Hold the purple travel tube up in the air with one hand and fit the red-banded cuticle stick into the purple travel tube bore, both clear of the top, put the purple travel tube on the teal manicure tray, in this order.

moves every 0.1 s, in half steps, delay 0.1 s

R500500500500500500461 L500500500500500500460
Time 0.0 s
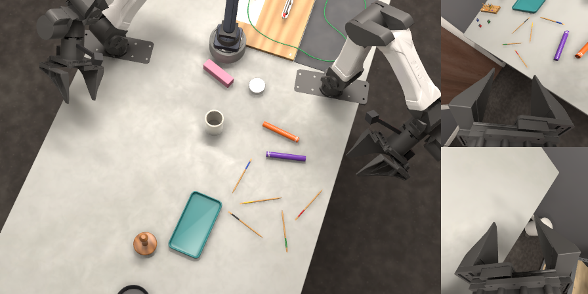C569 R426923442496567426428447456075 L591923406436560452491556582075

R506494495500492504500 L502502498498504496460
R513484487503480512500 L501506492493510491460
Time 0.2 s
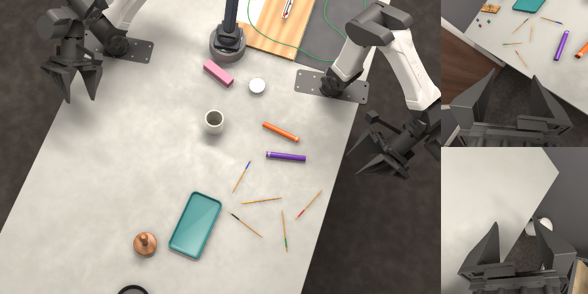C569 R427923442496567426428447456058 L591923406436560452491556582062

R524472475502464522500 L503508488488518481472
R532462463503450530500 L500510484483524476500
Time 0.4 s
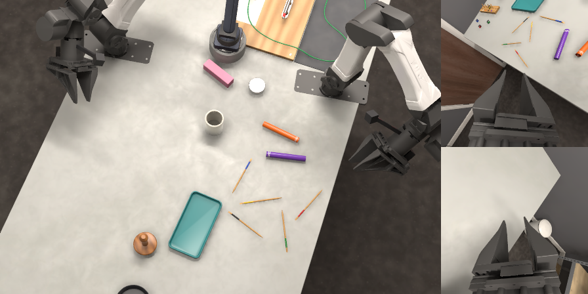C569 R428922441499568426432445450036 L591923405436560453495558581024

R540460458501442534500 L498510484481530472500
R543462453500440536500 L498512484481532472500
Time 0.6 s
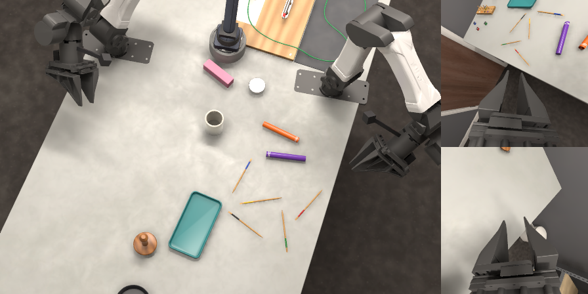C569 R431919438505568427446441440036 L591924404437562454505562578023

R545464449498438536500 L498512484481532472500
R547470447496436537500 L498512484479532472500
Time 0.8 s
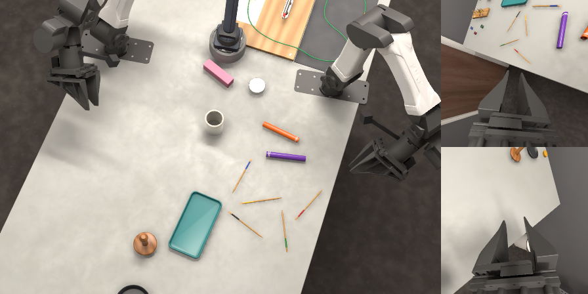C569 R436916435512569429464437432036 L590925403437565457517566574023

R549472445492436537500 L499510486479532472500
R550474443490436537500 L498510484479532472500
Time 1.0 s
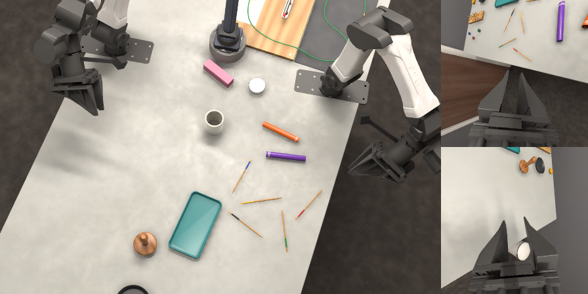C569 R440914431519571432484434427036 L590926402439567458528568567023

R554478440488436537500 L498512484479532472500
R558484440488436537500 L498512484479532472500
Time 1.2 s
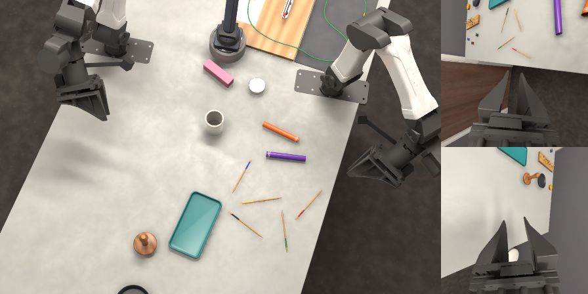C569 R445913427525572435504432427036 L589926401440569460539569560023

R564488441486436536500 L498512484479534472500
R568490441483436534500 L498510482479534472500
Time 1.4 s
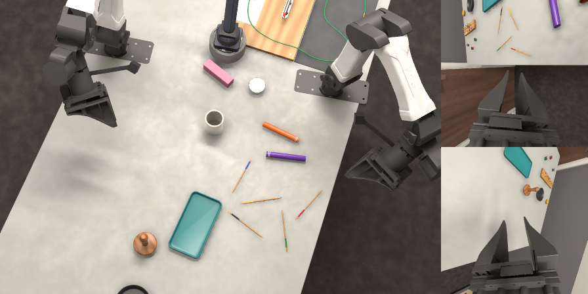C569 R450912423530573438525431432036 L589927400442571461550569552023

R572494442483436532500 L498510482479534472500
R577500444481436532500 L498510482477532472500
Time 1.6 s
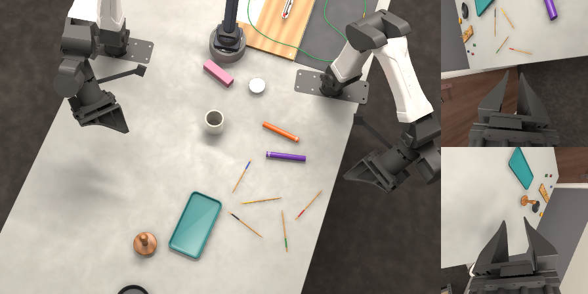C569 R456911419535573442544432441036 L588928399443573463560568542023

R583504443479434530500 L498510482477532472500
R587508447479434528500 L500504482475534472500
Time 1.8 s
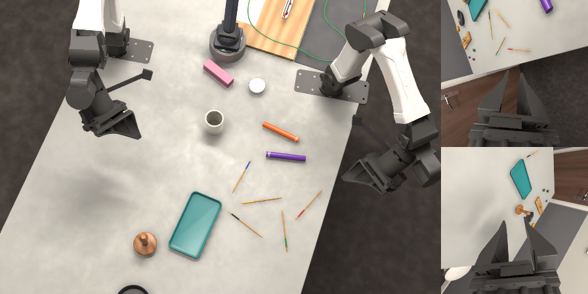C569 R463912415539574446560435454036 L588929398445575463568566532023

R593512448477434529500 L500498480475534472500
R600516452477434529500 L500494480473534473500
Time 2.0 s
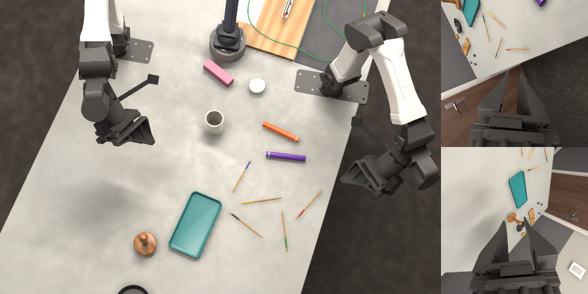C569 R470913412544575451572438470036 L588930397447577464575562522023

R608520457475434527500 L498494480473534473500
R613524462474434525500 L498496480473534473500
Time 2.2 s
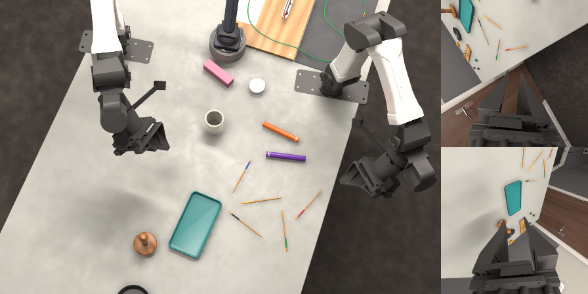C569 R479914409547576455581443489036 L587930396449578464581558510023

R616528472474434523500 L498500482475534472500
R620530476474434523500 L497504486477532474500
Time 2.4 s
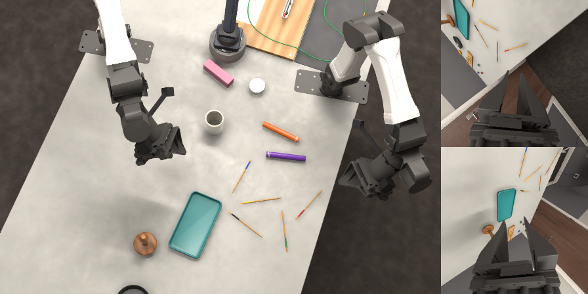C569 R488917406550576460585449509036 L587931395451579464585552498023

R625534483474434521500 L497506488477534474500
R628540489474434519500 L497508488477534474500
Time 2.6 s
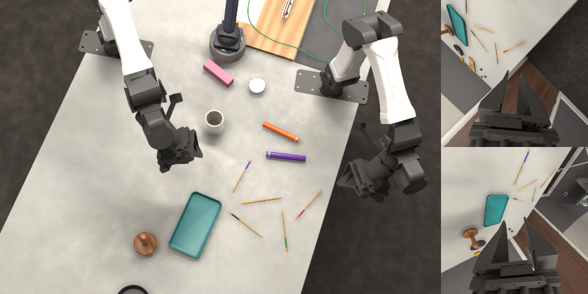C569 R498919405553577465585455529036 L586931394453581464588545487023

R631544499474432519500 L495510490479534474500
R633548506474432517500 L495512492479534476500
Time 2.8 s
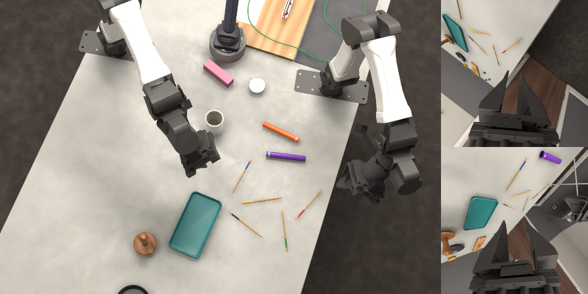C569 R508922405555578470579462548036 L586932393455582463589538475023

R636550516474432517500 L495510492479534476500
R639556526473432515500 L497508490477534476500
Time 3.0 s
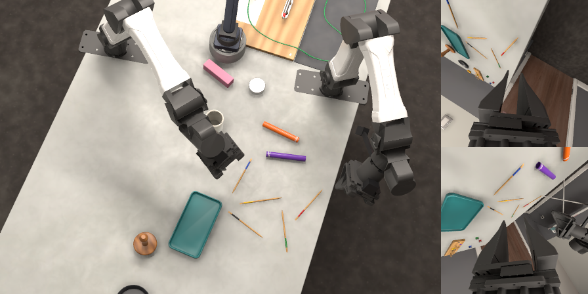C569 R519926405557578475569470566036 L586933392457582463589530465023

R638558536471434515500 L497506488477534476500
R635562546473434513500 L497508486477534474500
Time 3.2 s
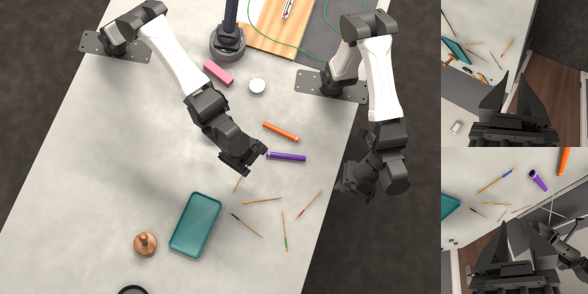C569 R531930408558579480556479580036 L585934392459583462586522455023

R624558550475438511500 L497508486479532476500
R612554549477444508500 L495506488482530478500
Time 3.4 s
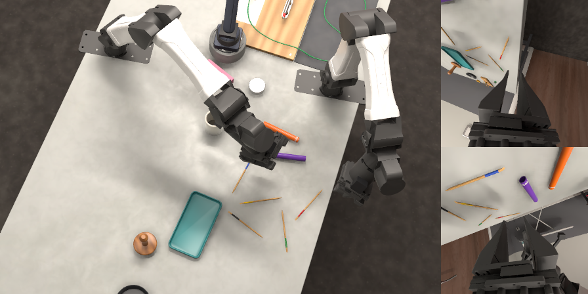C569 R542935412559579486540487591036 L585935390461583461583513445023

R589546545481454508500 L497504490484524482500
R566536537484466506500 L497502494487518487500
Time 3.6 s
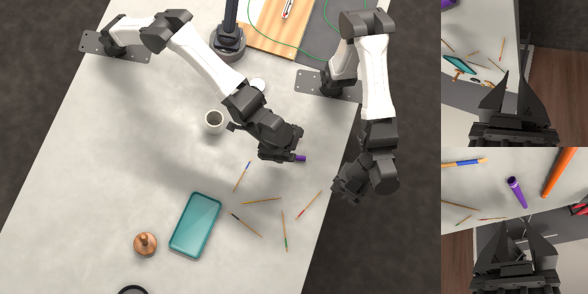C569 R551939416559580490525494597036 L585935389462584461578506438023

R543526526490478505500 L500502496491512491500
R524518514 L500500498
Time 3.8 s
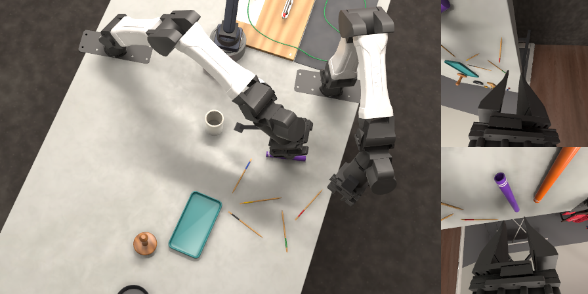C569 R556941419559580492516498599036 L584936389463584460575502434023

hold
hold
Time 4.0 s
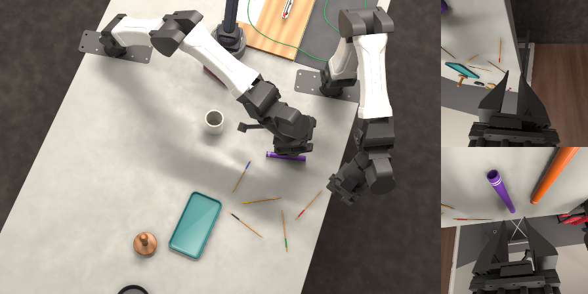C569 R558942420559580493513499599036 L584936389463584460574500433023

R500514498498498502500
R491538493500494504500
R485566491501490506500
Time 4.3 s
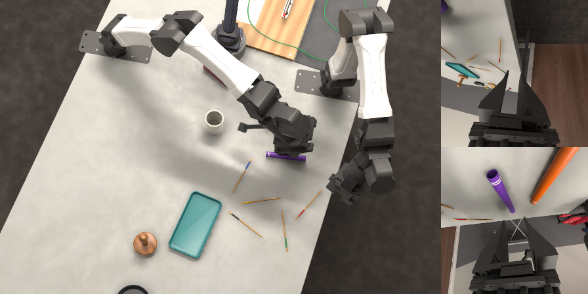C569 R558942420559580493513499599036 L584936389463584460574500433023

R483578494503490506500
R484576498503492506500
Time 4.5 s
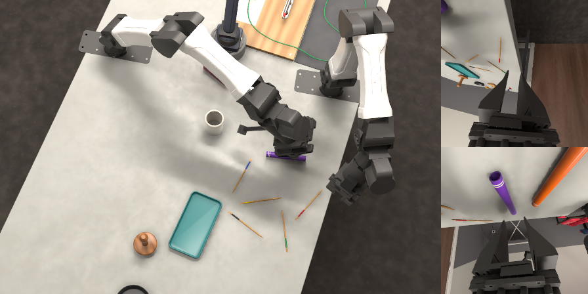C569 R558945420559580494510500599036 L584936389463584460574500433023

R488558499
R492542499
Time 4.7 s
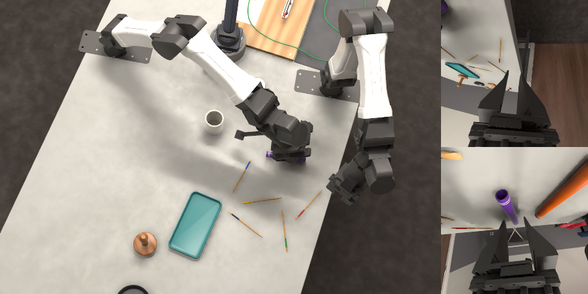C569 R557950419558581495508500600036 L584936389463584460574500433023

R494532499
hold
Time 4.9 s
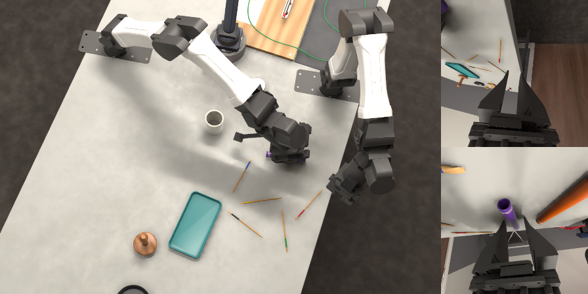C569 R556952419558581496507500600036 L584936389463584460574500433023

hold
R494532499500500504464
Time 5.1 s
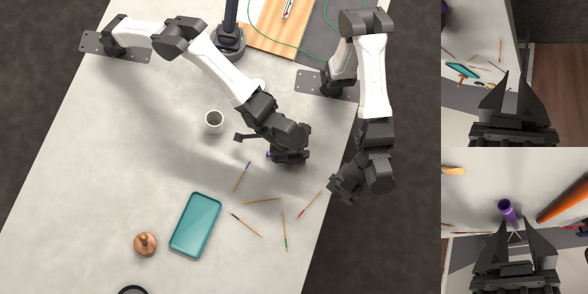C569 R557952419558581496507499600036 L584936389463584460574500433023

hold
hold
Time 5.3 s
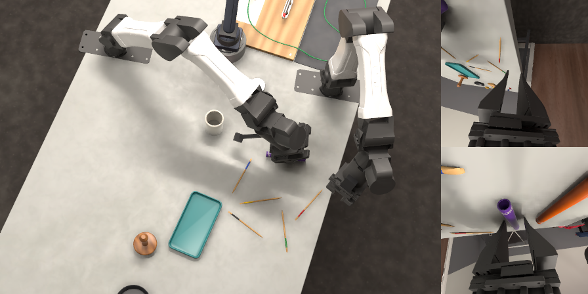C569 R557952420559581497507498600025 L584936389463584460574500433023

hold
R493508495498500502500 L496502498
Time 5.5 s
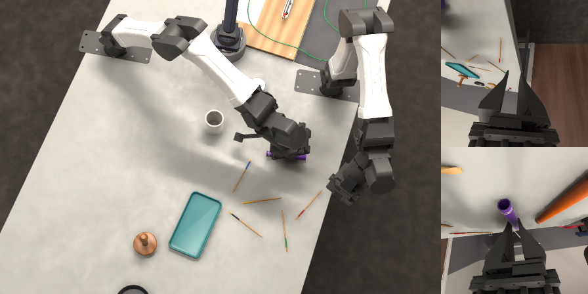C569 R557952420559581497507499600014 L584936389463584460574500433023

R495468492494500499500 L490512499502500498500
R495440494486494497500 L481516496504500500500
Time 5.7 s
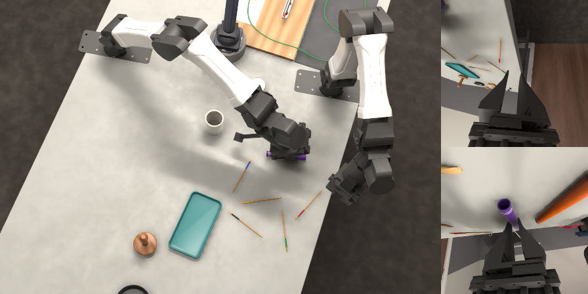C569 R557951420559581497507499600014 L584936388464584460574500433023

R496426500474484497500 L473520493
R498424498457474492500 L467520489
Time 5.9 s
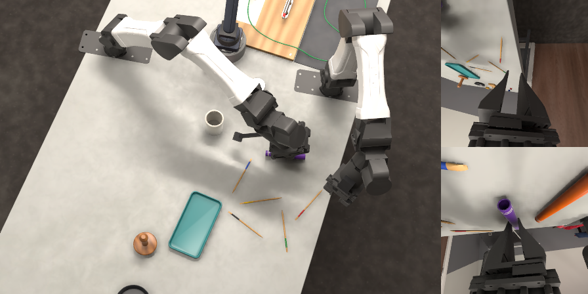C569 R556949420558581496505502600014 L582937388463584460574500433023

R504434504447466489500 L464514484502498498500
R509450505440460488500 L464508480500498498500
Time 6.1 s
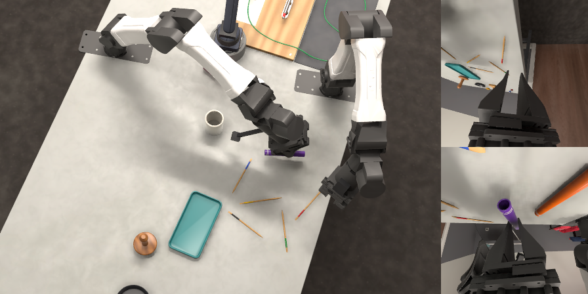C569 R555944420560579491497513599014 L579938387463584461574501433023

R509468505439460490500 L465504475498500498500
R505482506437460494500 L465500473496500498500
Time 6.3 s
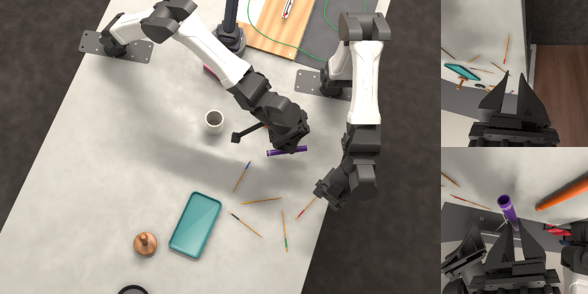C569 R557940420565575485486531594014 L576939386464585461574501433023

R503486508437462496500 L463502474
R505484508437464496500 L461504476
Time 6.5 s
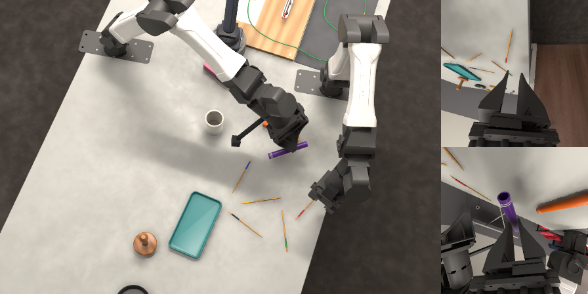C569 R557940420568571480476547585014 L573939385464585461574501433023

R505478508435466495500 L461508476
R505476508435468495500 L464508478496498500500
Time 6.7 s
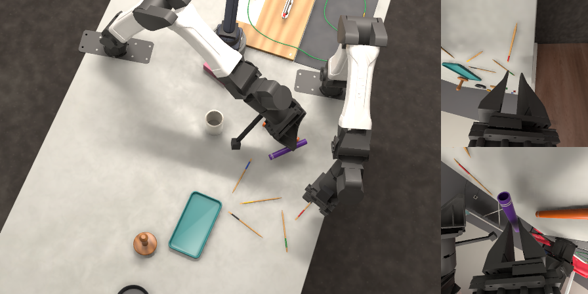C569 R557940421570566475468561572014 L570940383464584460574500433023

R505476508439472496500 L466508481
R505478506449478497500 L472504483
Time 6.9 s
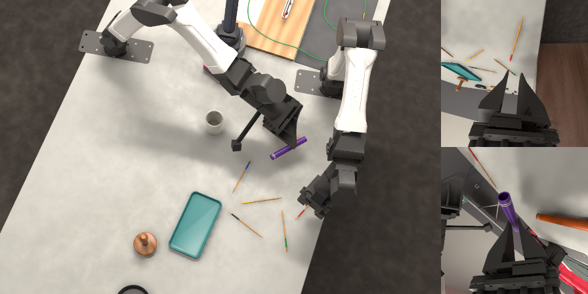C569 R558939422574561470463573557014 L567941382464584460574500433023

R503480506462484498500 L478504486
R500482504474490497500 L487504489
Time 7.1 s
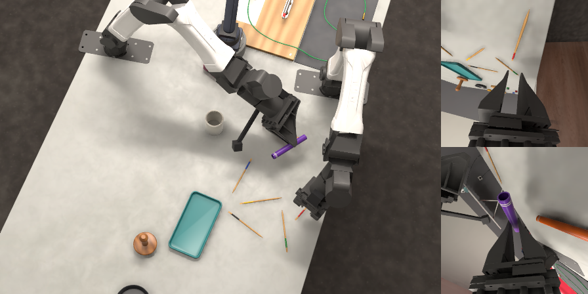C569 R558939422576556467460580544014 L565941381464584459575500433023

hold
hold
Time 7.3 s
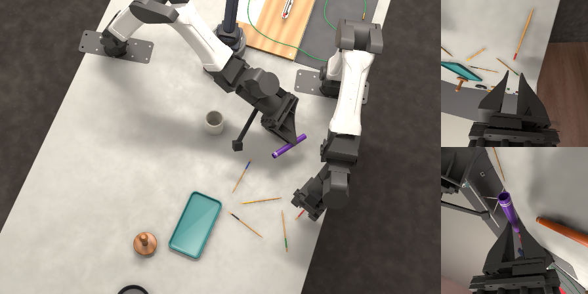C569 R558938422577554466459583538014 L564942381464584460574500433023

hold
L487530493502504500500
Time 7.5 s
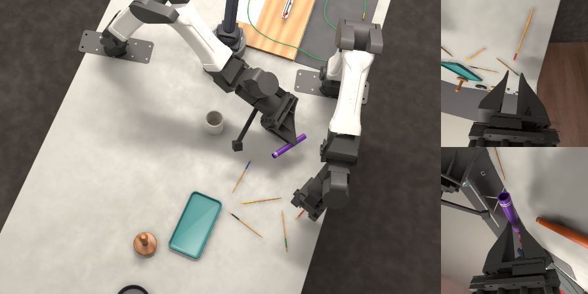C569 R558938422577554466459583537014 L564942381464584460574500433023

L479558494504508500500
L479572496506510499500
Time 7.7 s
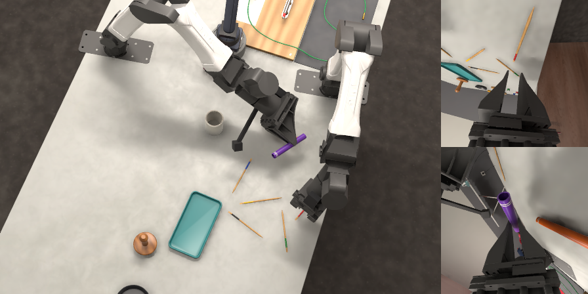C569 R558938422577554466459583537014 L563943380463584460574500433023

L484568502
L490550505
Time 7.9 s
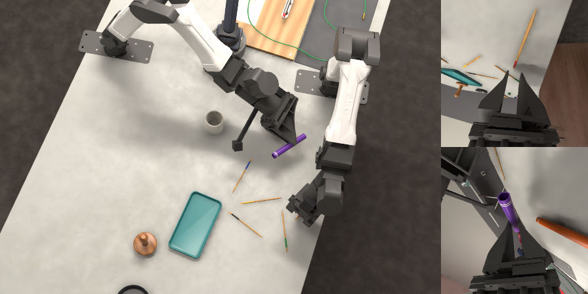C569 R558938422577554466459583537014 L562949380463585462572501431023

L494536505
R500500500500500500500 L500500500500500500500
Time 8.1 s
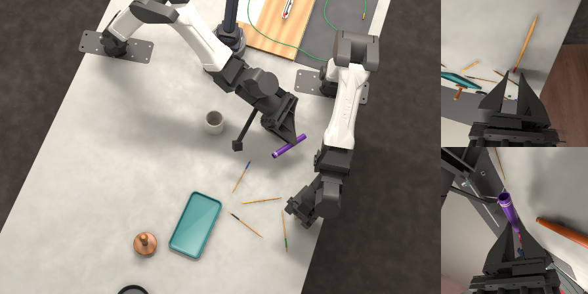C569 R558939422577554466459583537014 L561951380463585462572501431023

hold
hold
hold
hold
L498500500500500500477
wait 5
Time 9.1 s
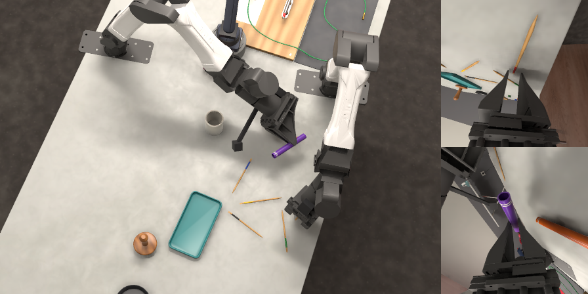C569 R558939422577554466459583537014 L561951380463585462572501431021

hold
hold
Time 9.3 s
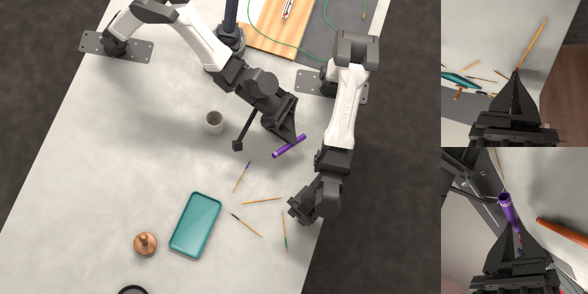C569 R558939422577554466459583537014 L561951380463585462572501431003

L500496500
L502474500498500500500
L498448500498502502500
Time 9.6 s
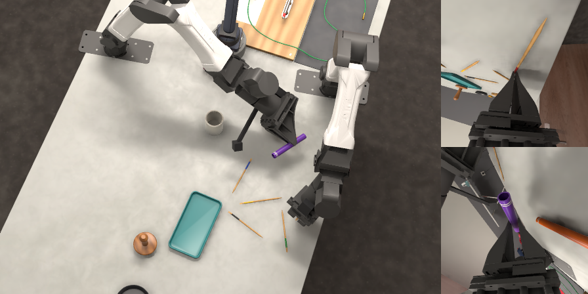C569 R558939422577554466459583537014 L562951379463585462572501431003

L477420508501506510500
L451404517504512522500
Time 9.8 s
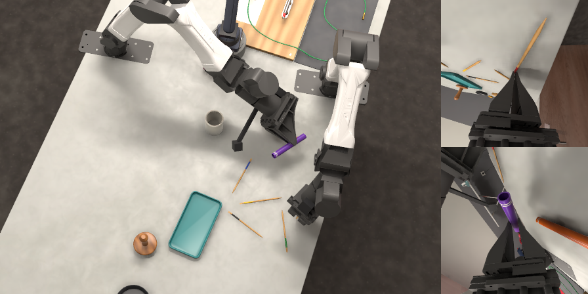C569 R558939422577554466459583537014 L562949380463585463572501431003

L425402532511518533500
L400408546520522540500
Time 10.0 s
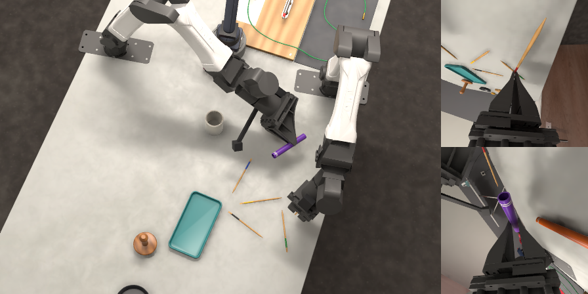C569 R558939422577554466459583537014 L559942382458584465570506429003

L385420554529526545500
L381424558533526547500
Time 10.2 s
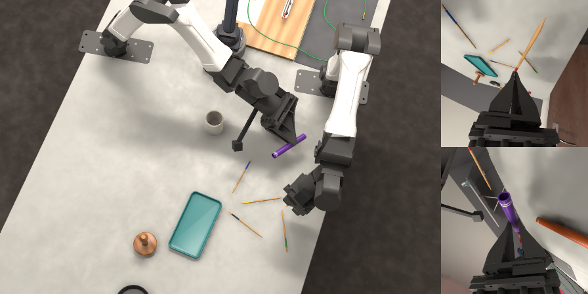C569 R558939422577554466459583537014 L551935385447581473565517426003

L379428559537526548500
L383432558539526544500
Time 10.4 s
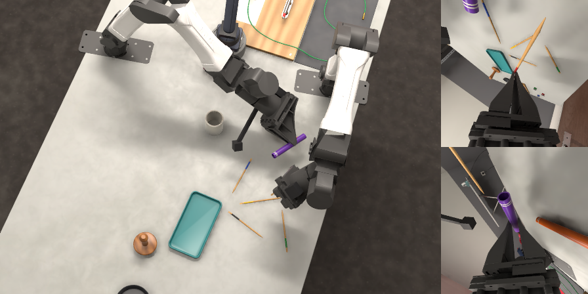C569 R558939422577554466459583537014 L541928390435574484555532423003

L391436555538526540500
R502488504 L405442550536524535500
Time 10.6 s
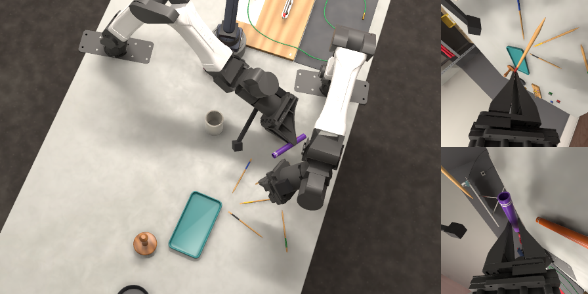C569 R558939422577554466459583537014 L531922395424565497544547423003

R507446511 L426454540529518527500
R510406519502502498500 L447466528522512518500
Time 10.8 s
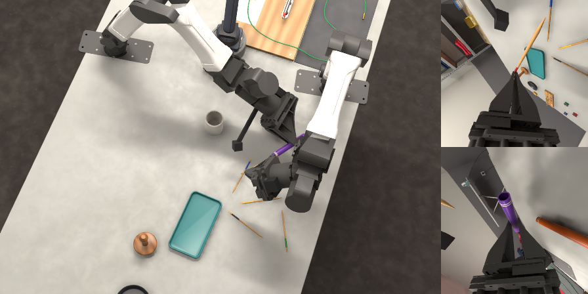C569 R558938422577554466459583537014 L523917399418557509533559426003

R514390519 L470480517513508511500
R515402512
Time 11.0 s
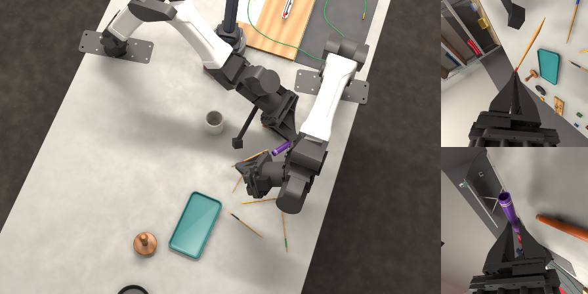C569 R558935424576556467457581539014 L518914401415551515526565429003

R509434507
hold
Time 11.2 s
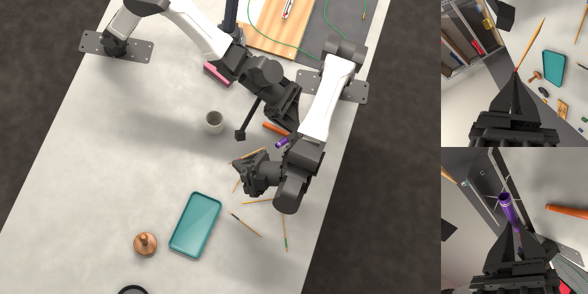C569 R559927425577555466458582539014 L517913402415549517524567429003

hold
hold
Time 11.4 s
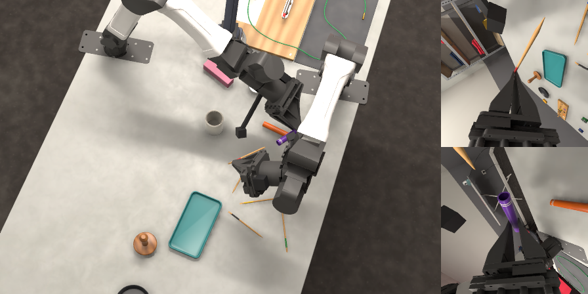C569 R559925426577555466458582538014 L517913402415549517524567429003

R504478500 L506508503506498497500
L517516504509492491500
L525524506511490487500
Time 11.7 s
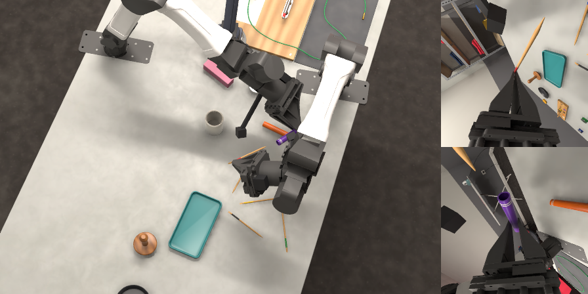C569 R559925426577555466458582538014 L517913402415549517525567430003

L533528507512486485500
L537526504511486487500
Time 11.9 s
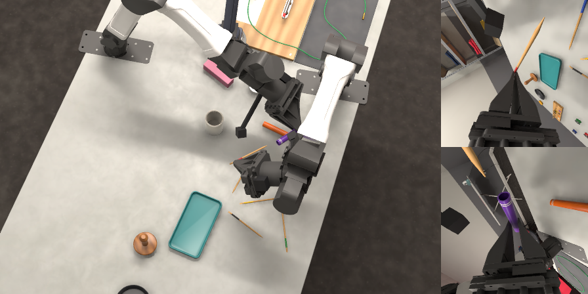C569 R559925426577555466458582538014 L519916403416552517529568433003

L532524503509488487500
L524518502507490489500
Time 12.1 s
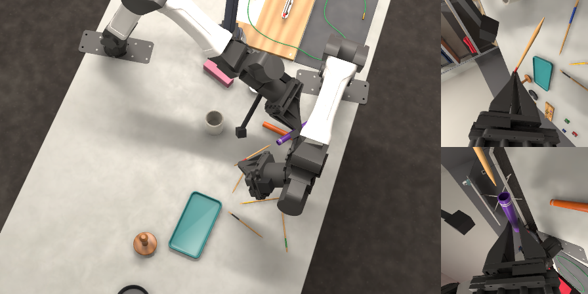C569 R559925426577555466458582538014 L522919403418555515534569437003

L518510502505492491500
hold
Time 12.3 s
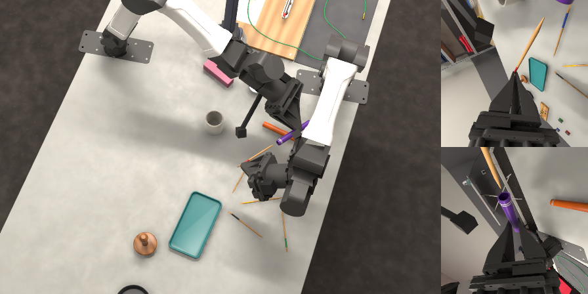C569 R559925426577555466458582538014 L523920403419557515537569438003

L510502503
hold
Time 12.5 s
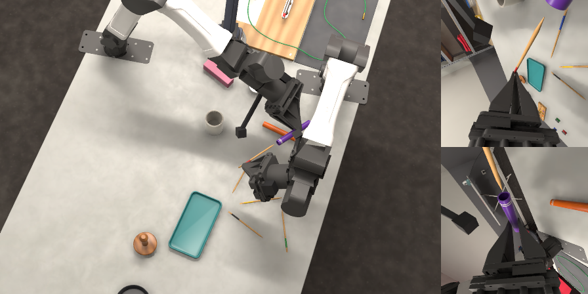C569 R559925426577555466458582538014 L524921403419557514539570439003

hold
L506494499498498498500
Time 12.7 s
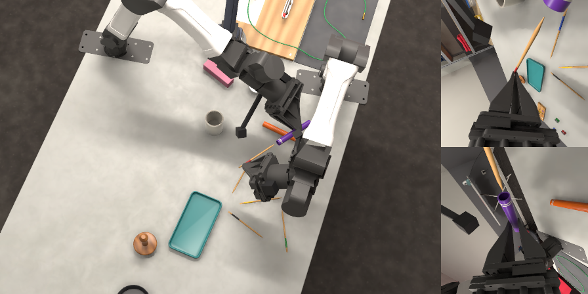C569 R559925426577555466458582538014 L524921403419557514539570440003

L510492497498500500500
L517494504
L522494514500500502500
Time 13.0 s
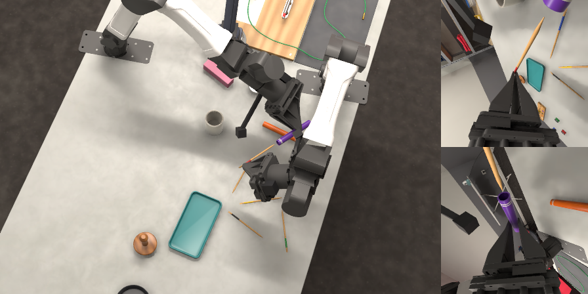C569 R559925426577555466458582538014 L525921403419557514539570440003

L524496522
L529498527
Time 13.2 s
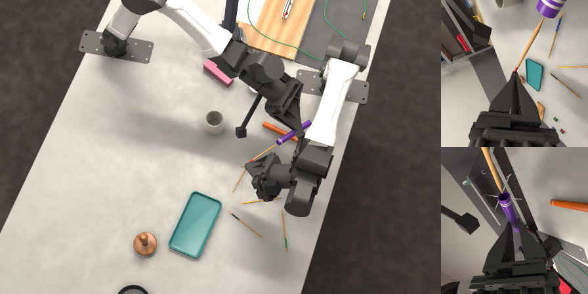C569 R559925426577555466458582538014 L526921403419557514539569439003

L537498532
L544498536
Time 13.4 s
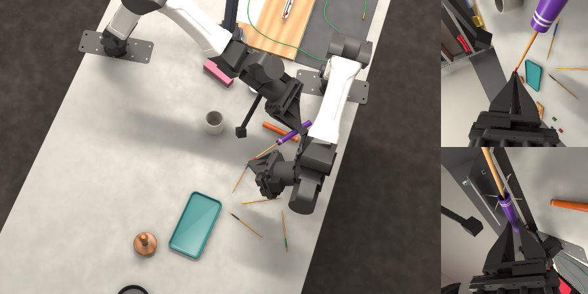C569 R559925426577555466458582538014 L528921405419557514539570440003

L548498539500502502500
L548500541
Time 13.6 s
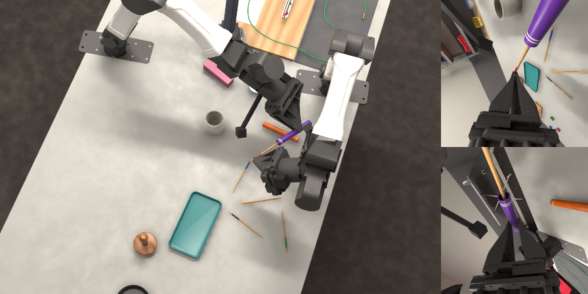C569 R559925426577555466458582538014 L532921408419557514539570440003

L546500541
L546500539
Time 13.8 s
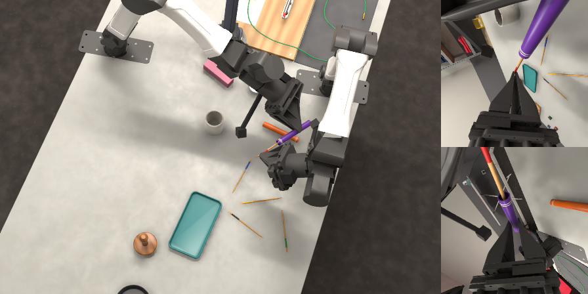C569 R559925426577555466458582538014 L536922411420557515539570439003

L537498532
L525498524
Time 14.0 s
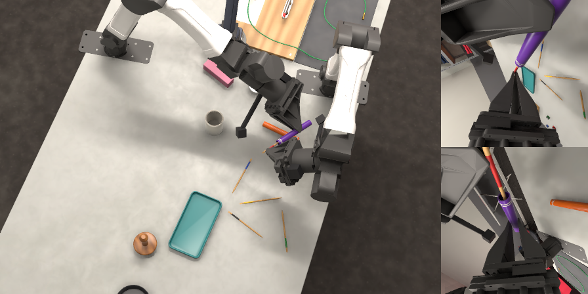C569 R559925426577554466458582538014 L540922414420558515539570439003

hold
hold
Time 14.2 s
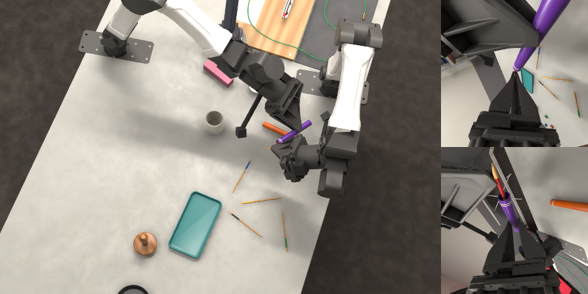C569 R559925426577554466458582538014 L543922416420558515539570439003

hold
L503494506498500502515
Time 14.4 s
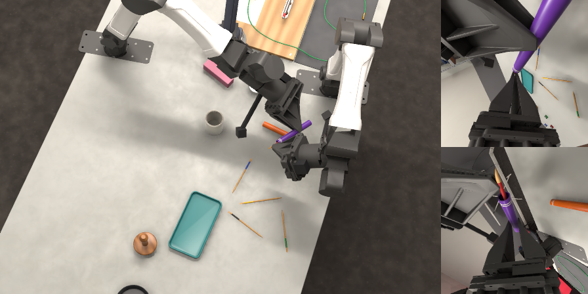C569 R559925426577554466458582538014 L543922416420558515539570439003

hold
hold
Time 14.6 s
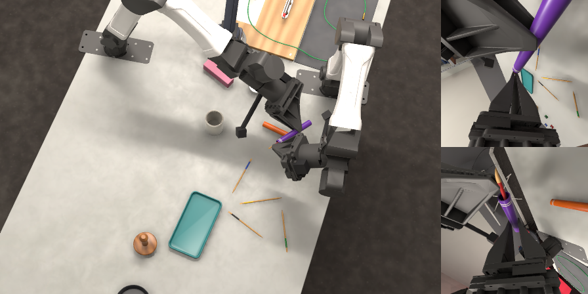C569 R559925426577554466458582538014 L543922416420558515539569439003

hold
L496498500
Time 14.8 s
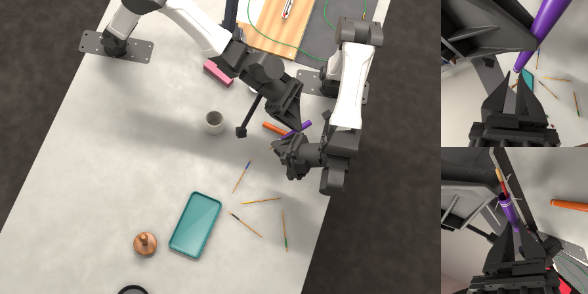C569 R559925426577554466458582538014 L543922416420558515538569439018

L475506489
L453514475
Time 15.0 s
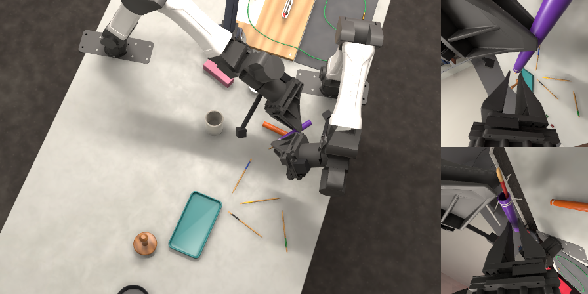C569 R559925426577554466458582538014 L543922416420558515538569439018

L447518473500500500500
L456516478
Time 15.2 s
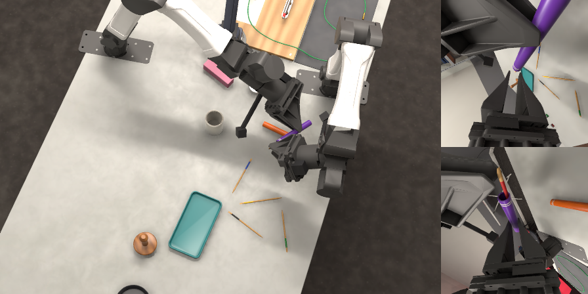C569 R559925426577554466458582538014 L540923415419558514538569438018

L472508485
hold
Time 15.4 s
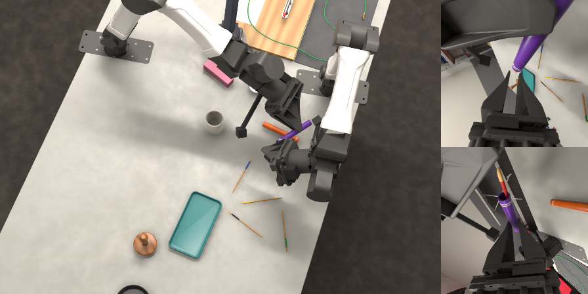C569 R559925426577554466458582538014 L536925413419557515538569439018

hold
hold
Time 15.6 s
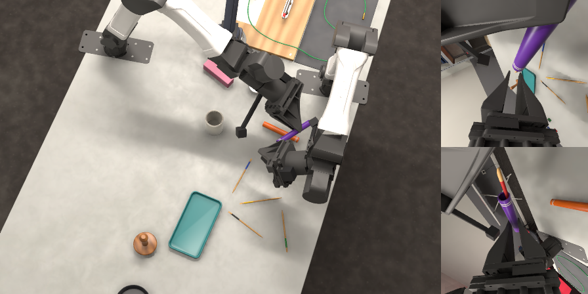C569 R559925426577554466458582538014 L535925412419557515538569439018

L504500502500500498482
L511500511
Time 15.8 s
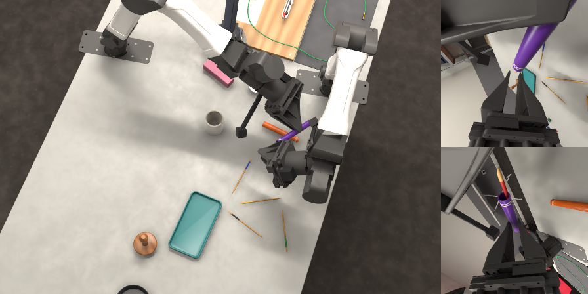C569 R559925426577554466458582538014 L535925412419557515538569439018

L522498520500500500500
L529498527
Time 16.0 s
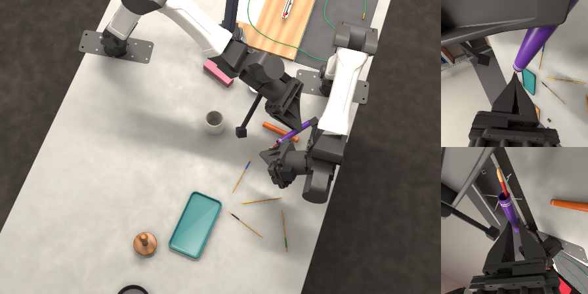C569 R559925426577554466458582538014 L535925413419557515538569439000

L533498527
L526498521500500502500
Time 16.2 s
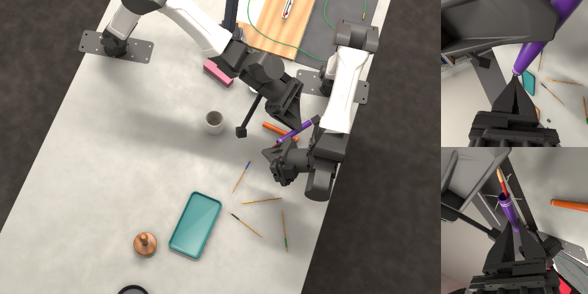C569 R559925426577554466458582538014 L537925415420557515538569439000

L516498514
hold
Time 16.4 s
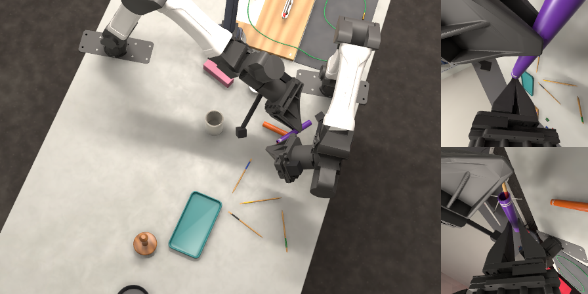C569 R559925426577554466458582538014 L540925416420558515539569439000

L503498508
hold
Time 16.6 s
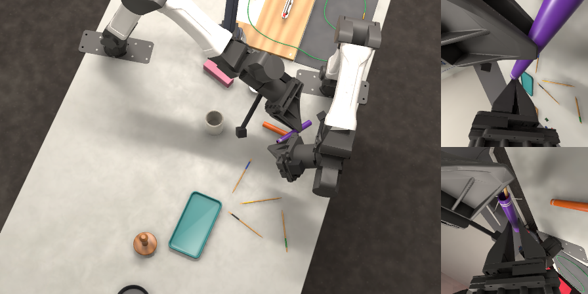C569 R559925426577554466458582538014 L541925417420558515538569439000

L500496502500500502535
L485498488
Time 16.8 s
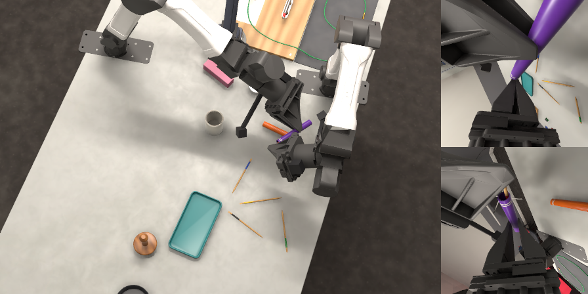C569 R559925426577554466458582538014 L541925417420558515538569439000

R500484496500502498500 L475498468500498500500
R486502483508514501500 L500490440512482497500
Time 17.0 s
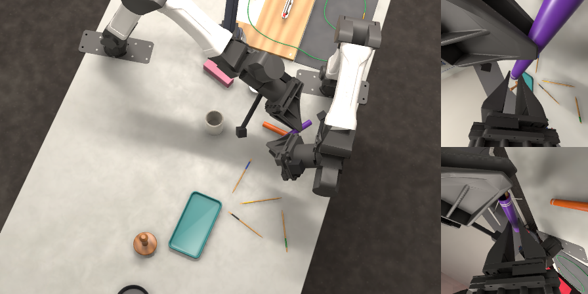C569 R559925426577554466458582538014 L540925417420558515538569439028

R473520469519526506500 L540482421523466494500
R459524452529542507500 L584476419531454493500
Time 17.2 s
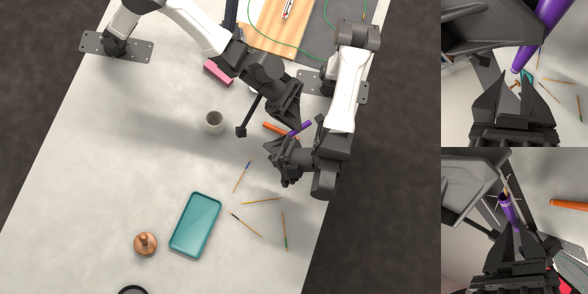C569 R559926425576556466458582540014 L539925413419558514541570442035

R450524441535554508500 L613476422536448494500
R442524440537560510500 L618476432536450496500
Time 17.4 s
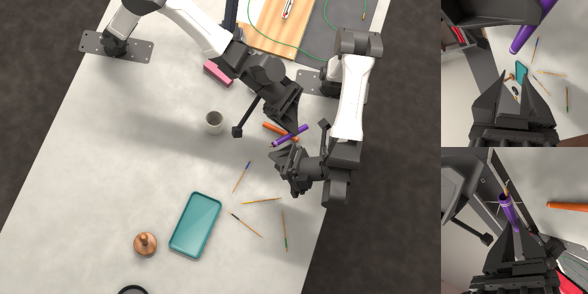C569 R556927422571559463462578550014 L545923406419558508548574453035

R438522442539562510500 L607480441532454499500
R438520446537564510500 L582484455526464499500
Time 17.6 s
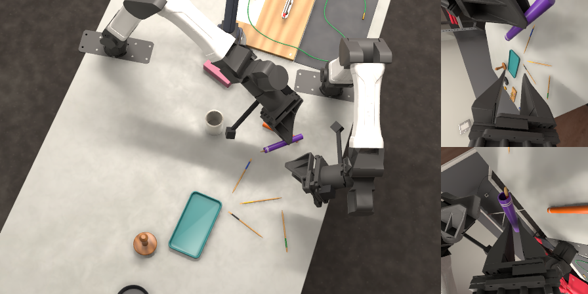C569 R551928417563565458470571564014 L555920400419558502555578469035

R438516446535566508500 L561488468520474500500
R440514448535566506500 L536494480
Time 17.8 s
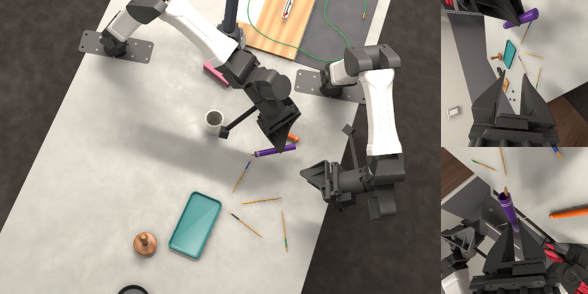C569 R546930413553572455481562576014 L562919396419558497558580482035

R440514448533566505500 L519500490
R440514448532568501500 L510502495504496498500
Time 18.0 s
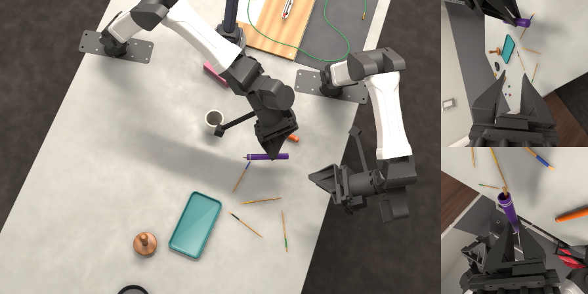C569 R541931409543578454495553585014 L566918394419558495558580488035

R439514450532568499500
R439516452530568495500
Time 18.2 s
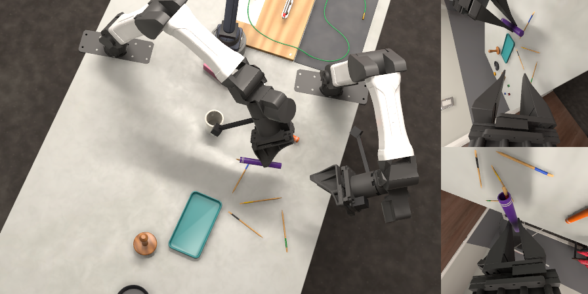C569 R536932405534582454511545589014 L566918394419558495558581489035

R441516454529568491500
R443516456527568487500
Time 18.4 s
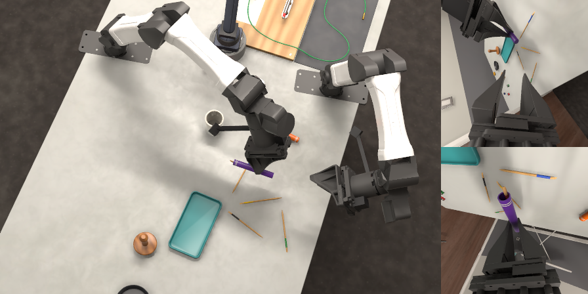C569 R531933401526586456529536588014 L566918394419558495558581489035

R445516453525568485500
R445514453518568482500
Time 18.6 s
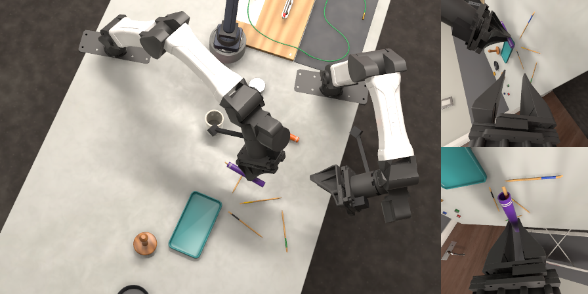C569 R527934397520589459548528583014 L566918394419558495558581489035

R445514451516570480500
R447512449512570479500
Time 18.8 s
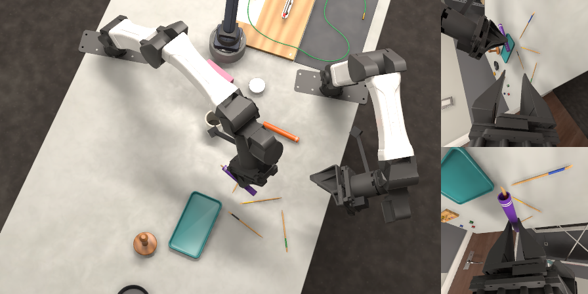C569 R522935393516590460565521573014 L566918394419558495558581489035

R448512447510570479500 L504502498
R448510443504570478500
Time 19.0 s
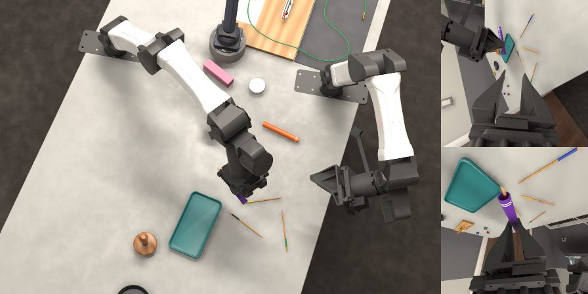C569 R517936389513591461579514559014 L566918394419558495558581489035

R448510439498572478500
R444516441496572482500
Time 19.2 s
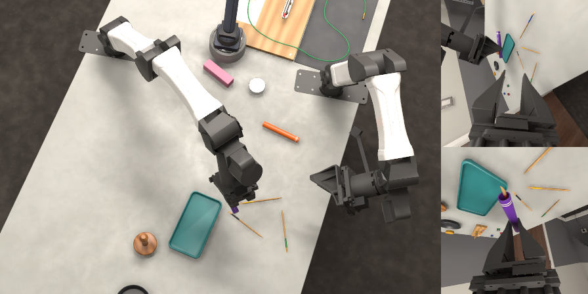C569 R512936385510591461591508541014 L566918394419558495558581489035

R440516442494572483500
R440502442488572481500
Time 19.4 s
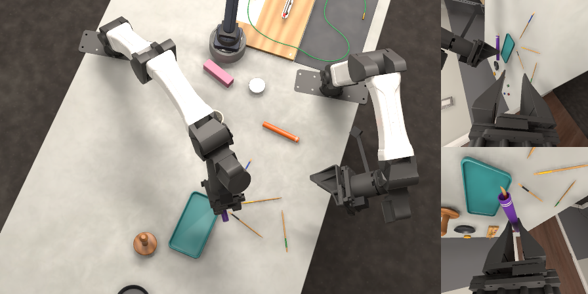C569 R508938381506591459598503522014 L566918394419558495558581489035

R438498448488568483500
R446514463493554489500
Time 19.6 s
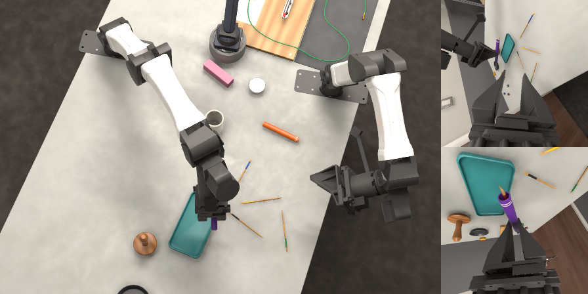C569 R503937375504588453600496501014 L566918394419558495558581489035

R461526474493538493500
R478522480
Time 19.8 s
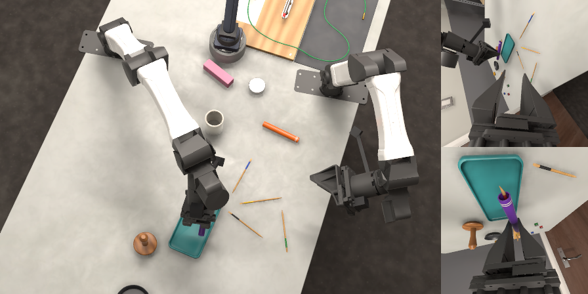C569 R499939372498588452598493483014 L566918394419558495558581489035

R486512485
R495498490
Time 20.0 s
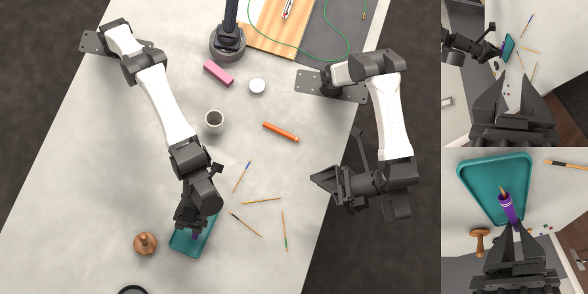C569 R497943370496588452597492476014 L566918394419558495558581489035

hold
R495484492496504498500
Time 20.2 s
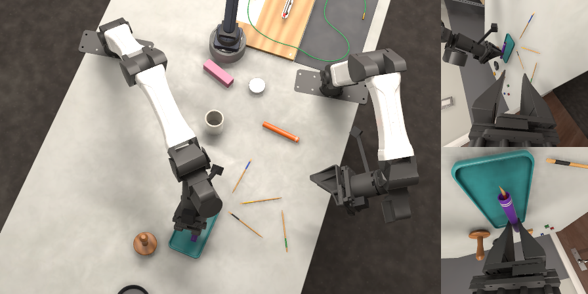C569 R496945370496587452597491476014 L566918394419558495558581489035

hold
hold
R484514498507498507500
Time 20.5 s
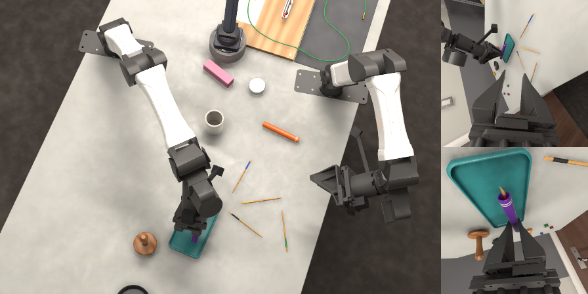C569 R496945370496587452597491476014 L566918394419558495558581489035

R474542501516494514500
R476556496513494513500
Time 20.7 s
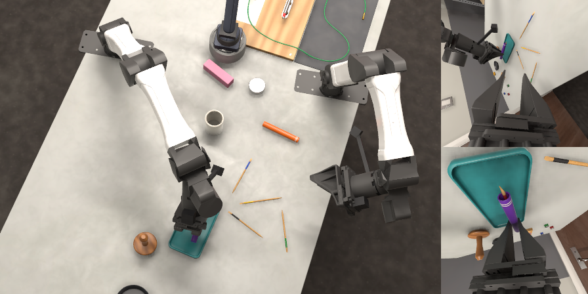C569 R496945370495588453597492476014 L566918394419558495558581489035

R484556498509496509500
R490532497
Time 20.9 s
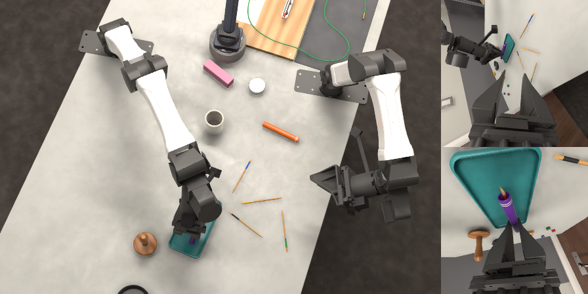C569 R494949370493590457597497478014 L566918394419558495558581489035

R492522497500500504500
hold
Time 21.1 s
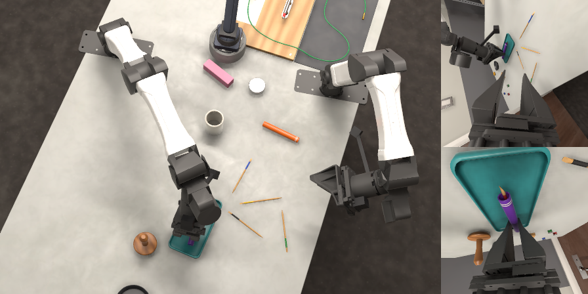C569 R494950370492590457598498479014 L566918394419558495558581489035

hold
hold
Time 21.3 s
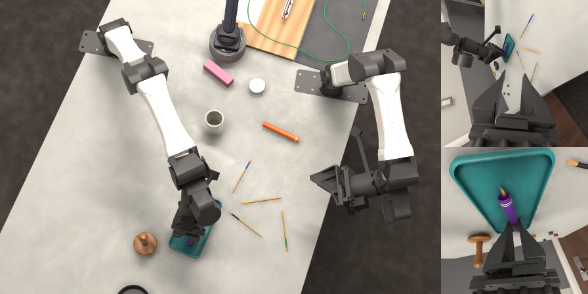C569 R494951369492589456598498479014 L566918394419558495558581489035

R492512503502500502516
hold
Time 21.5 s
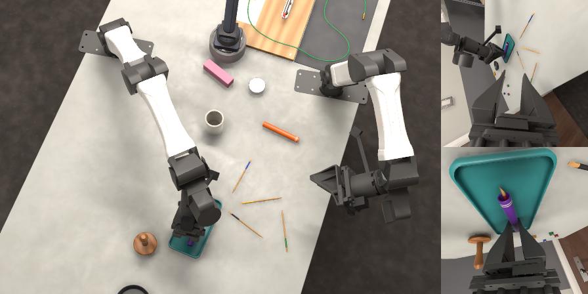C569 R494951369492589456598498479014 L566918394419558495558581489035

hold
hold
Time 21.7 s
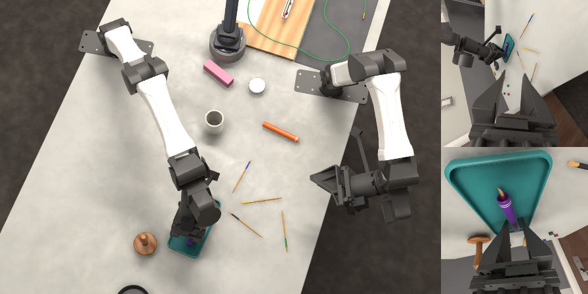C569 R494951369493589455598497479030 L566918394419558495558581489035

R491510507504500504500
R489496509507500505500
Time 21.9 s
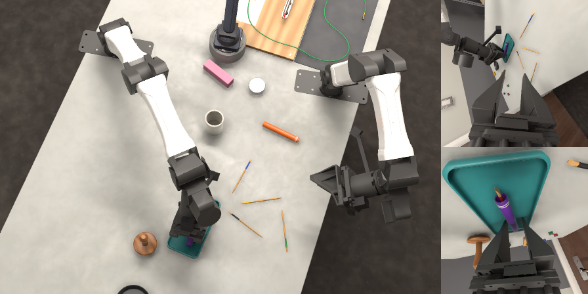C569 R494951369493589455598497479030 L566918394419558495558581489035

R489480509
R490476503
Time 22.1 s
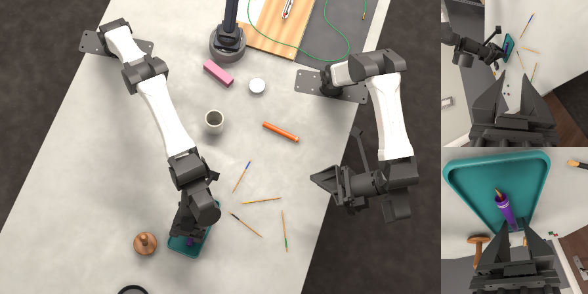C569 R494951369492590456598498479030 L566918394419558495558581489035

R493482493
R495494492
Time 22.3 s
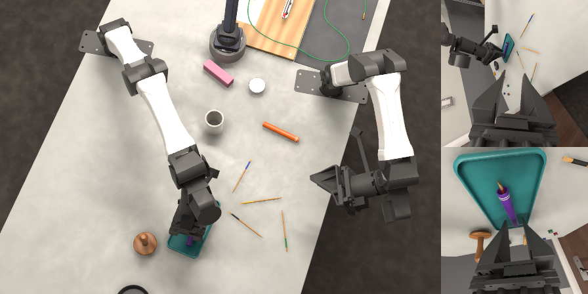C569 R493949371491591459598500479030 L566918394419558495558581489035

hold
hold
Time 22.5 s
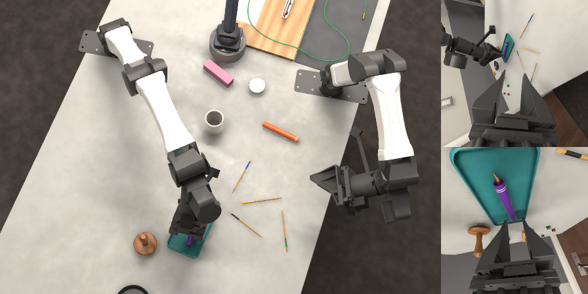C569 R493948370491591459598500479030 L566918394419558495558581489035

hold
R501474492488500501500
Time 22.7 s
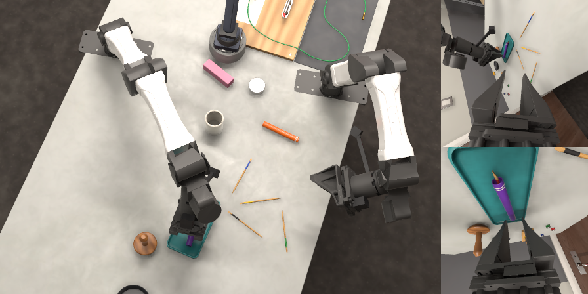C569 R493949371491591460598500479030 L566918394419558495558581489035

R502458500482498504500
R492446519481494508500
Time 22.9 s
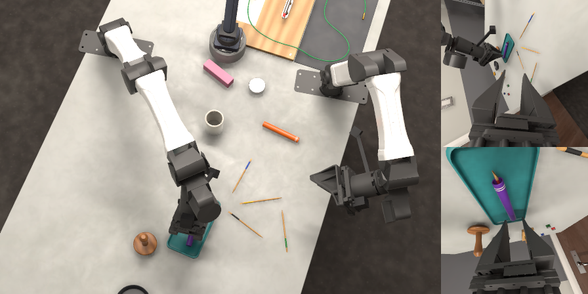C569 R494947370491589456598499479030 L566918394419558495558581489035

R493420529475488507500
R491402545472482505500
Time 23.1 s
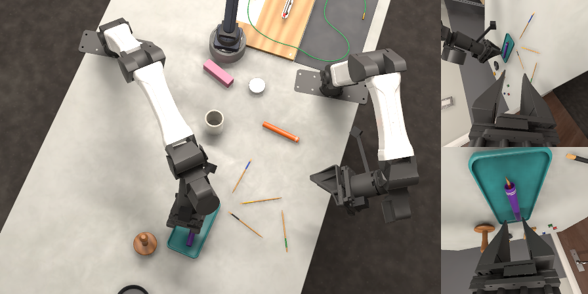C569 R493943371490587451598500480030 L566918394419558495558581489035

R484398560472478503500
R481410566476476502500
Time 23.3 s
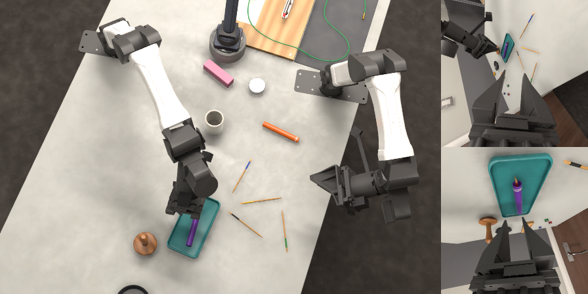C569 R492935374493582443599499486030 L566918394419558495558581489035

R481426566482476504500
R485448554488482503500
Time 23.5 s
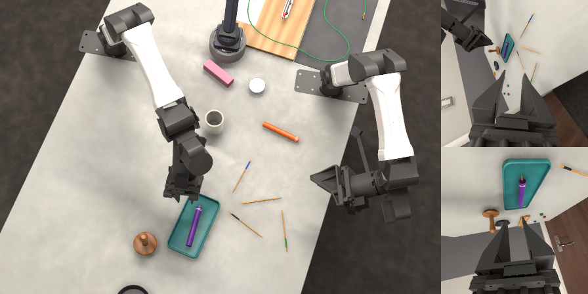C569 R491926380497577437600498493030 L566918394419558495558581489035

R490466541494486503500
R495480527
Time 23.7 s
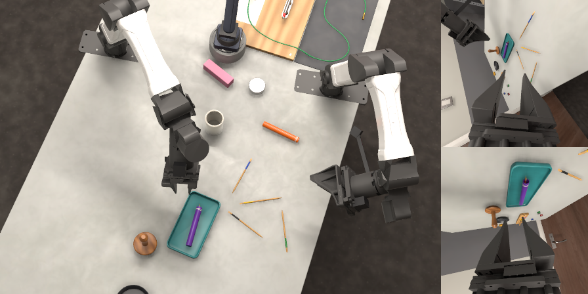C569 R489922384499575434600499498030 L566918394419558495558581489035

R500488516
hold
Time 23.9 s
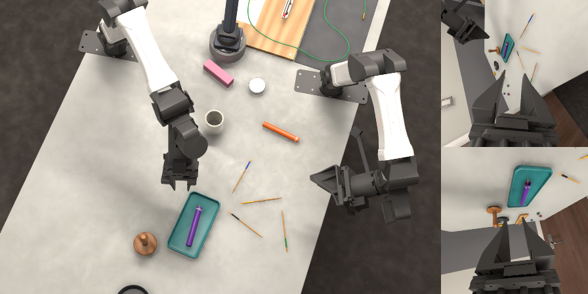C569 R489921385500574433600499499030 L566918394419558495558581489035

hold
hold
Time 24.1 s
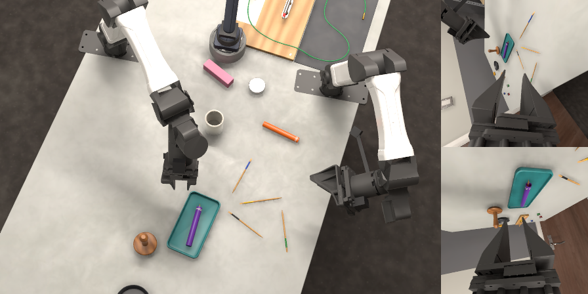C569 R489921386500574433600499499030 L566918394419558495558581489035

hold
hold
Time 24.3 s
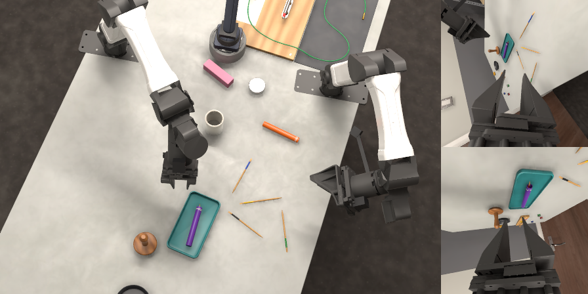C569 R488922386500575434600499499030 L566918394419558495558581489035

hold
hold
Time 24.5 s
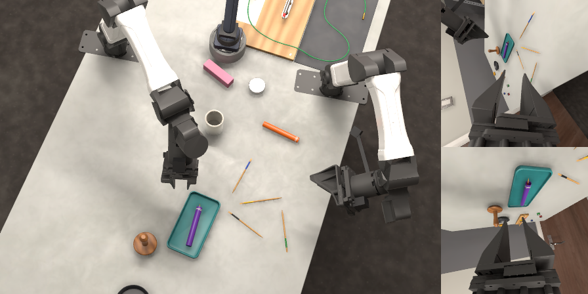C569 R488922387500575434600500499030 L566918394419558495558581489035

hold
hold
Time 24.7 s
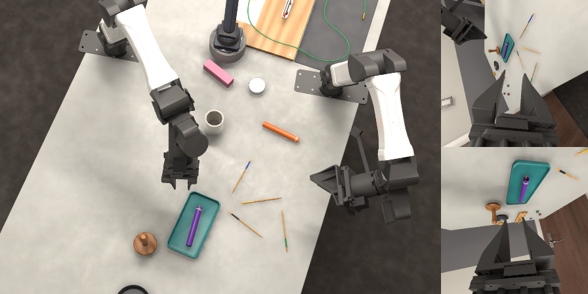C569 R488922387500575434600500499030 L566918394419558495558581489035

hold
hold
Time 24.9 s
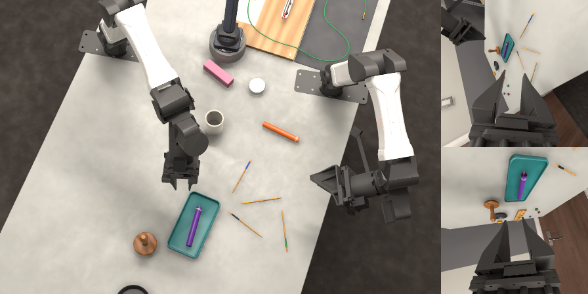C569 R488922387500575434600500499030 L566918394419558495558581489035

hold
hold
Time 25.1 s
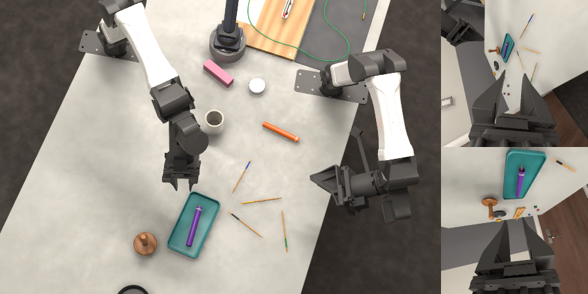C569 R488922387500575434600500499030 L566918394419558495558581489035

hold
hold
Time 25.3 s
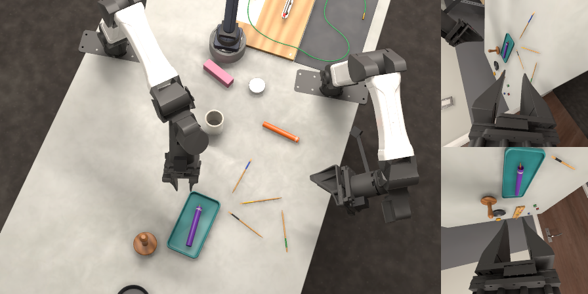C569 R488922386500575434600499499030 L566918394419558495558581489035

done
